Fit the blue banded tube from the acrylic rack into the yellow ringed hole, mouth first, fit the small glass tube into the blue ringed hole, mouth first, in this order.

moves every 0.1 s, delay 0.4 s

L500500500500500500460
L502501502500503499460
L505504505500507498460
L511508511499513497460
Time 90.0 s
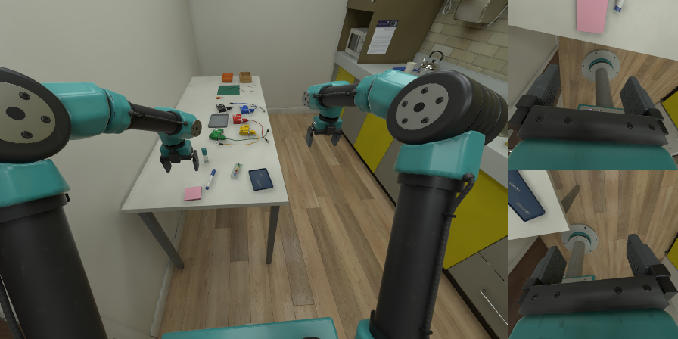C543 R570613410500600501600500507094 L433625385500600500600500508094

L518512517499521495460
L522514521499527493460
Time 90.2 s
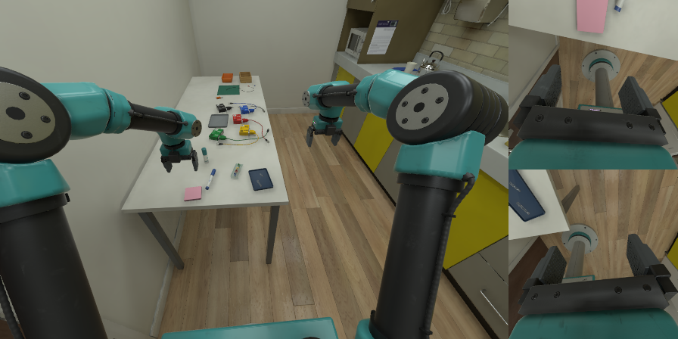C543 R570612410500600501600500507094 L433625385500600500600500507084

L523515523500529492460
L523515523501529491500
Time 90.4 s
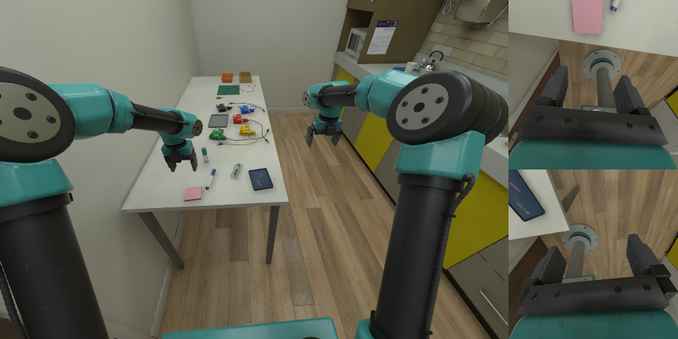C543 R570612410500600501600500507094 L435626387502600500600498500066

L524515523502529491500
L524515523503529491500
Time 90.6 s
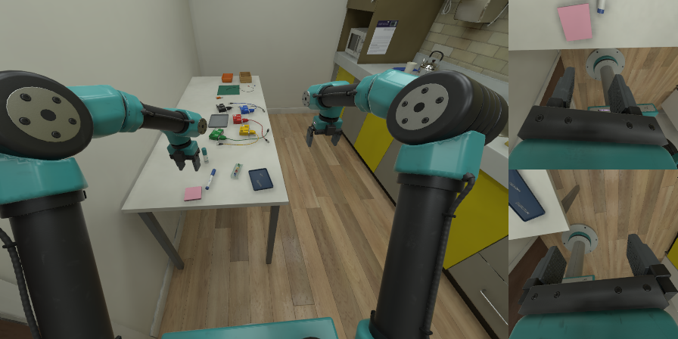C543 R570612410500600501600500507094 L439629391506600498598494482048

L523515523504529490500
L522514522505528490500
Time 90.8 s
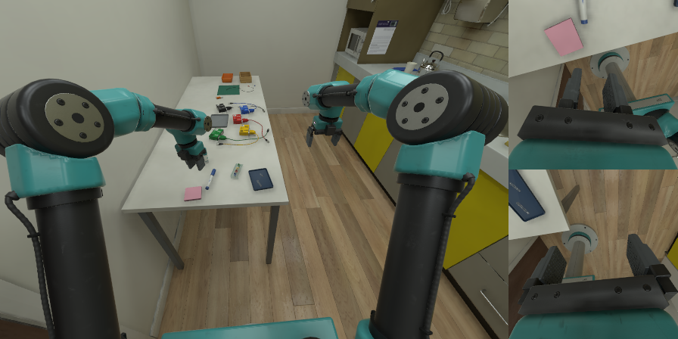C543 R570612410500600501600500507094 L444633396512599496591487461030

L522514522506528489500
L523514522508528489500
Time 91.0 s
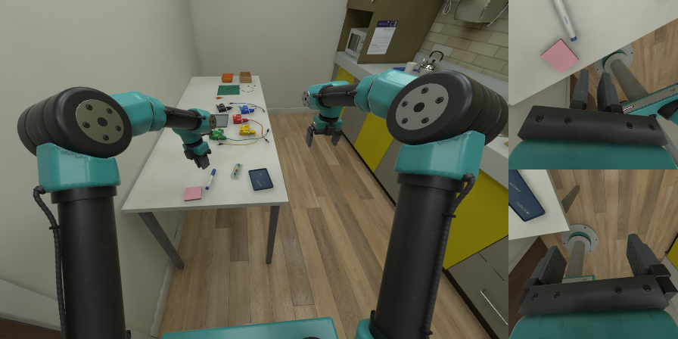C543 R570612410500600501600500507094 L450636401518598494579482441013

L522515522509528489500
L522514522509527489500
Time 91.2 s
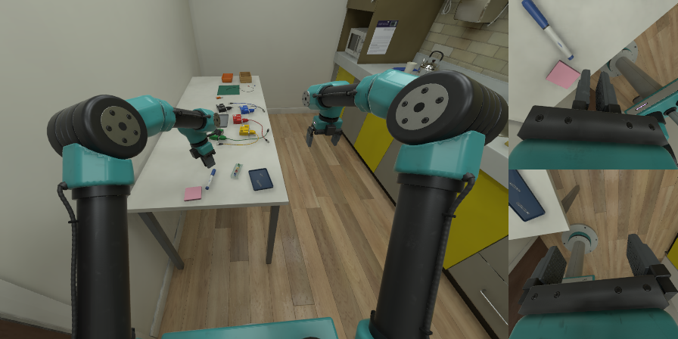C543 R570612410500600501600500507094 L455639406523597492563479425013

L521514522510527489500
L521515520511526489500
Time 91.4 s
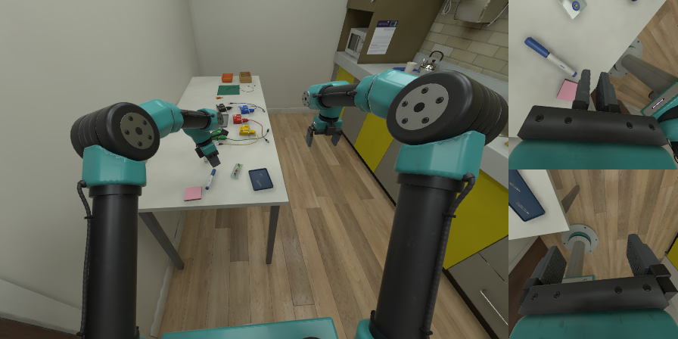C543 R570613410500600501600500507094 L460642411530595491543478413013

L520517519511524489500
L515521515508518491500
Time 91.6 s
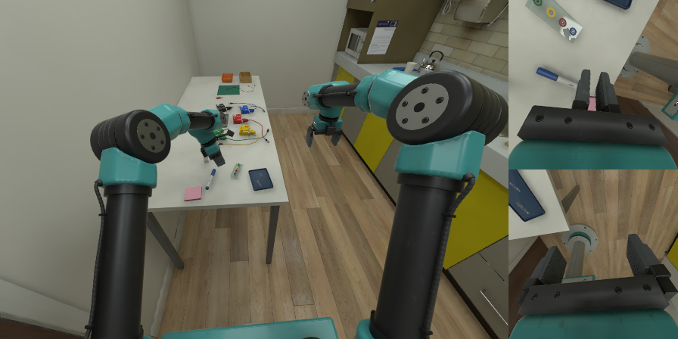C543 R570613410500600501600500507094 L464646416535593490522482404013

L508525509505510495500
L503522504503504498500
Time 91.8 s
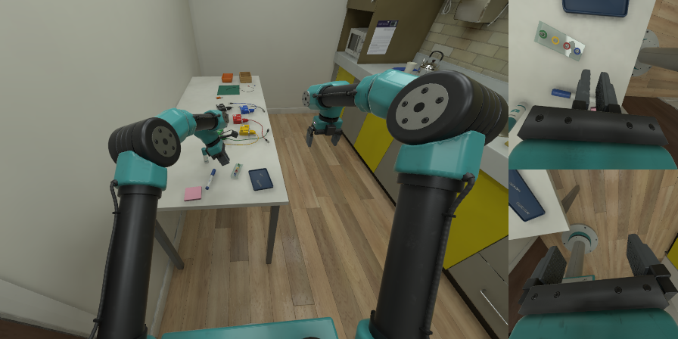C543 R570613410500600501600500507094 L469649420541591490501488401013

L501513501501501499500
L500506500
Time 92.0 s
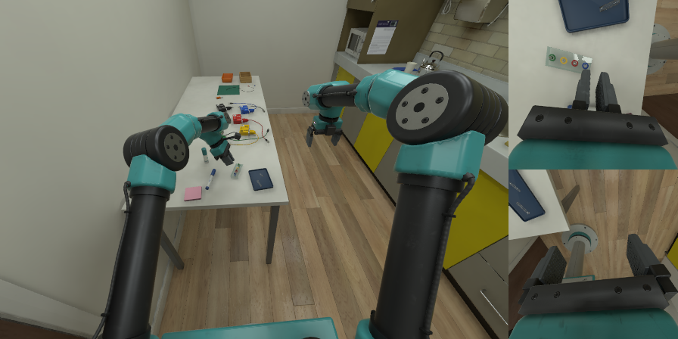C543 R570613410500600501600500507094 L474653424546588489483496402013

hold
hold
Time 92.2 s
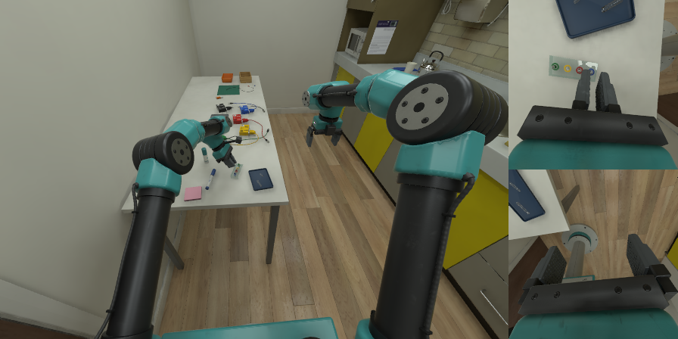C543 R570613410500600501600500507094 L475659426548587488477500403013

L500500500
L502505499
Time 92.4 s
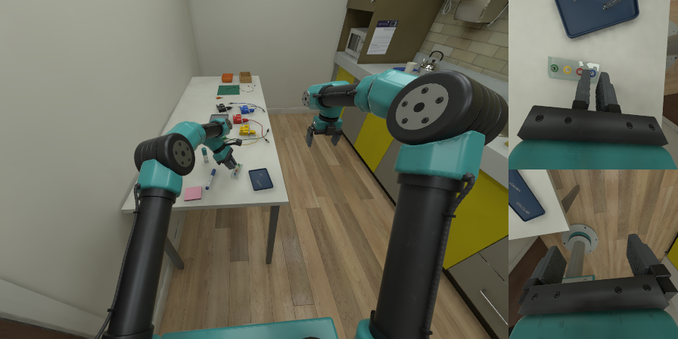C543 R570613410500600501600500507094 L475661426549587488476500403013

L505509498500499500500
L507512497
L507513498500499500500
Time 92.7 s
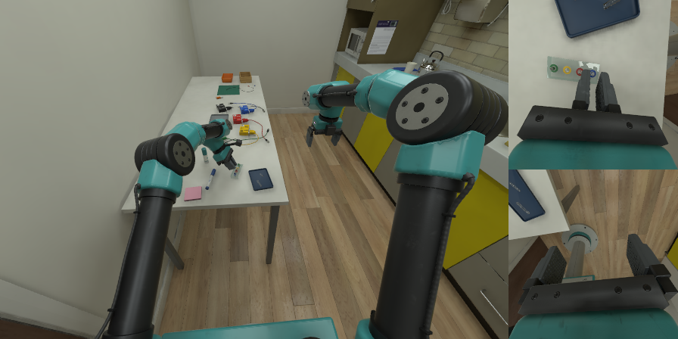C543 R570613410500600501600500507094 L475661426549587489477500403013

L506512499
L505509499
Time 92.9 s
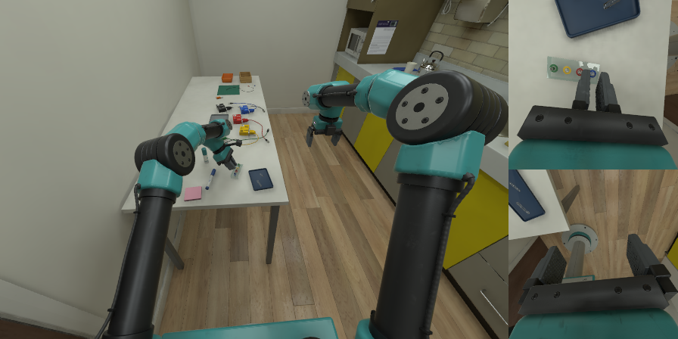C543 R570613410500600501600500507094 L475662426549587489477500403013

L504507499
L504506499
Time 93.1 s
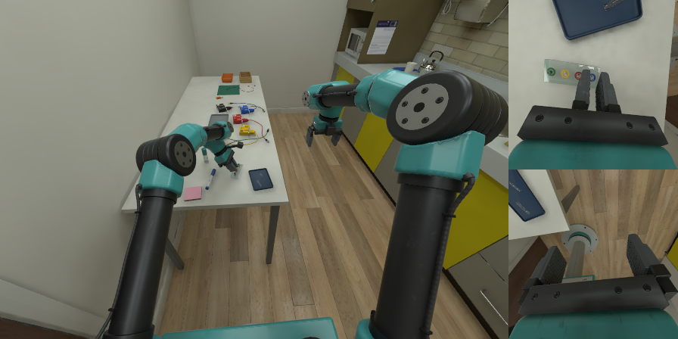C543 R570613410500600501600500507094 L477664425549587489477500403013

L502504499
hold
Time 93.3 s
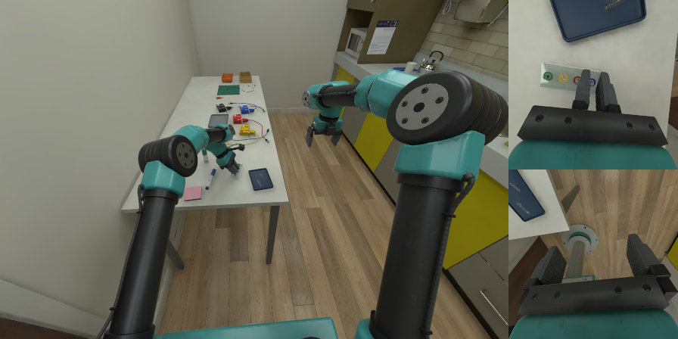C543 R570613410500600501600500507094 L478667425549586489478500402013

hold
L500500500500500500497
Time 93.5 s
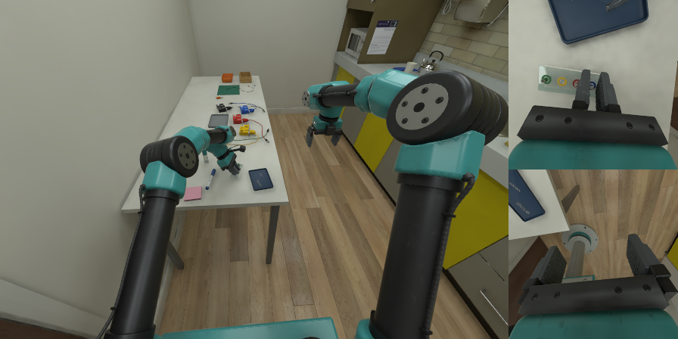C543 R570613410500600501600500507094 L479669425549587489478500402013

L500500500500500500497
L500500500500500500497
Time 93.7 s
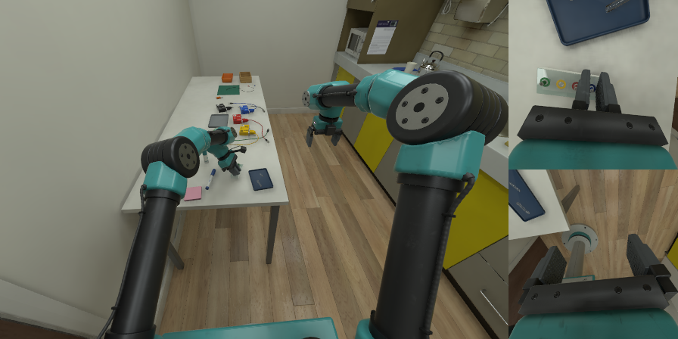C543 R570613410500600501600500507094 L480670424549587489478500402013

L500500500500500500497
hold
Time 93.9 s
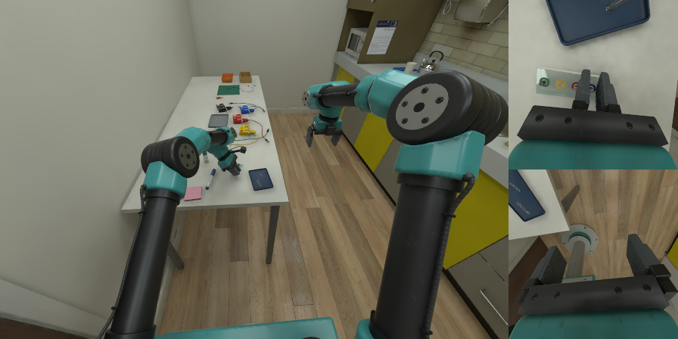C543 R570613410500600501600500507094 L480670424549587489478500402013

L500500500500500500497
hold
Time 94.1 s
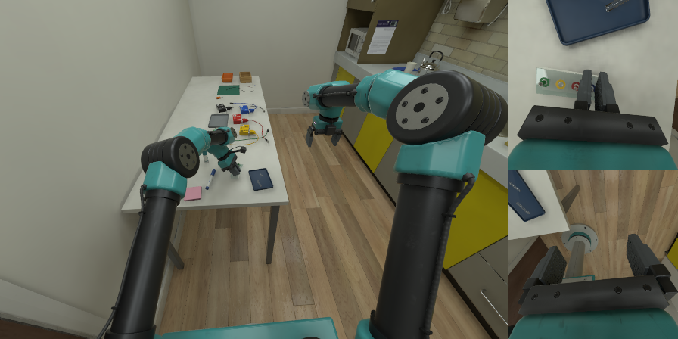C543 R570613410500600501600500507094 L480670424549587489478500402009

hold
L500500500500500500506
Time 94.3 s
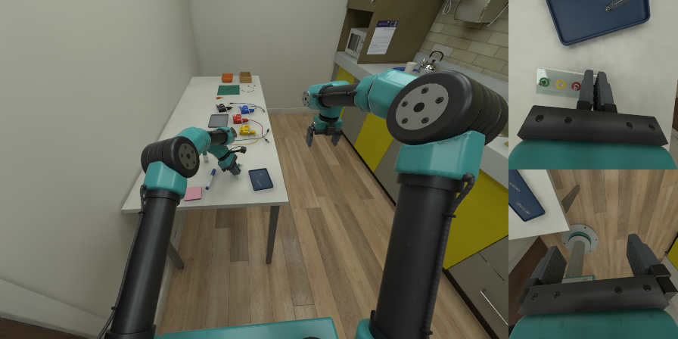C543 R570613410500600501600500507094 L480670424549587489478500402005

hold
hold
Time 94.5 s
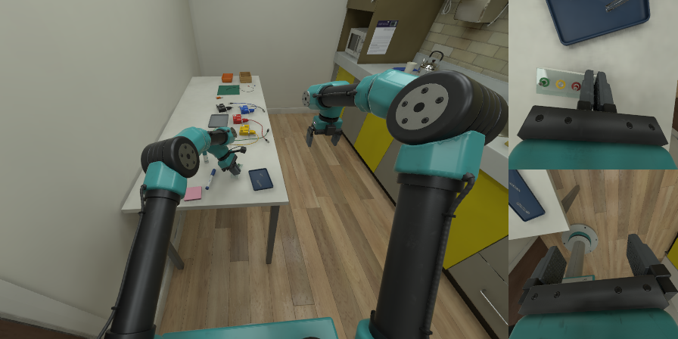C543 R570613410500600501600500507094 L480670424549587489478500402004

hold
hold
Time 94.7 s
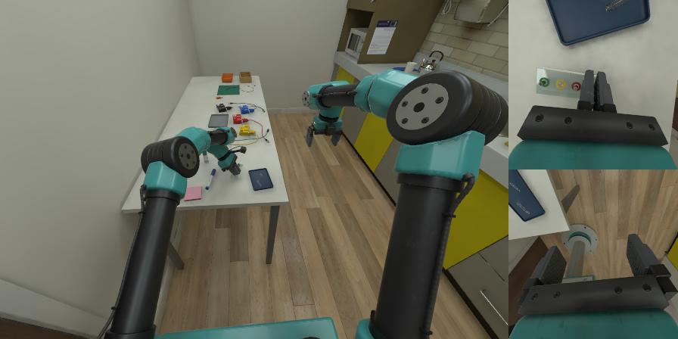C543 R570613410500600501600500507094 L480670424549587489478500402004

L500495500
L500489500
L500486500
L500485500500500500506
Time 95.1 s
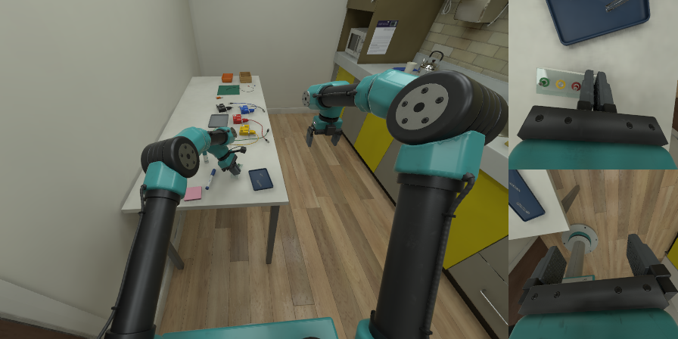C543 R570613410500600501600500507094 L480670424549587489478500402005

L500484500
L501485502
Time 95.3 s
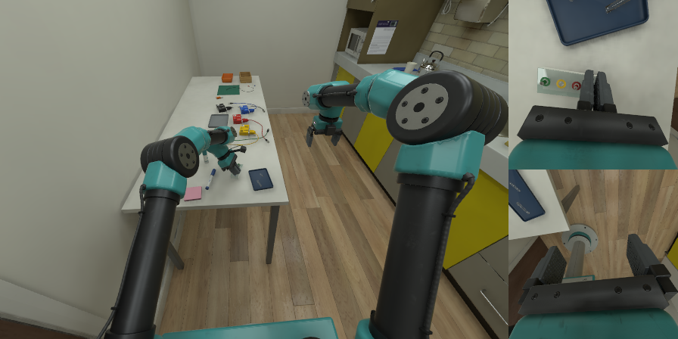C543 R570613410500600501600500507094 L480668424549586489478500402005

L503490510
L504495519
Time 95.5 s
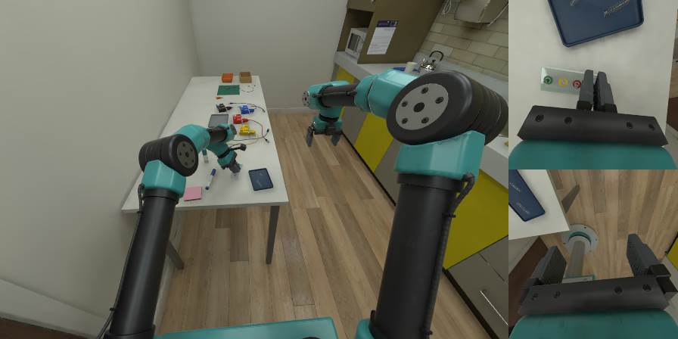C543 R570613410500600501600500507094 L480665424549587489478500402006

L505499524
L505501524500500500500
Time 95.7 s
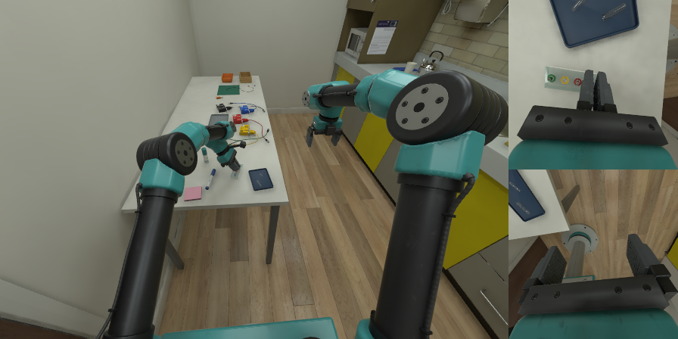C543 R570613410500600501600500507094 L480662424549587490478501402005

L504507516
L502512507
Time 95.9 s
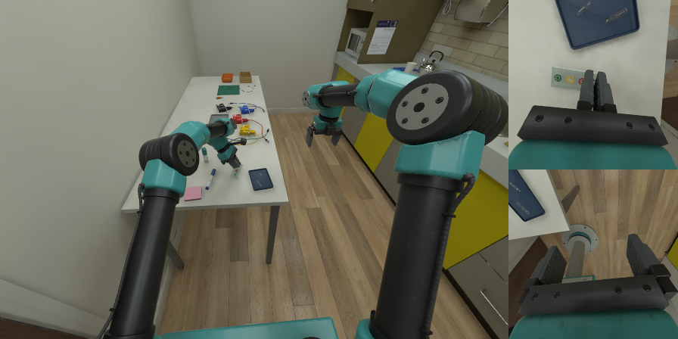C543 R570613410500600501600500507094 L480660427549587489478500402005

L501512503
L501509501
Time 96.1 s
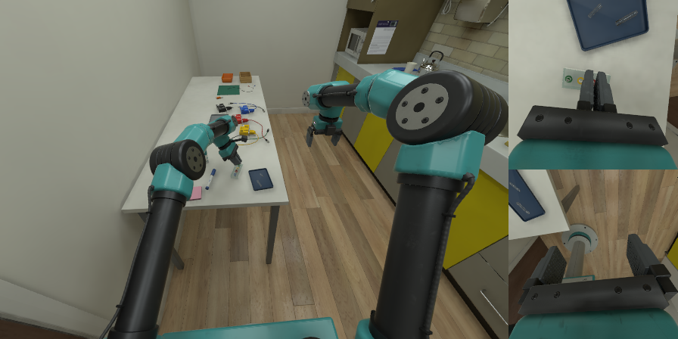C543 R570613410500600501600500507094 L482659433549587489478500402005

L500505500
hold
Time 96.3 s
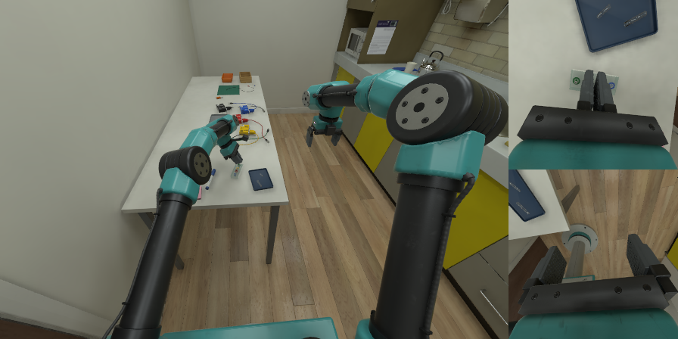C543 R570613410500600501600500507094 L482661436549587489478500402005

L500500500
hold
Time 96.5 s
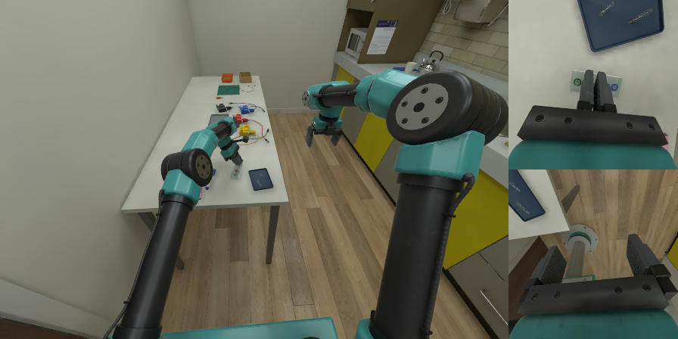C543 R570613410500600501600500507094 L482664436549587489478500402005

hold
L500502500
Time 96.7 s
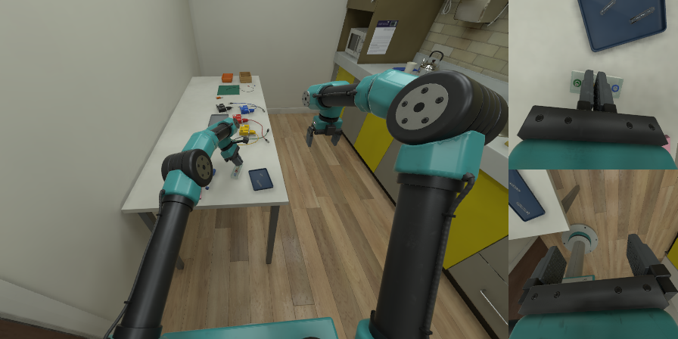C543 R570613410500600501600500507094 L482665436549587489478500402005

L500504500
L500505500
L500505500
L500506500
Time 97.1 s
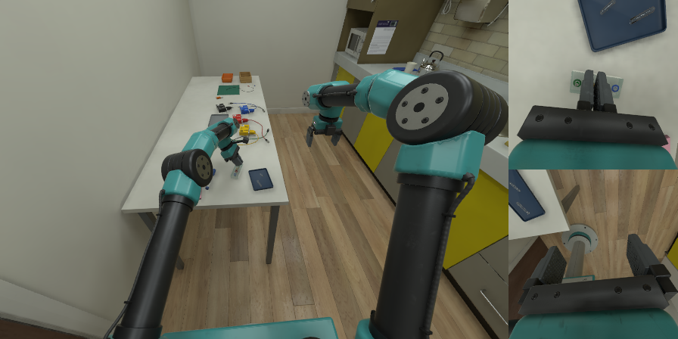C543 R570613410500600501600500507094 L482665436549587489478500402005

L500506500
L500505500
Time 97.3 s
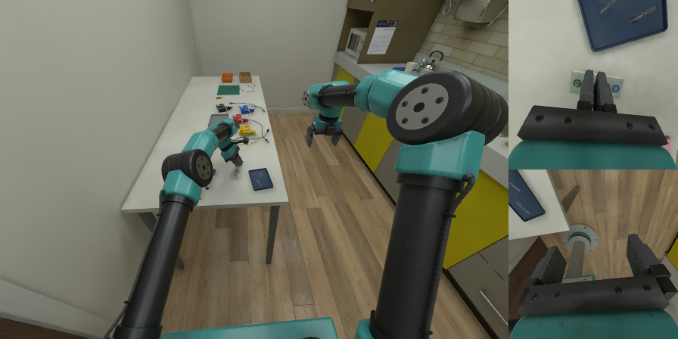C543 R570613410500600501600500507094 L482666436549587489478500402005

L500505500
L500505500
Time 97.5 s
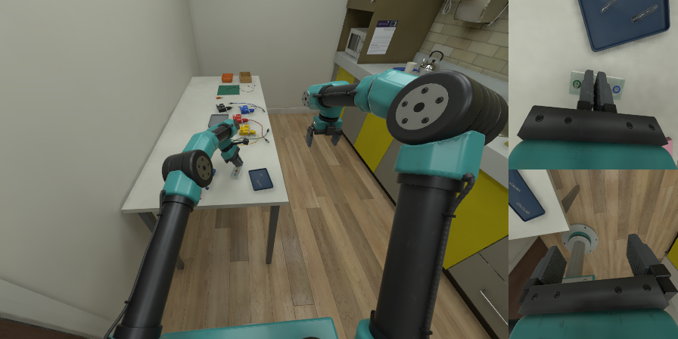C543 R570613410500600501600500507094 L482667436549587489478500402005

L500505500
hold
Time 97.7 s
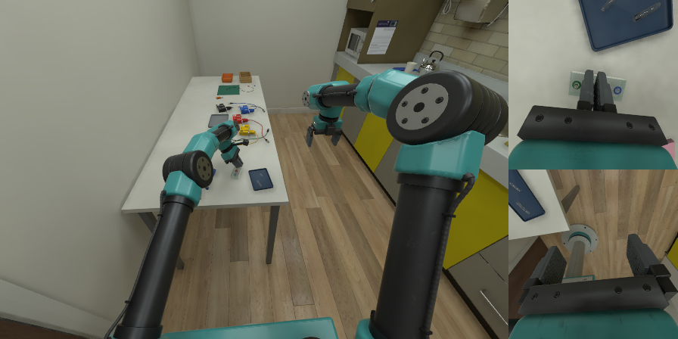C543 R570613410500600501600500507094 L482668436549587489478500402005

hold
L500500500
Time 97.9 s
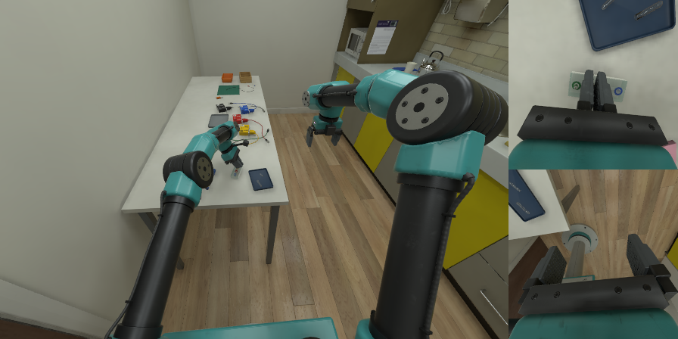C543 R570613410500600501600500507094 L482669436549587489478500402005

hold
hold
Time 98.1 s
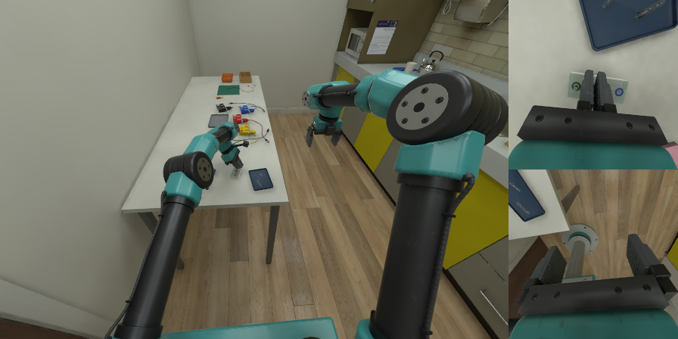C543 R570613410500600501600500507094 L482670436549587489478500402005

hold
L500500500500500500510
L500500500500500500508
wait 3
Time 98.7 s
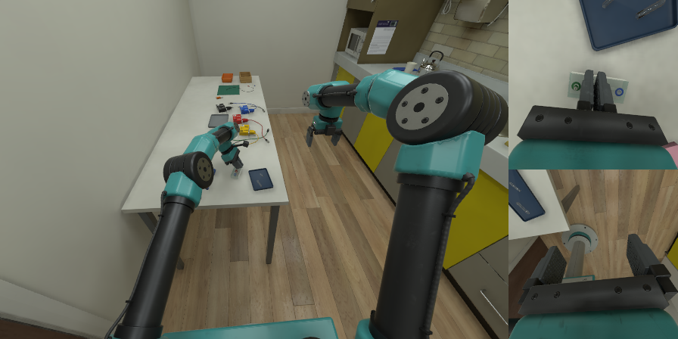C543 R570613410500600501600500507094 L482670436549587489478500402005

hold
R494504502499498500460 L498494500
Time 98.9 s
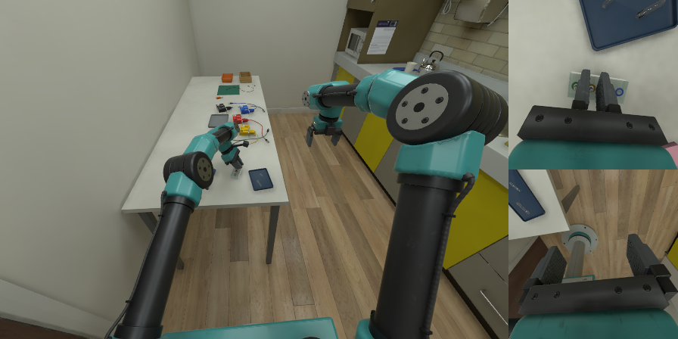C543 R570613410500600501600500507094 L482670436549587489478500402013

R487509504499496499460 L496488501
R477517508498494499460 L492482501
R469523511496491499460 L488476501
R462528513495489498460 L478469503
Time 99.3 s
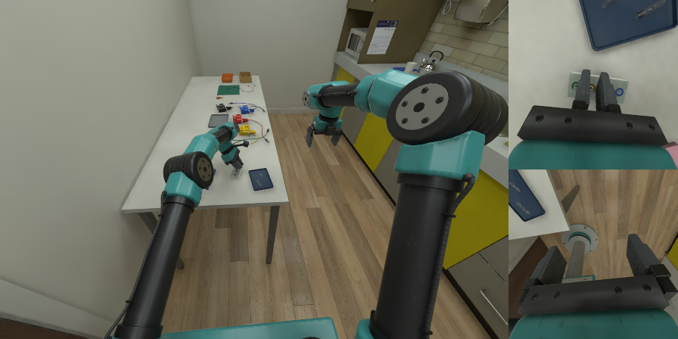C543 R570613410500600501600500507094 L482670436549587489478500402013

R460529513496489498467 L471465503
R460529514496489498500 L466463503
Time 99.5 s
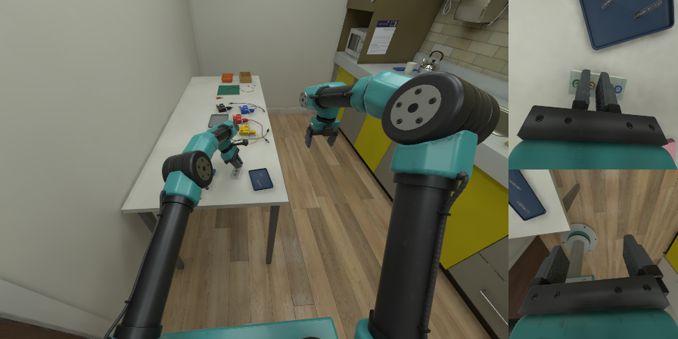C543 R567614411501600500599500510079 L482667436549587489478500402013

R460529514496489498500 L466463503
R461529513496489498500 L471468503
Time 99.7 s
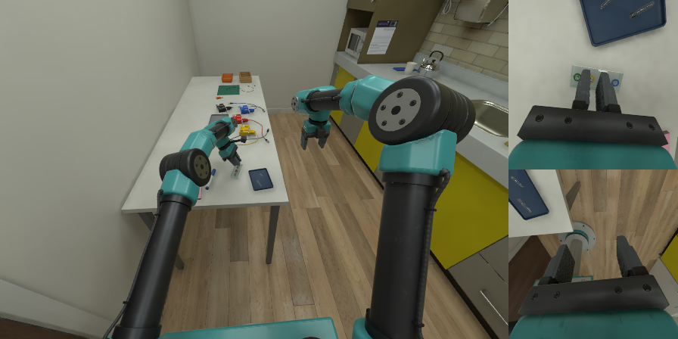C543 R560620413501600497599499517061 L479662437549587489478500402013

R461529513495489498500 L477474502
R460530514495489498500 L485484501
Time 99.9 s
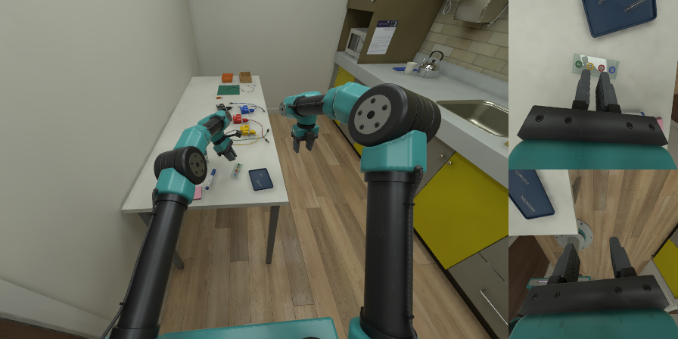C543 R551626416503600494597498525043 L473654437549587489478500402013

R460530514496488498500 L492492500
R460529514496489499500 L497497500
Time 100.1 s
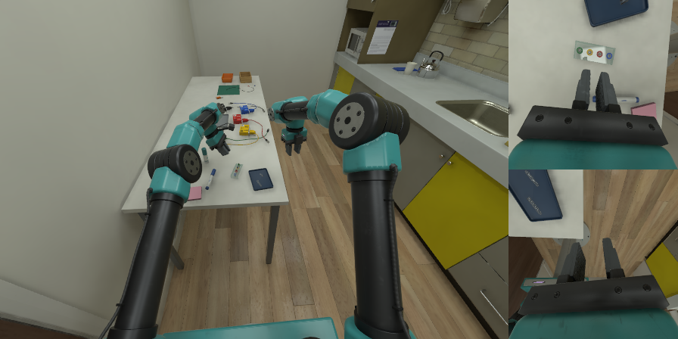C543 R543632420506599491594498534028 L465646438549587489478500402013

R460530514495489499500
R465531512496490498500
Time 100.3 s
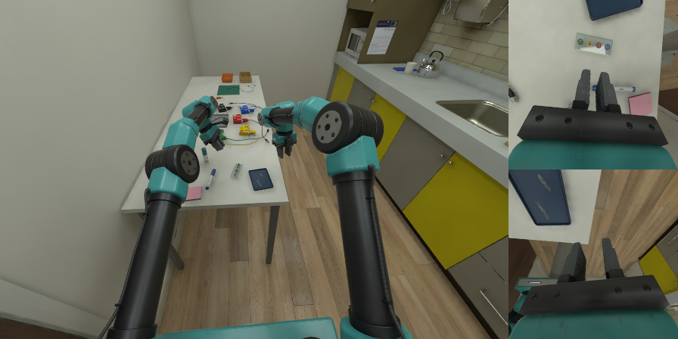C543 R534639423508599488591498542028 L460640439549587489478500402013

R470531510497492498500
R480530507498494499500
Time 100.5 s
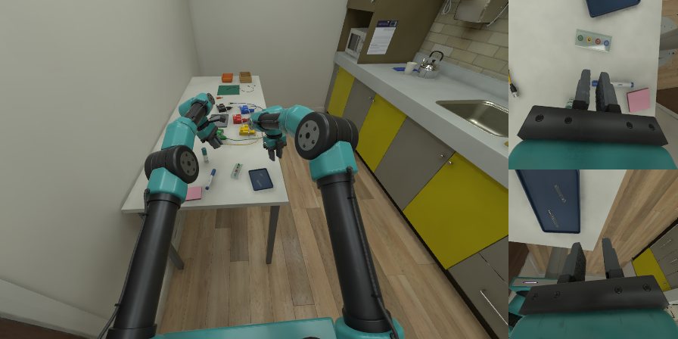C543 R525645426511598485587498550028 L458638439549587489478500402013

R491527503499497500500
R497518501
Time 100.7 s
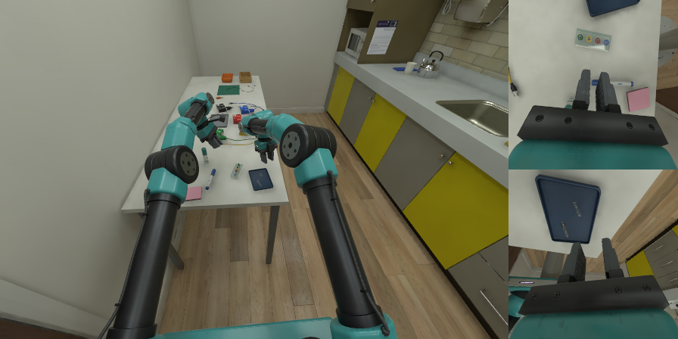C543 R516652429513597482582499557028 L458638439549587489478500402013

R499511500
hold
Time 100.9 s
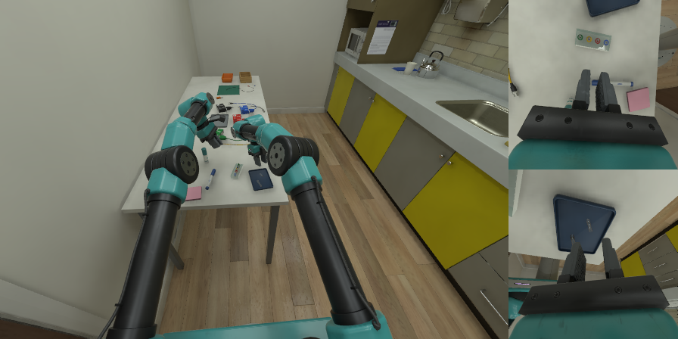C543 R509658432516597480578500562028 L458638439549587489478500402013

hold
hold
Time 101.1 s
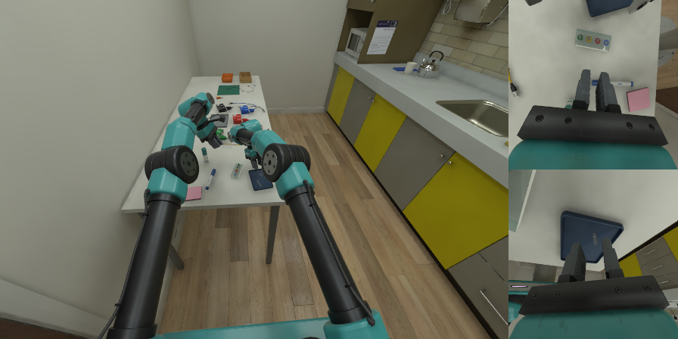C543 R507664432517597480577500564028 L458638439549587489478500402013

R504501496499501499486
R508503491498502499500
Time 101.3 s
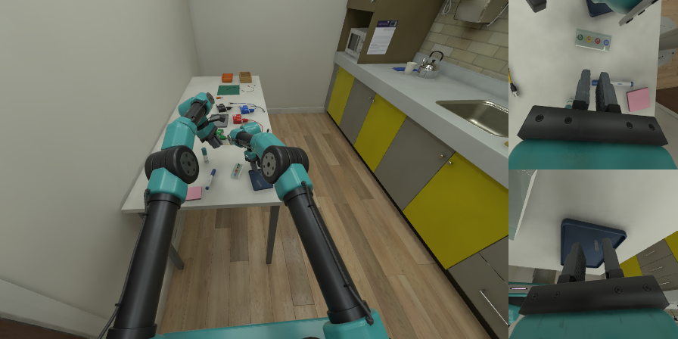C543 R507667432517597480577500564028 L458638439549587489478500402013

R512504487497503498500
R514505484497503497500
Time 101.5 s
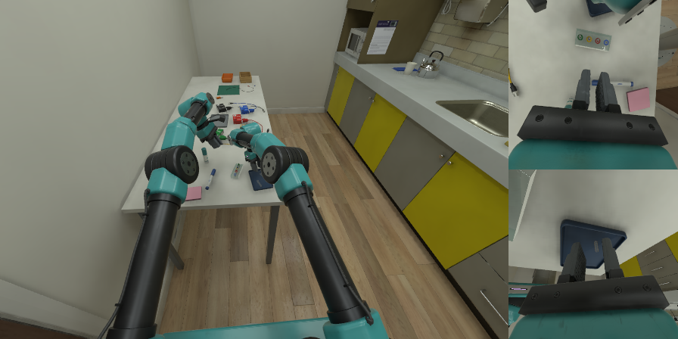C543 R507667432517597480577500564028 L458638439549587489478500402013

R514506484497503497500
R512506486497503498500
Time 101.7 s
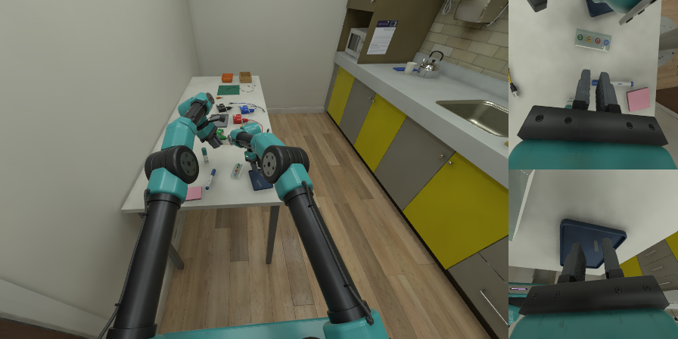C543 R507667432517596479577500564026 L458638439549587489478500402013

R507506491
R503504496
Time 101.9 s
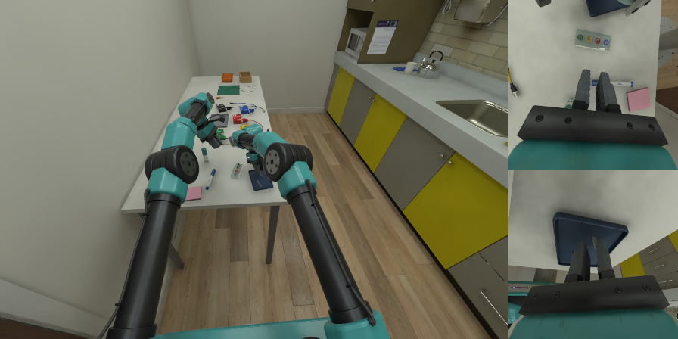C543 R510668429518596477578500562014 L458638439549587489478500402013

R500503499
hold
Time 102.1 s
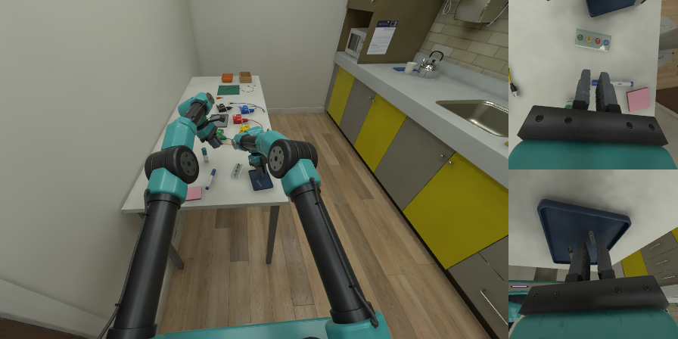C543 R513670425519595474580500560014 L458638439549587489478500402013

hold
hold
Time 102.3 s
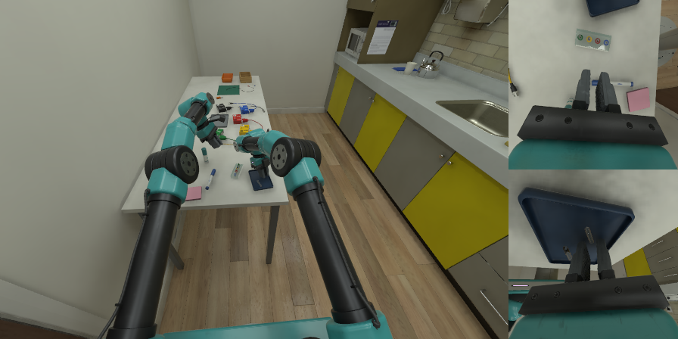C543 R515671423520594473581500559014 L458638439549587489478500402013

R500501500
R500503500
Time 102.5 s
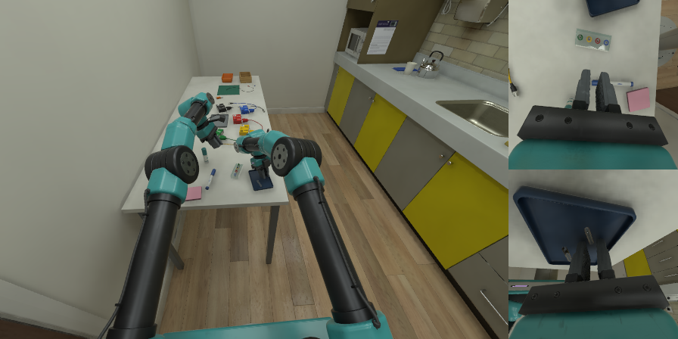C543 R515672423520594473581500559014 L458638439549587489478500402013

R500505500
R500505500
R500500500
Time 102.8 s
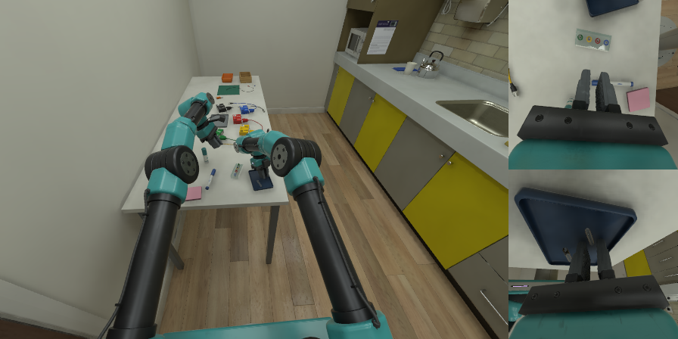C543 R515672423520594473581500559014 L458638439549587489478500402013

hold
hold
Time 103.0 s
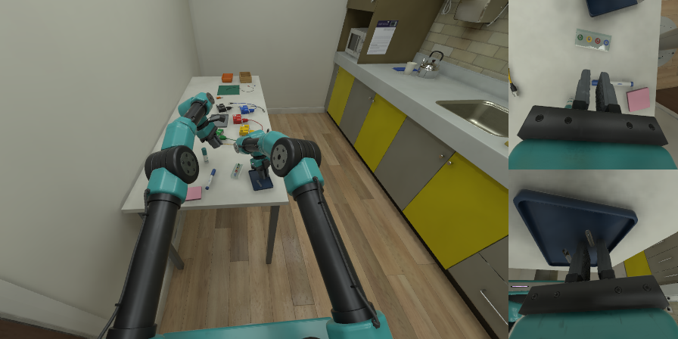C543 R515673423520594473581500559014 L458638439549587489478500402013

hold
hold
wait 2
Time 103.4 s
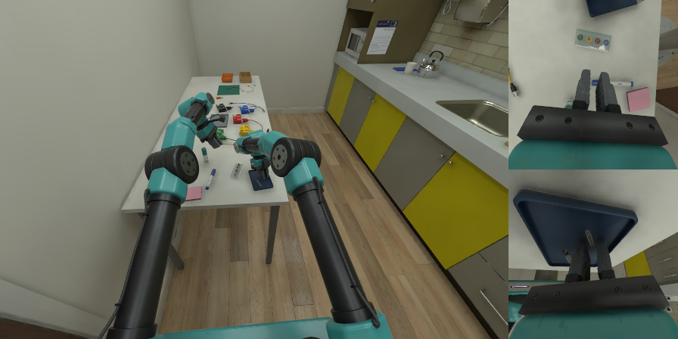C543 R515673423520594473581500559014 L458638439549587489478500402013

R501499500500500499496
hold
R500500500500500500497
hold
R500500500500500500497
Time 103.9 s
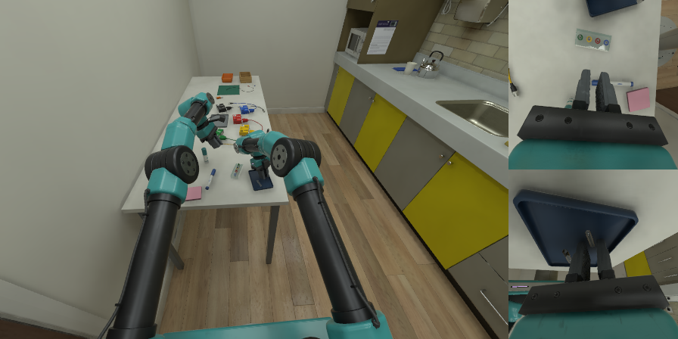C543 R515673423520594473581500559013 L458638439549587489478500402013

hold
hold
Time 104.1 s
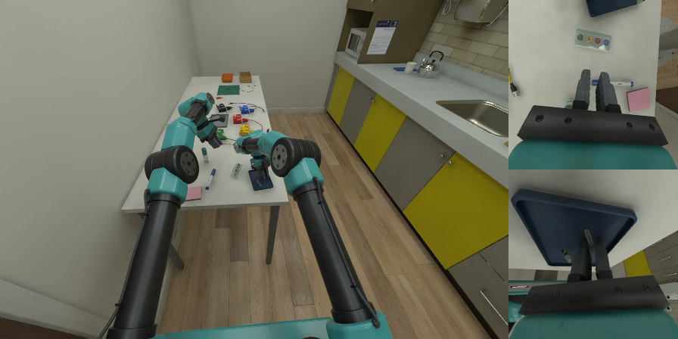C543 R515672423521594473581500559006 L458638439549587489478500402013

R500500500500500500506
hold
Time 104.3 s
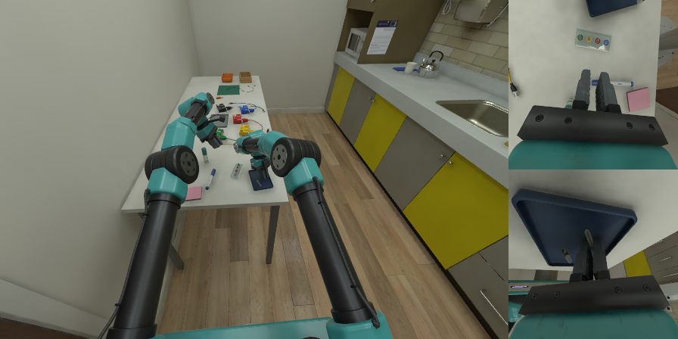C543 R515672423520594473581500559006 L458638439549587489478500402013

hold
hold
hold
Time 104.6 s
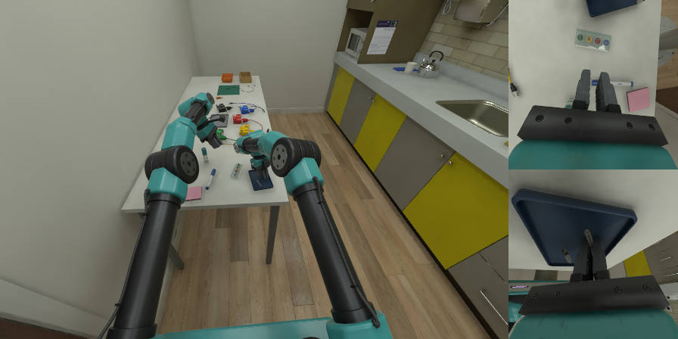C543 R515672423520594473581500559005 L458638439549587489478500402013

R500493500 L501501499498497498503
R499485501 L503501497495493495500
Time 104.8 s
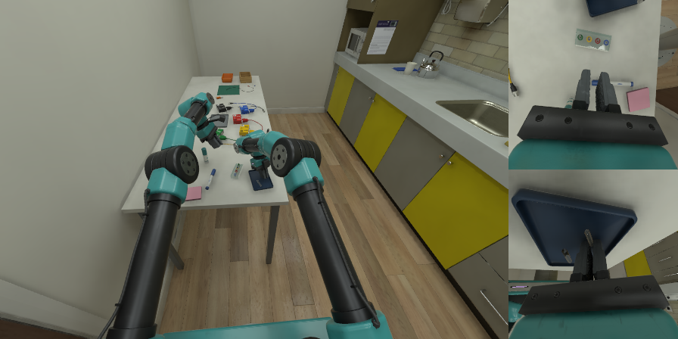C543 R515672423520594473581500559005 L458638439549587489478500402013

R495478501502499501500 L505502494490488492500
R490476500506496502500 L507504492486484489500
R478475501514491503500 L508504492484482486500
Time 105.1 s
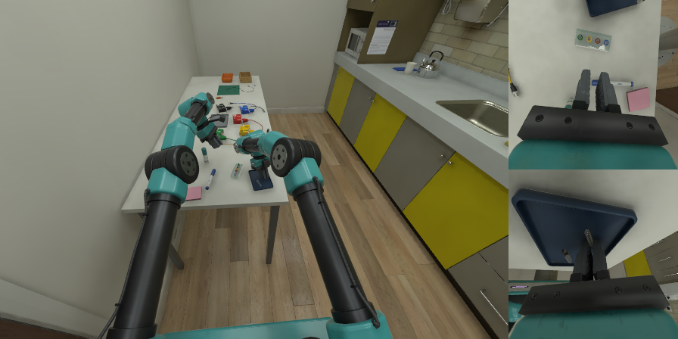C543 R515672423520594473581500559005 L458638439549586489479500402013

R466477502520487505500 L508504492483480486500
R458476503523485508500 L507504492482480486500
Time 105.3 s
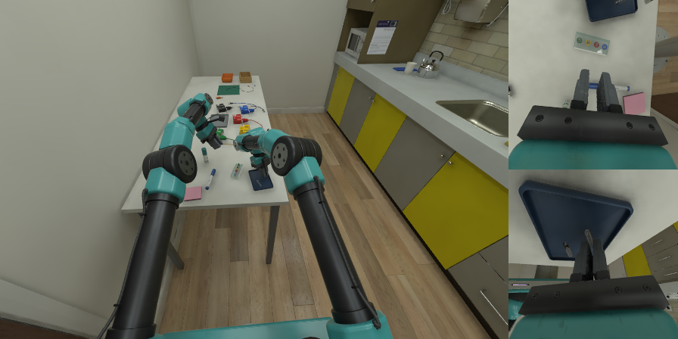C543 R515668423520594473581500559005 L459638438554583488486496401016

R457476503523483510500 L507503492482480486500
R462479502520484510500 L507503492481481486500
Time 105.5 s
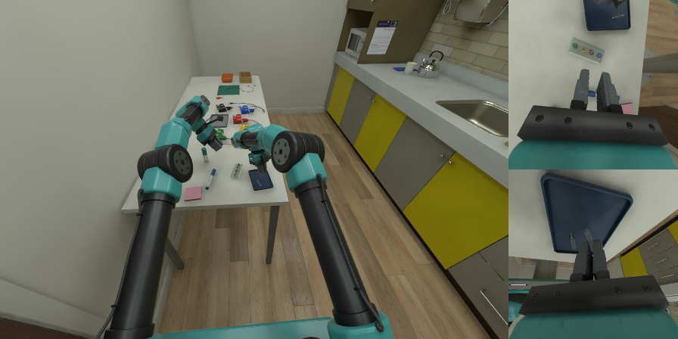C543 R512663423520596481578497563005 L460639436563576487498485401016

R469483500516486509500 L507503492480481486500
R479489500510490507500 L507504493480481487500
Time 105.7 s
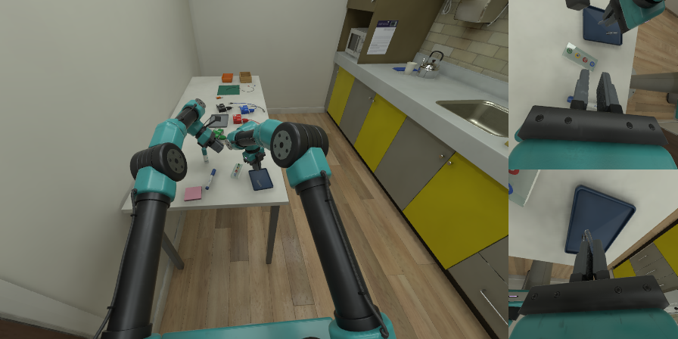C543 R503657424517599499571489570005 L462640434573568488511471405016

R489494501505495504500 L506503494480482487500
L508504495481483487500
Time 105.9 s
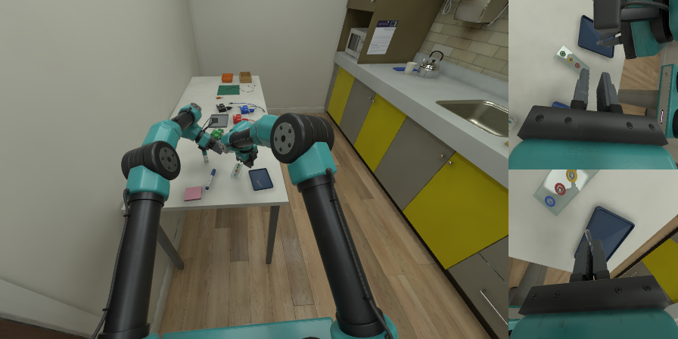C543 R494652424509598517563481576005 L464641432581558491521457412016

R499500500 L510504497483486489500
L514504500489491493500
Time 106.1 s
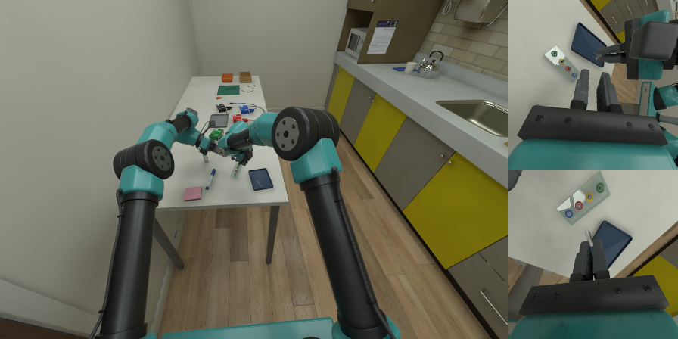C543 R488649424501596528557477579005 L465642431587548495528441424016

L517505502495495497500
L515504503498498499500
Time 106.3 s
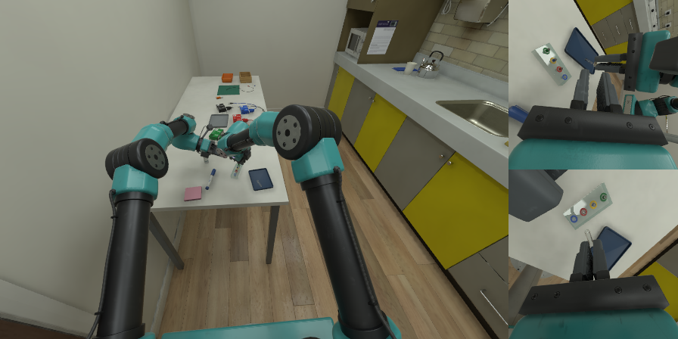C543 R486648425498595530555476580005 L467643429592539500531428438016

L509503502
L504501501
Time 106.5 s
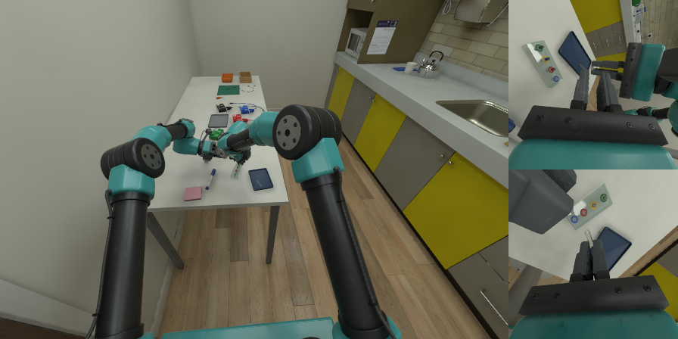C543 R486648425498595530555476580005 L469644429594532505531419450016

hold
hold
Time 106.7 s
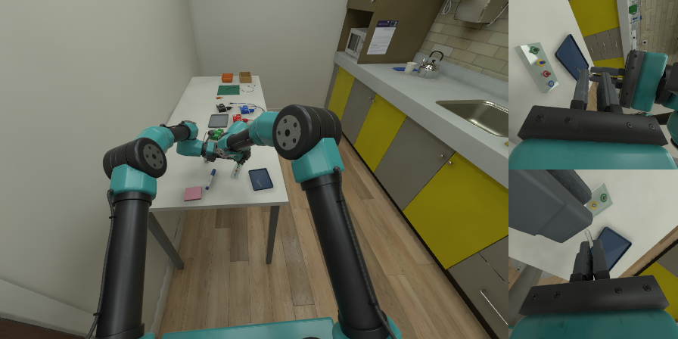C543 R486648425498595530555476580005 L473644429595531507531417453016

L504501501
L509502503
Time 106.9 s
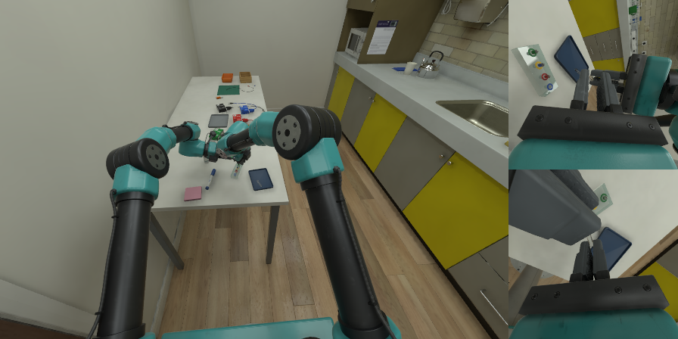C543 R486648424498595530555476580005 L475645430595531507531417454016

L511502504
L508502503
L505502501
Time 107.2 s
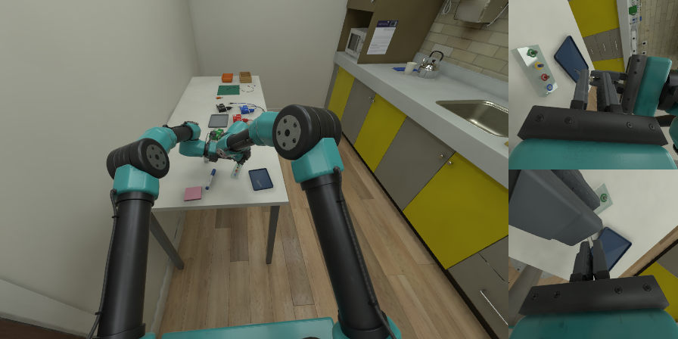C543 R486648425498595530555476580005 L475645430595531507531417453016

hold
L500500500
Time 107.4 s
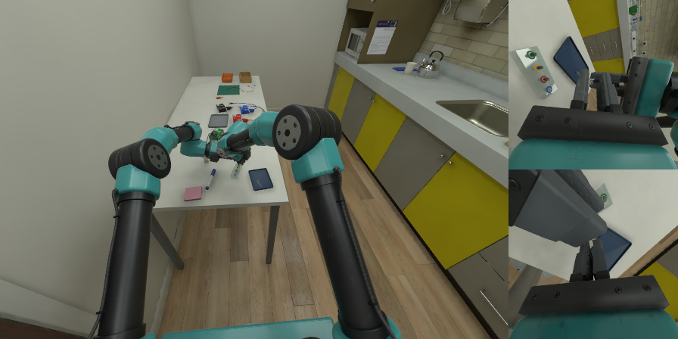C543 R486648425498595530555476580005 L477645430595531507531417453016

L499500500500500500496
hold
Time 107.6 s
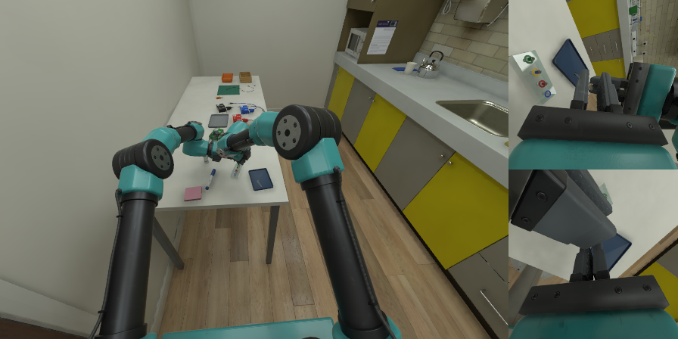C543 R486648425498595530555476580005 L479646431595531507531417453016

L500500500500500500497
hold
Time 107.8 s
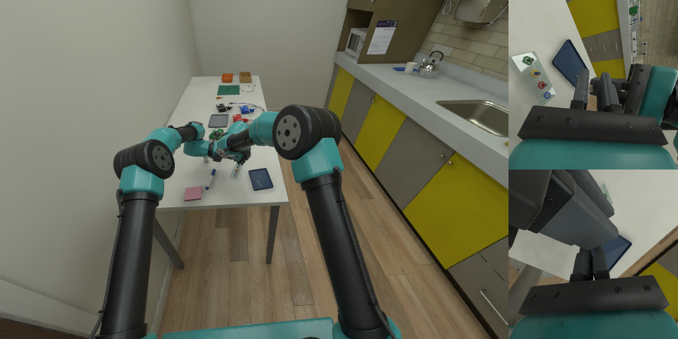C543 R486648425498595530555476580005 L479646431595531507531417453016

L500500500500500500497
hold
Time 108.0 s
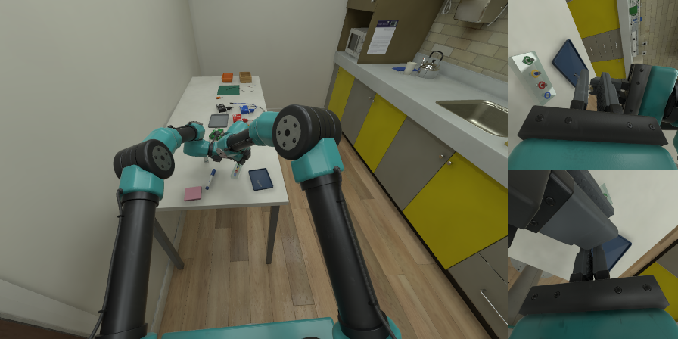C543 R486648425498595530555476580005 L479646431595531507531417453012

hold
hold
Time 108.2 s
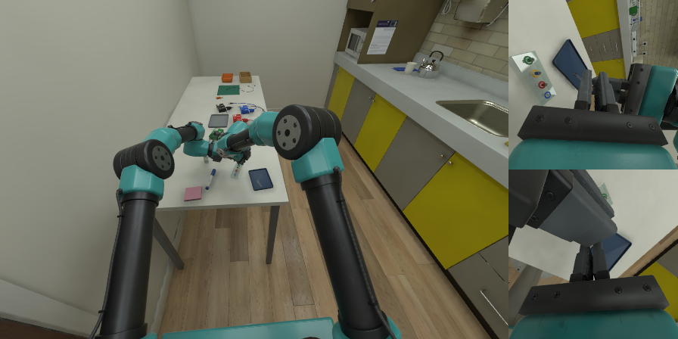C543 R486648425498595530555476580005 L479646431595531507531417453009

L500500500500500500497
hold
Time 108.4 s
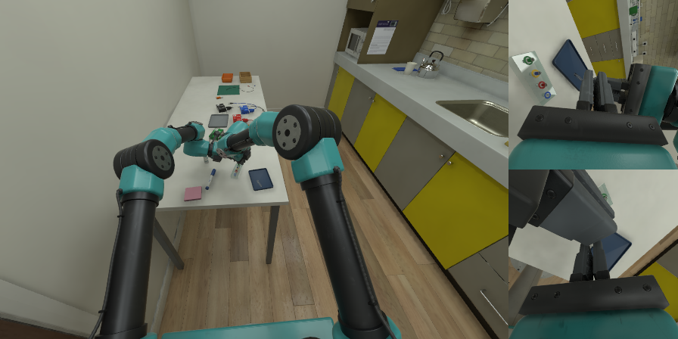C543 R486648425498595530555476580005 L479646431595531507531417453005

hold
R500500500500500500511 L500500500500500500506
hold
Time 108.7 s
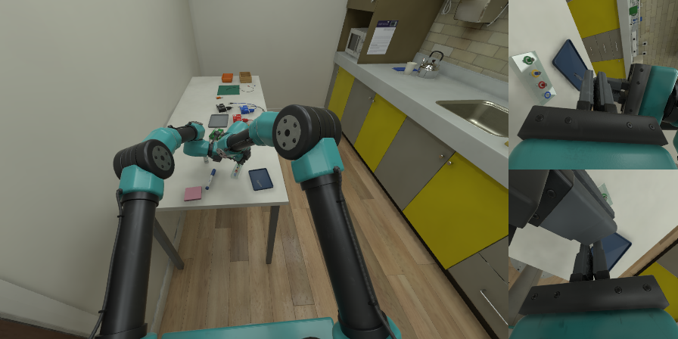C543 R486648425498595530555476580005 L479646431595531507531417453005

hold
hold
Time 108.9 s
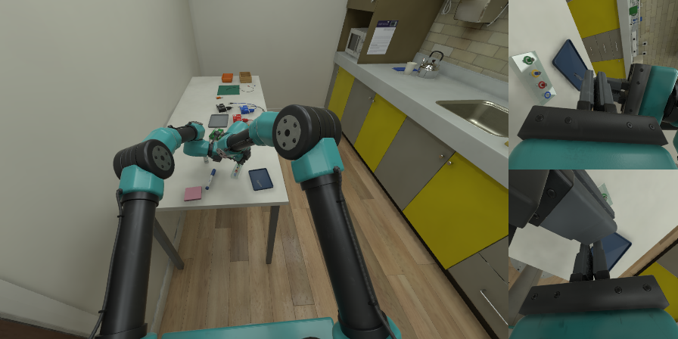C543 R486648425498595530555476580005 L479646431595531507531417453005

hold
hold
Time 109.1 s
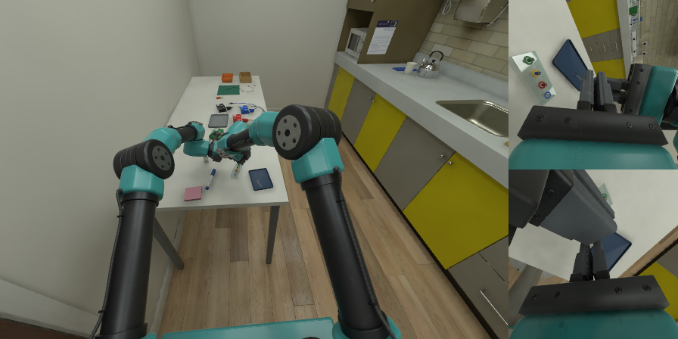C543 R486648425498595530555476580007 L479646431595531507531417453005

R500494498500500500514
R502486496
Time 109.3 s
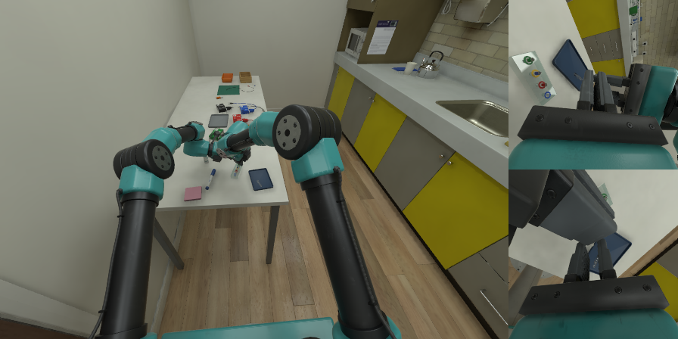C543 R486648425498595530555476580016 L479646431595531507531417453005

R508476495500501500500 L500501499503503502500
R517472495499504500500 L501502498506506505500
R531475498497508500500 L501505496511510509500
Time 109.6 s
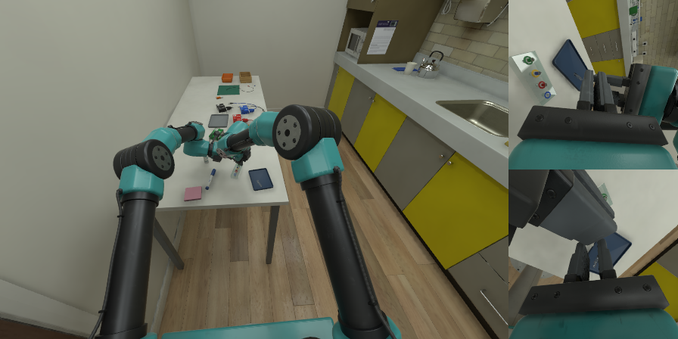C543 R486648424498595530555476580016 L479646431595531507531417453005

R542483503496510500500 L501507495516514512500
R541487505497510500500 L502508495519517514500
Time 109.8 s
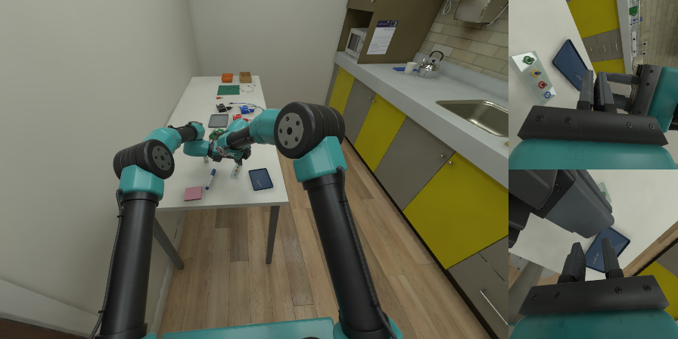C543 R487644423498595530555476580030 L479646431595531507531417453005

R532491503497508500500 L502508495520517515500
R520494502498505500500 L501508495519518515500
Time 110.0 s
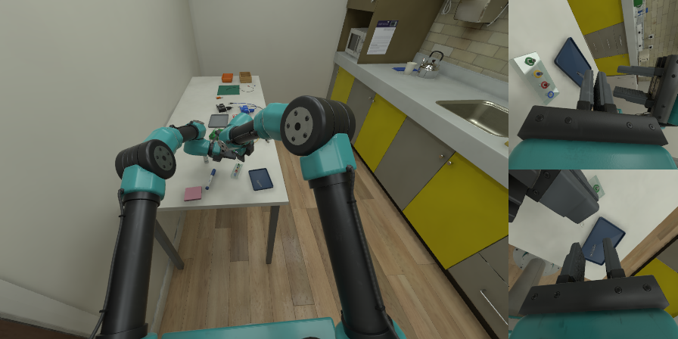C543 R491637422499596529558476578030 L479647430593536503532422446005

R511497502499503500500 L501507495519519515500
R504498501 L500508495519520514500
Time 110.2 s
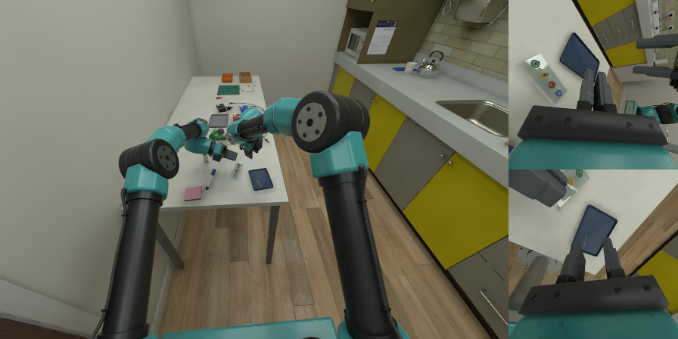C543 R501634423501596527564479573030 L479648429590545498531434432005

L501508495518521514500
L501509495517521514500
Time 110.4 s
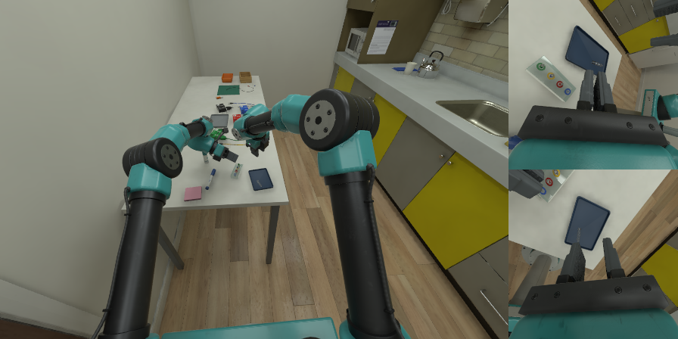C543 R507632424502597524568480570030 L480650428583555494528448419005

L501508495517522513500
L500510496515520512500
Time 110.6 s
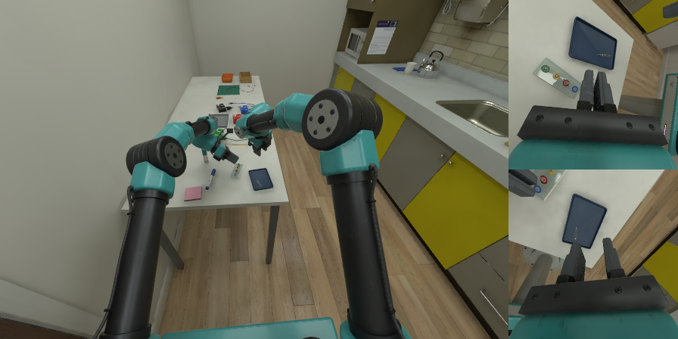C543 R509632424503597524570481569030 L480652427576565491520464409005

L500512497513517510500
L500515498509511506500
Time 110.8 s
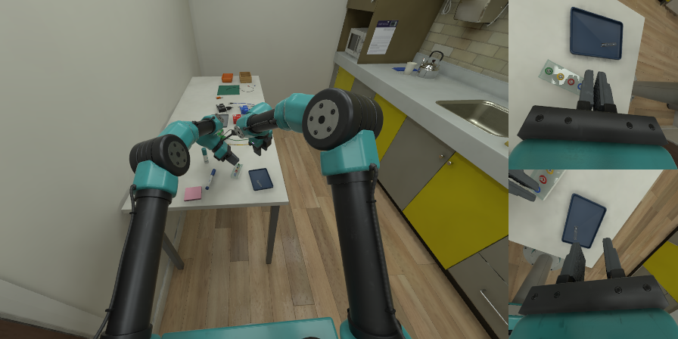C543 R509632424503597524570481569030 L480654426567573488507478403005

L500517499504505503500
L500515500
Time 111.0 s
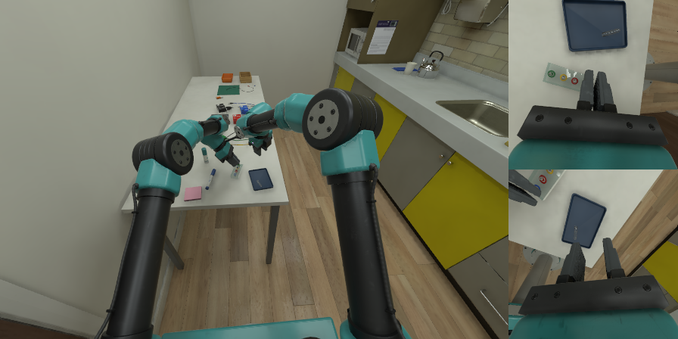C543 R509632424503597524569481569030 L480656425557581488492491401005

L500510500
hold
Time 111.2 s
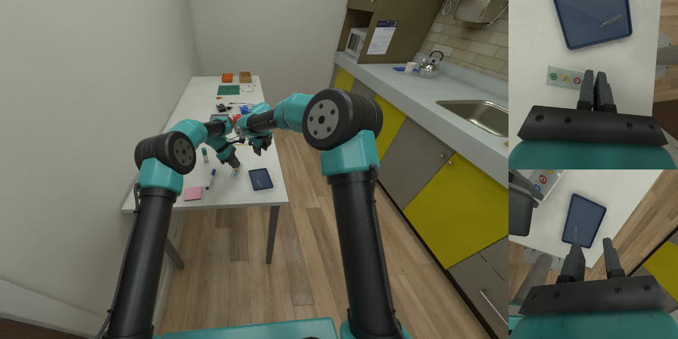C543 R509632424503597524569481569030 L480659424551586489481498402005

L500501500
hold
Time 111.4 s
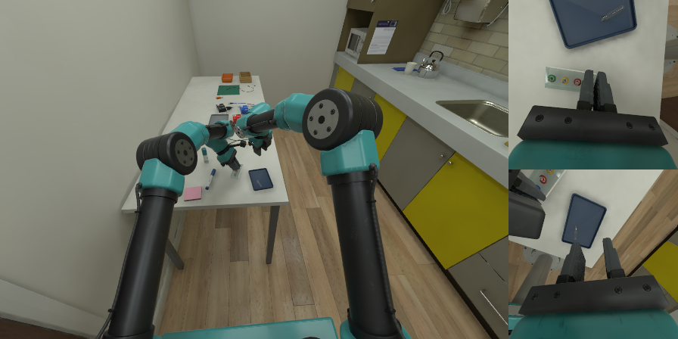C543 R509632424503597524569481569030 L480662424549587489478500402005

hold
L500501500
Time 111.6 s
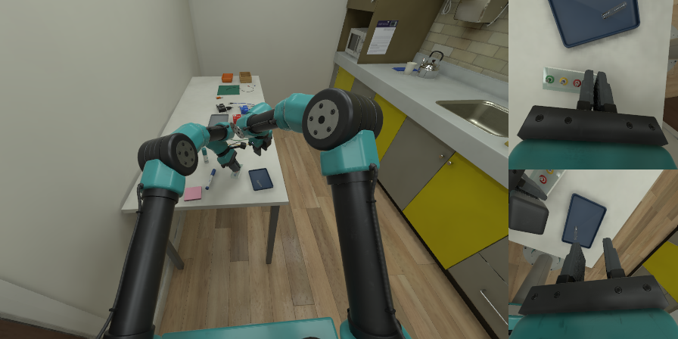C543 R509632424503597524569481569030 L480664424549587489478500402005

L500503501
L500505501
L500506500
L499505500
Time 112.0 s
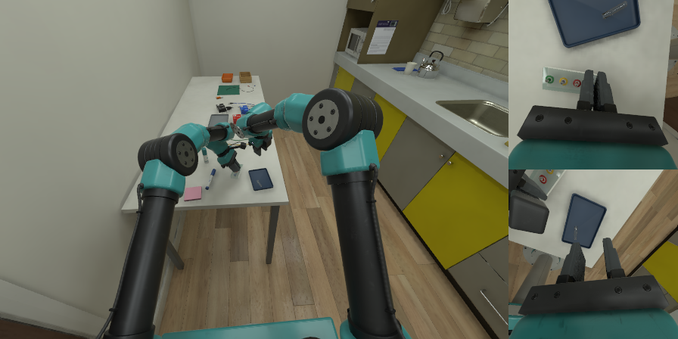C543 R509632424503597524569481569030 L480664424549587489478500402005

L500500500
hold
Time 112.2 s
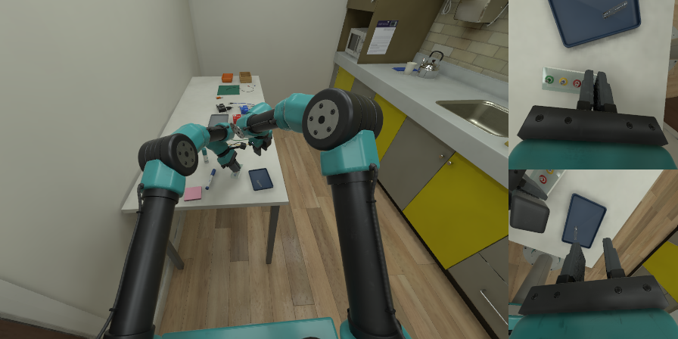C543 R509632424503597524569481569030 L480665424549586489478500402005

hold
hold
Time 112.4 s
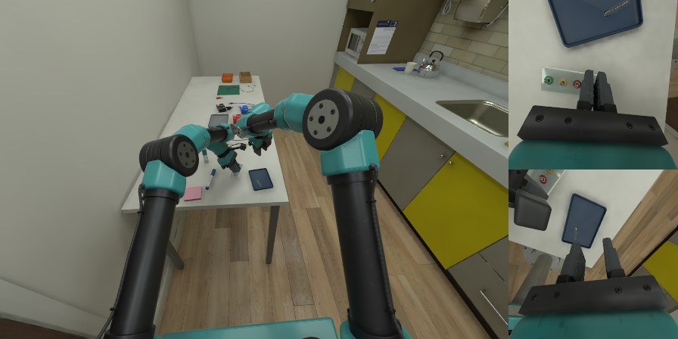C543 R509632424503597524569481569030 L480666424549586489478500402005

hold
hold
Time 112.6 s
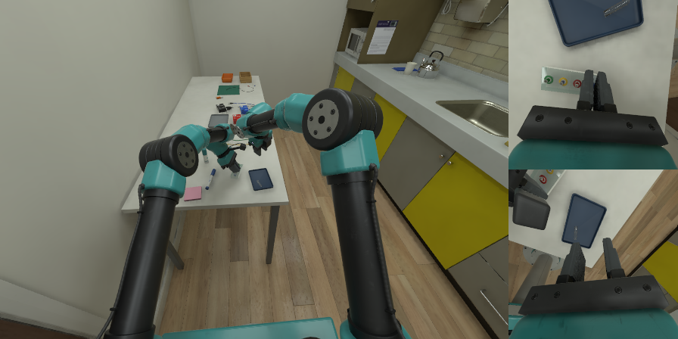C543 R509632424503597524569481569030 L480666424549586489478500402005

hold
L499502500
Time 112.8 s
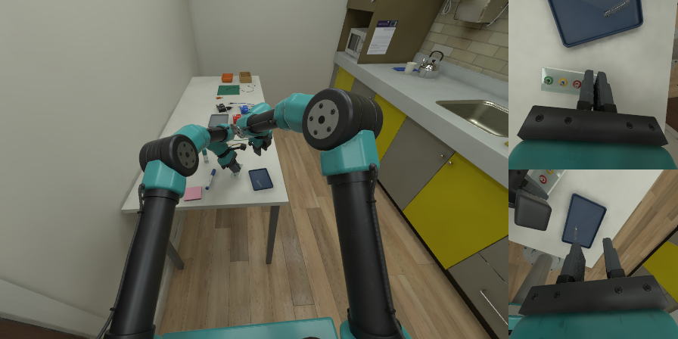C543 R509632424503597524569481569030 L480666424549586489478500402005

L499504500
L500500500
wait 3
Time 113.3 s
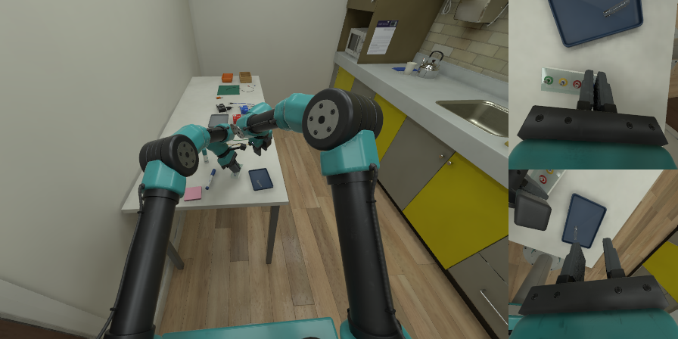C543 R509632424503597524569481569030 L480666424549586489478500402005

hold
hold
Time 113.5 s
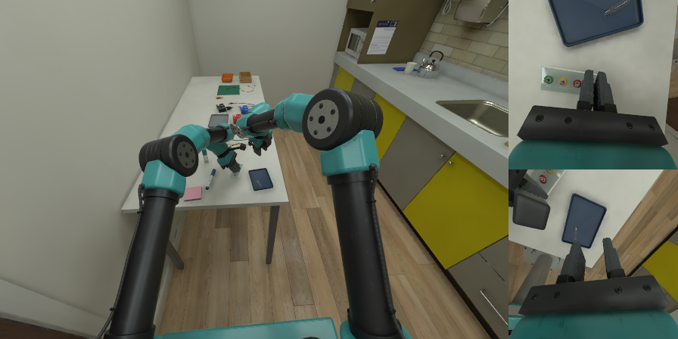C543 R509632424503597524569481569030 L480666424549586489478500402005

L500499500501500501500
L500498500501500502500
L500498500500500502500
L500499499500500502500
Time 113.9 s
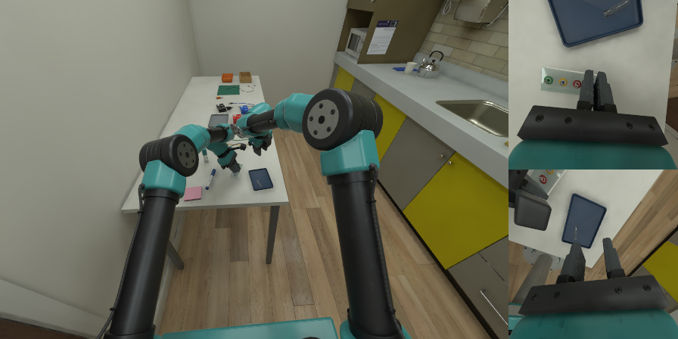C543 R509632424503597524569481569030 L480666424549586489478500402005

hold
L500500500
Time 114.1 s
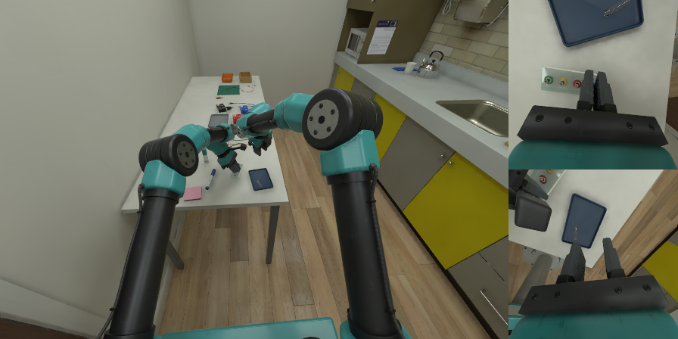C543 R509632424503597524569481569030 L480666424548587490478500402005

hold
hold
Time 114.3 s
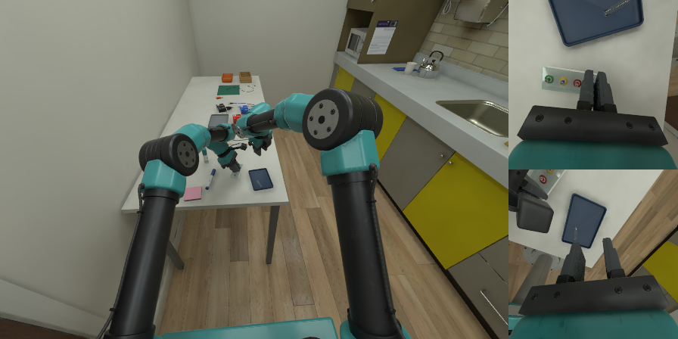C543 R509632424503597524569481569030 L480665424547588490478500402005

hold
L500502500
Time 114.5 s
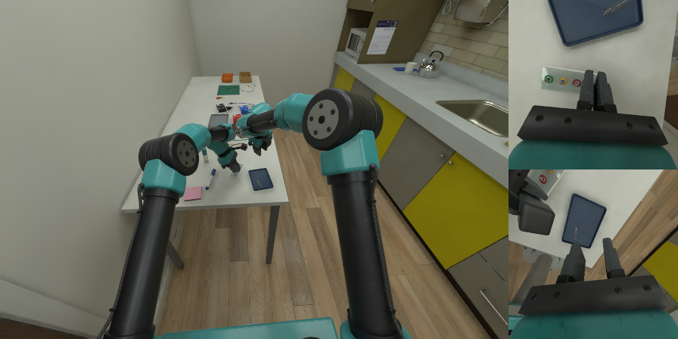C543 R509632424503597524569481569030 L480665424546588490478500402005

L500504500
L500505500
L500500500
hold
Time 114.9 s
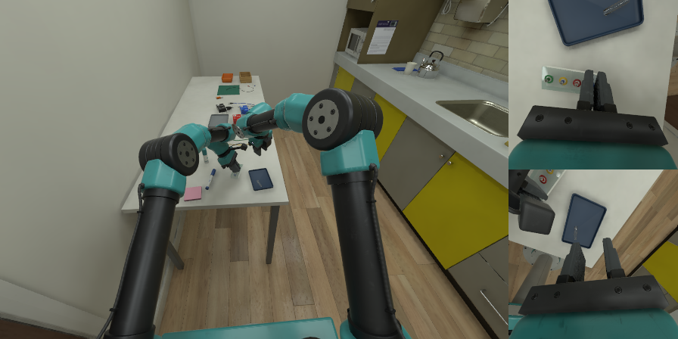C543 R509632424503597524569481569030 L480665424546588490478500402005

L500500500
hold
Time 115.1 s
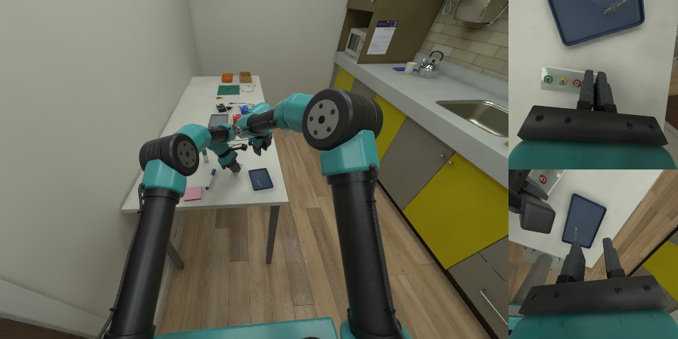C543 R509632424503597524569481569030 L480666424546588490478500402005

hold
hold
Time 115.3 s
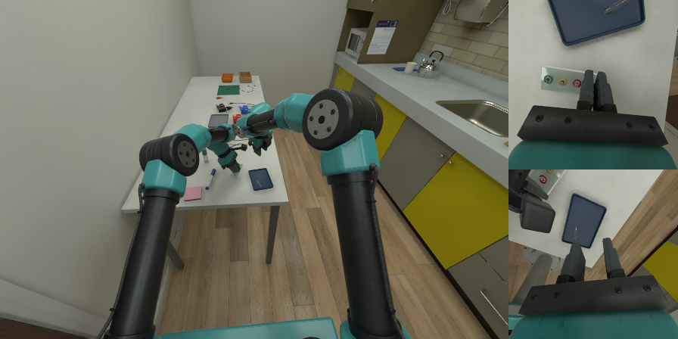C543 R509632424503597524569481569030 L480666424546588490478500402005

hold
L500502500
L500504500
L500500500
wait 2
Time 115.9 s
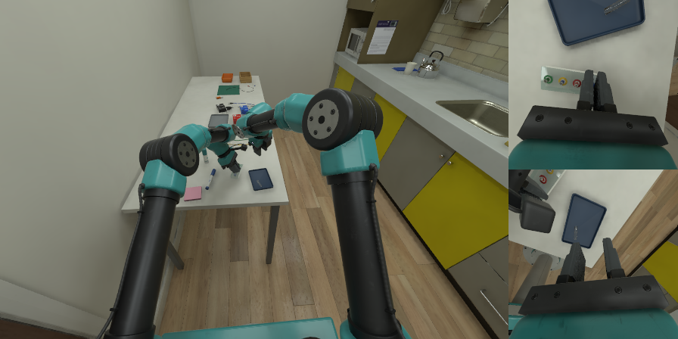C543 R509632424503597524569481569030 L480666424546588490478500402005

hold
hold
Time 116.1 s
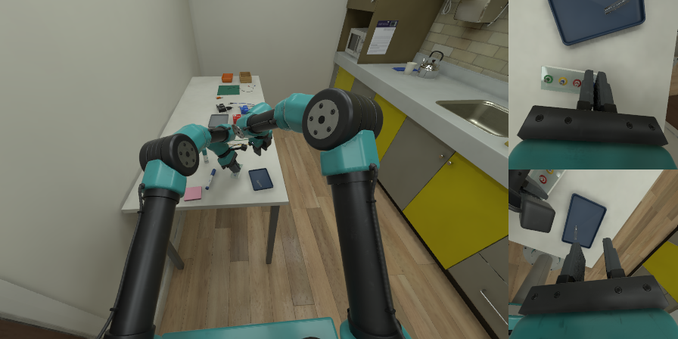C543 R509632424503597524569481569030 L480666424546588490478500402005

hold
hold
L500499500500500501500
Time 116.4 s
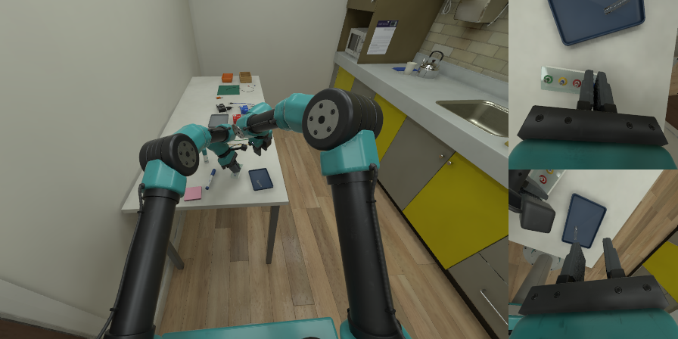C543 R509632424503597524569481569030 L480666424546588490478500402005

L500498500501500503500
L500499500501500505500
L500500501501500505500
L500501500501500504500
L500501500501500503500
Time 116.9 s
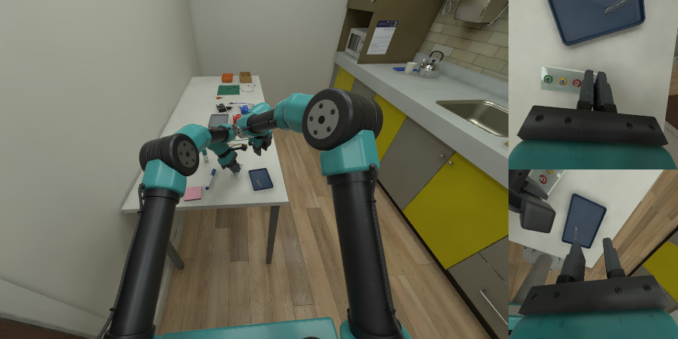C543 R509632424503597524569481569030 L480666424546588490478500402005

hold
L500500500
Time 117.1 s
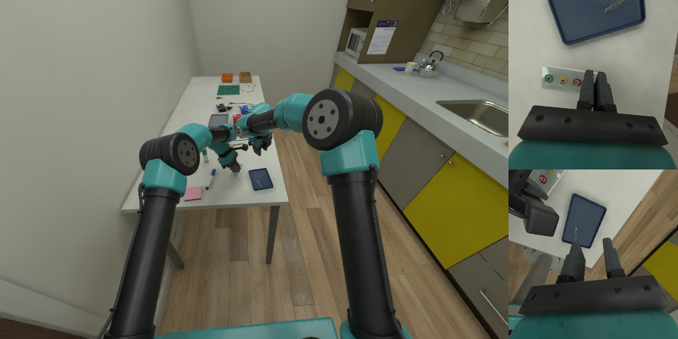C543 R509632424503597524569481569030 L480665424542590491478500402005

hold
hold
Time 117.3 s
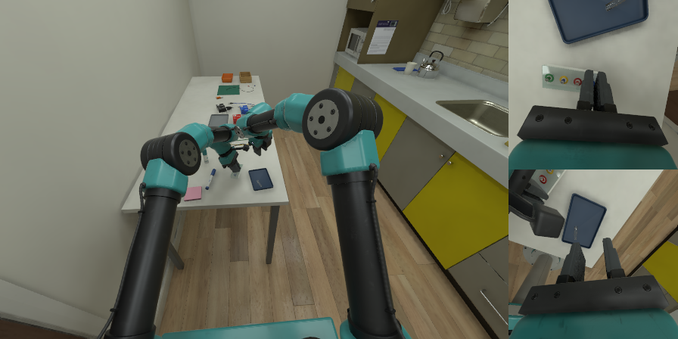C543 R509632424503597524569481569030 L480666424540591491478500402005

L500501500
L500503500
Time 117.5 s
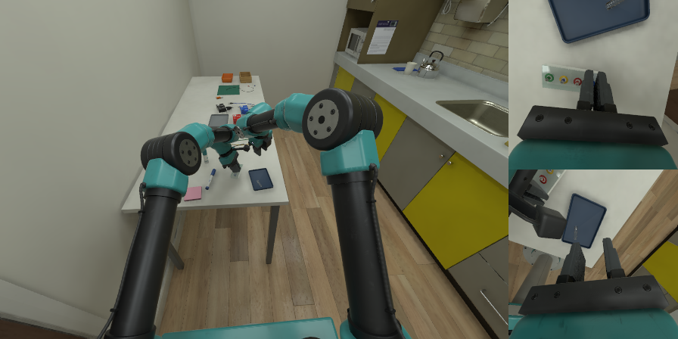C543 R509632424503597524569481569030 L480666424539592492478500402005

L500505500
L500506500
L500506500
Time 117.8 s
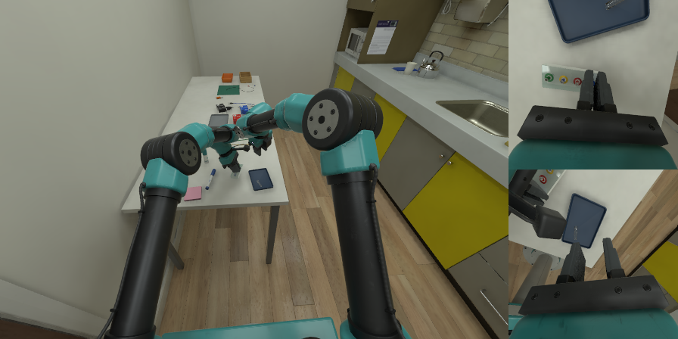C543 R509632424503597524569481569030 L480666424539592492478500402005

L500506500
L500505500
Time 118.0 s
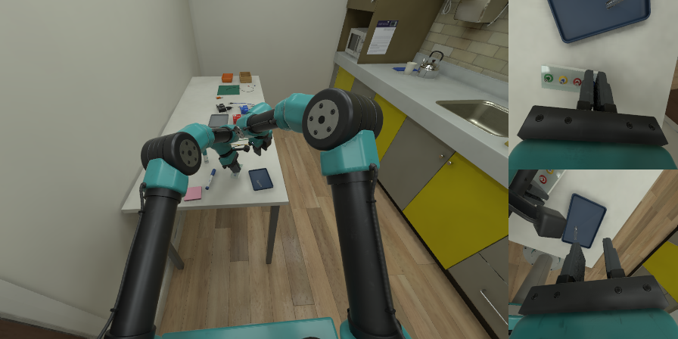C543 R509632424503597524569481569030 L480667424539592492478500402005

L500505500
L499504500
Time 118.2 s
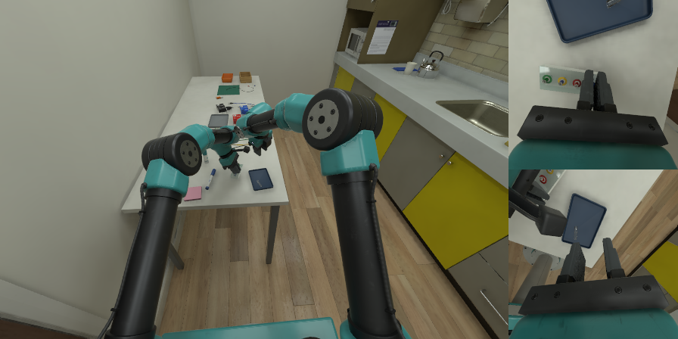C543 R509632424503597524569481569030 L480668424539592492478500402005

hold
L500500500
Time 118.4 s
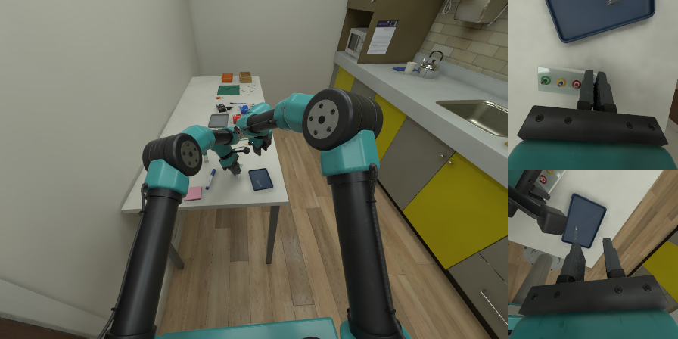C543 R509632424503597524569481569030 L480669424539592492478500402005

hold
hold
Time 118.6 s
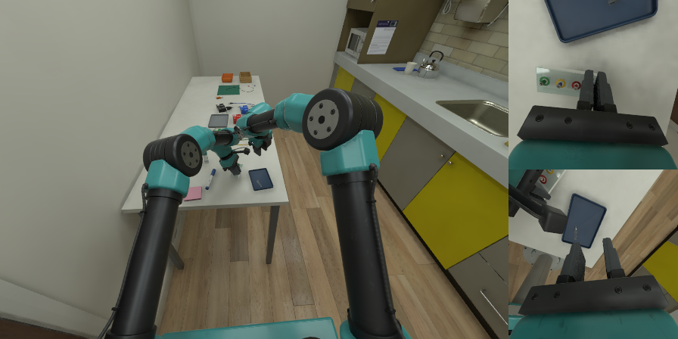C543 R509632424503597524569481569030 L480670424539592492478500402005

hold
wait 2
L500500500500500500510
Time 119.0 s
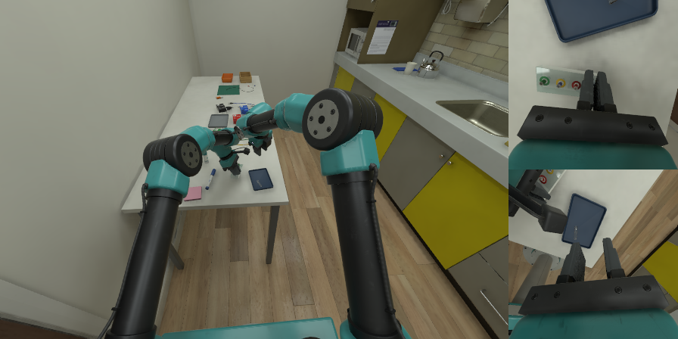C543 R509632424503597524569481569030 L480670424539592492478500402005

L500500500500500500508
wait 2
L499497500
L497490501
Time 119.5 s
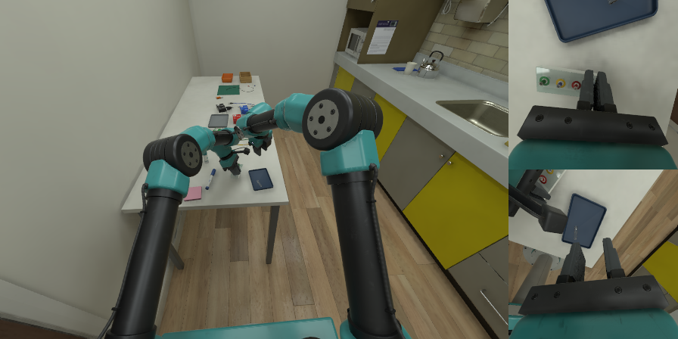C543 R509632424503597524569481569030 L480670424539592492478500402008

L494481502
L491471502
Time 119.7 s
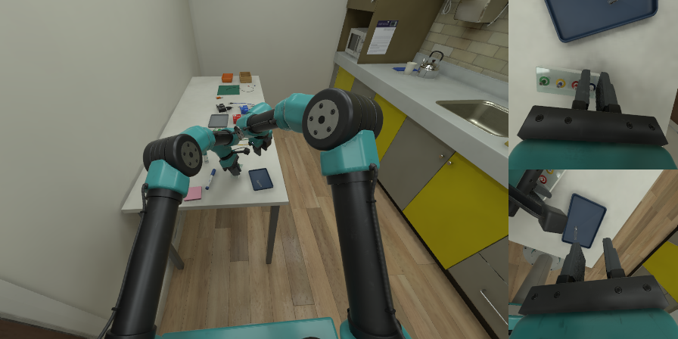C543 R509632424503597524569481569030 L480670424539592492478500402013

L489466502
L490467502
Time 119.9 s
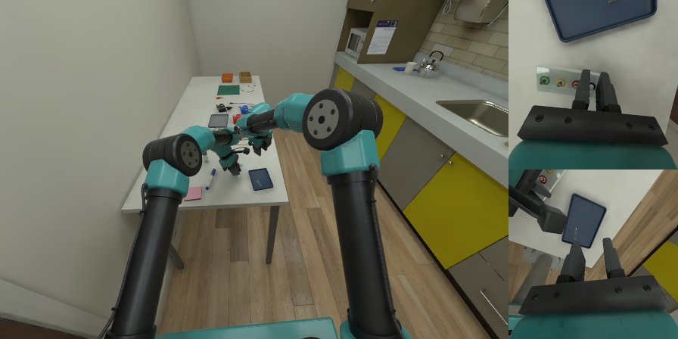C543 R509632424503597524569481569030 L479669424539592492478500402013

L492474501
L495483501
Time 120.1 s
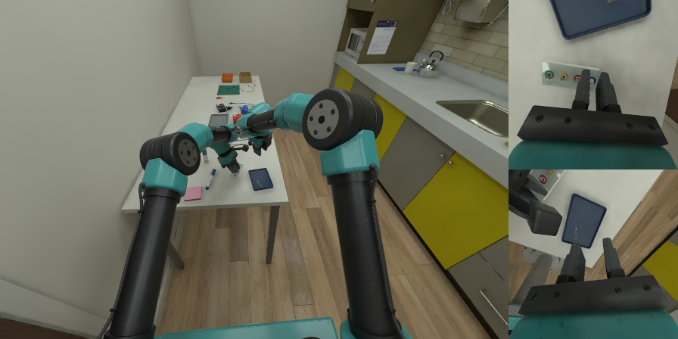C543 R509632424503597524569481569030 L478664425539592492478500402013

L497492501
L499497500
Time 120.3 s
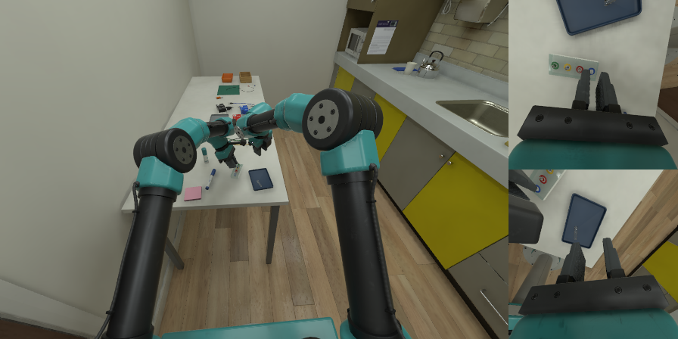C543 R509632424503597524569481569030 L475656425539592492478501402013

hold
hold
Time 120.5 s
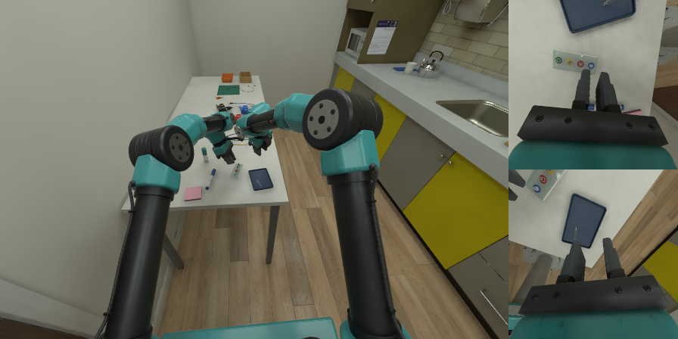C543 R509632424503597524569481569030 L474651426539592492478501402013

hold
hold
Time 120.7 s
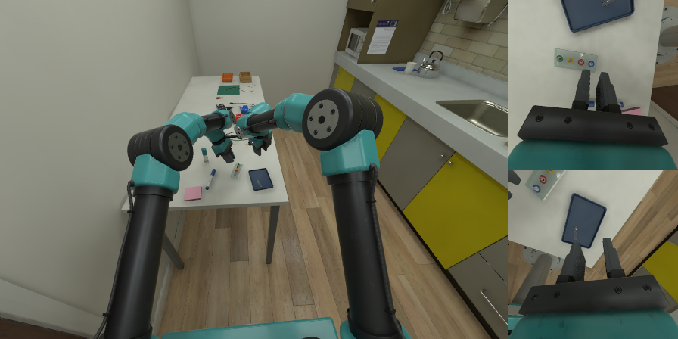C543 R509632424503597524569481569030 L473650426538592492478500402013

hold
hold
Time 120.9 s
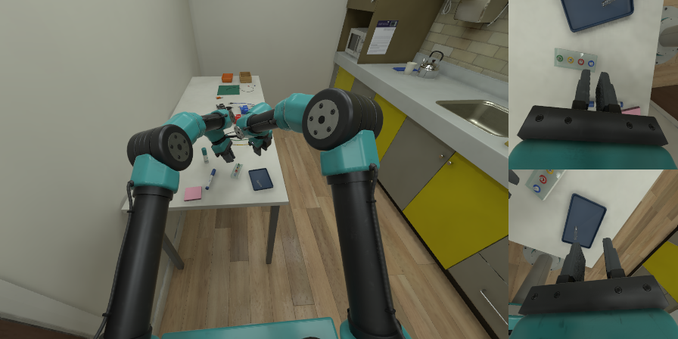C543 R509632424503597524569481569030 L473650426538592492478500402013

hold
hold
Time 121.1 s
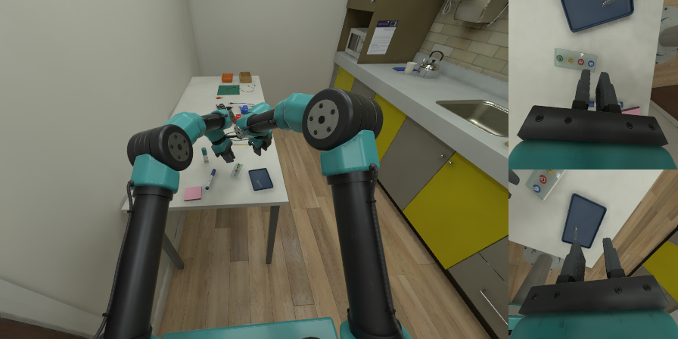C543 R509632424503597524569481569030 L473650426539592492478500402013

hold
hold
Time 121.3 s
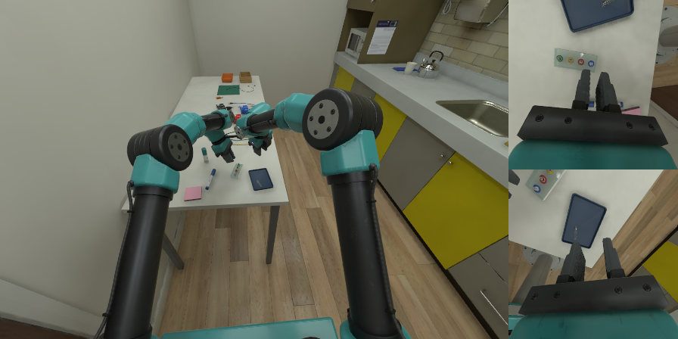C543 R509632424503597524569481569030 L473650426539592492478500402013

hold
hold
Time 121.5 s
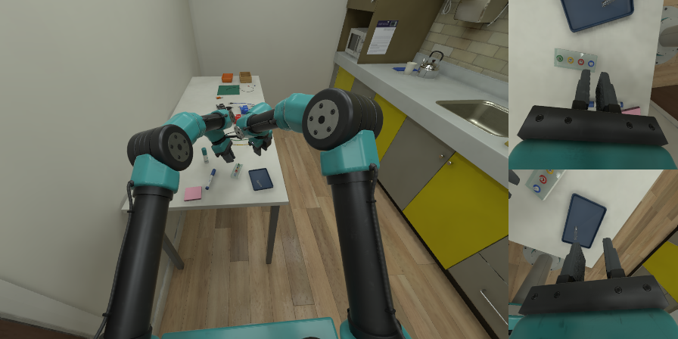C543 R509632424503597524569481569030 L473650426539592492478500402013

done
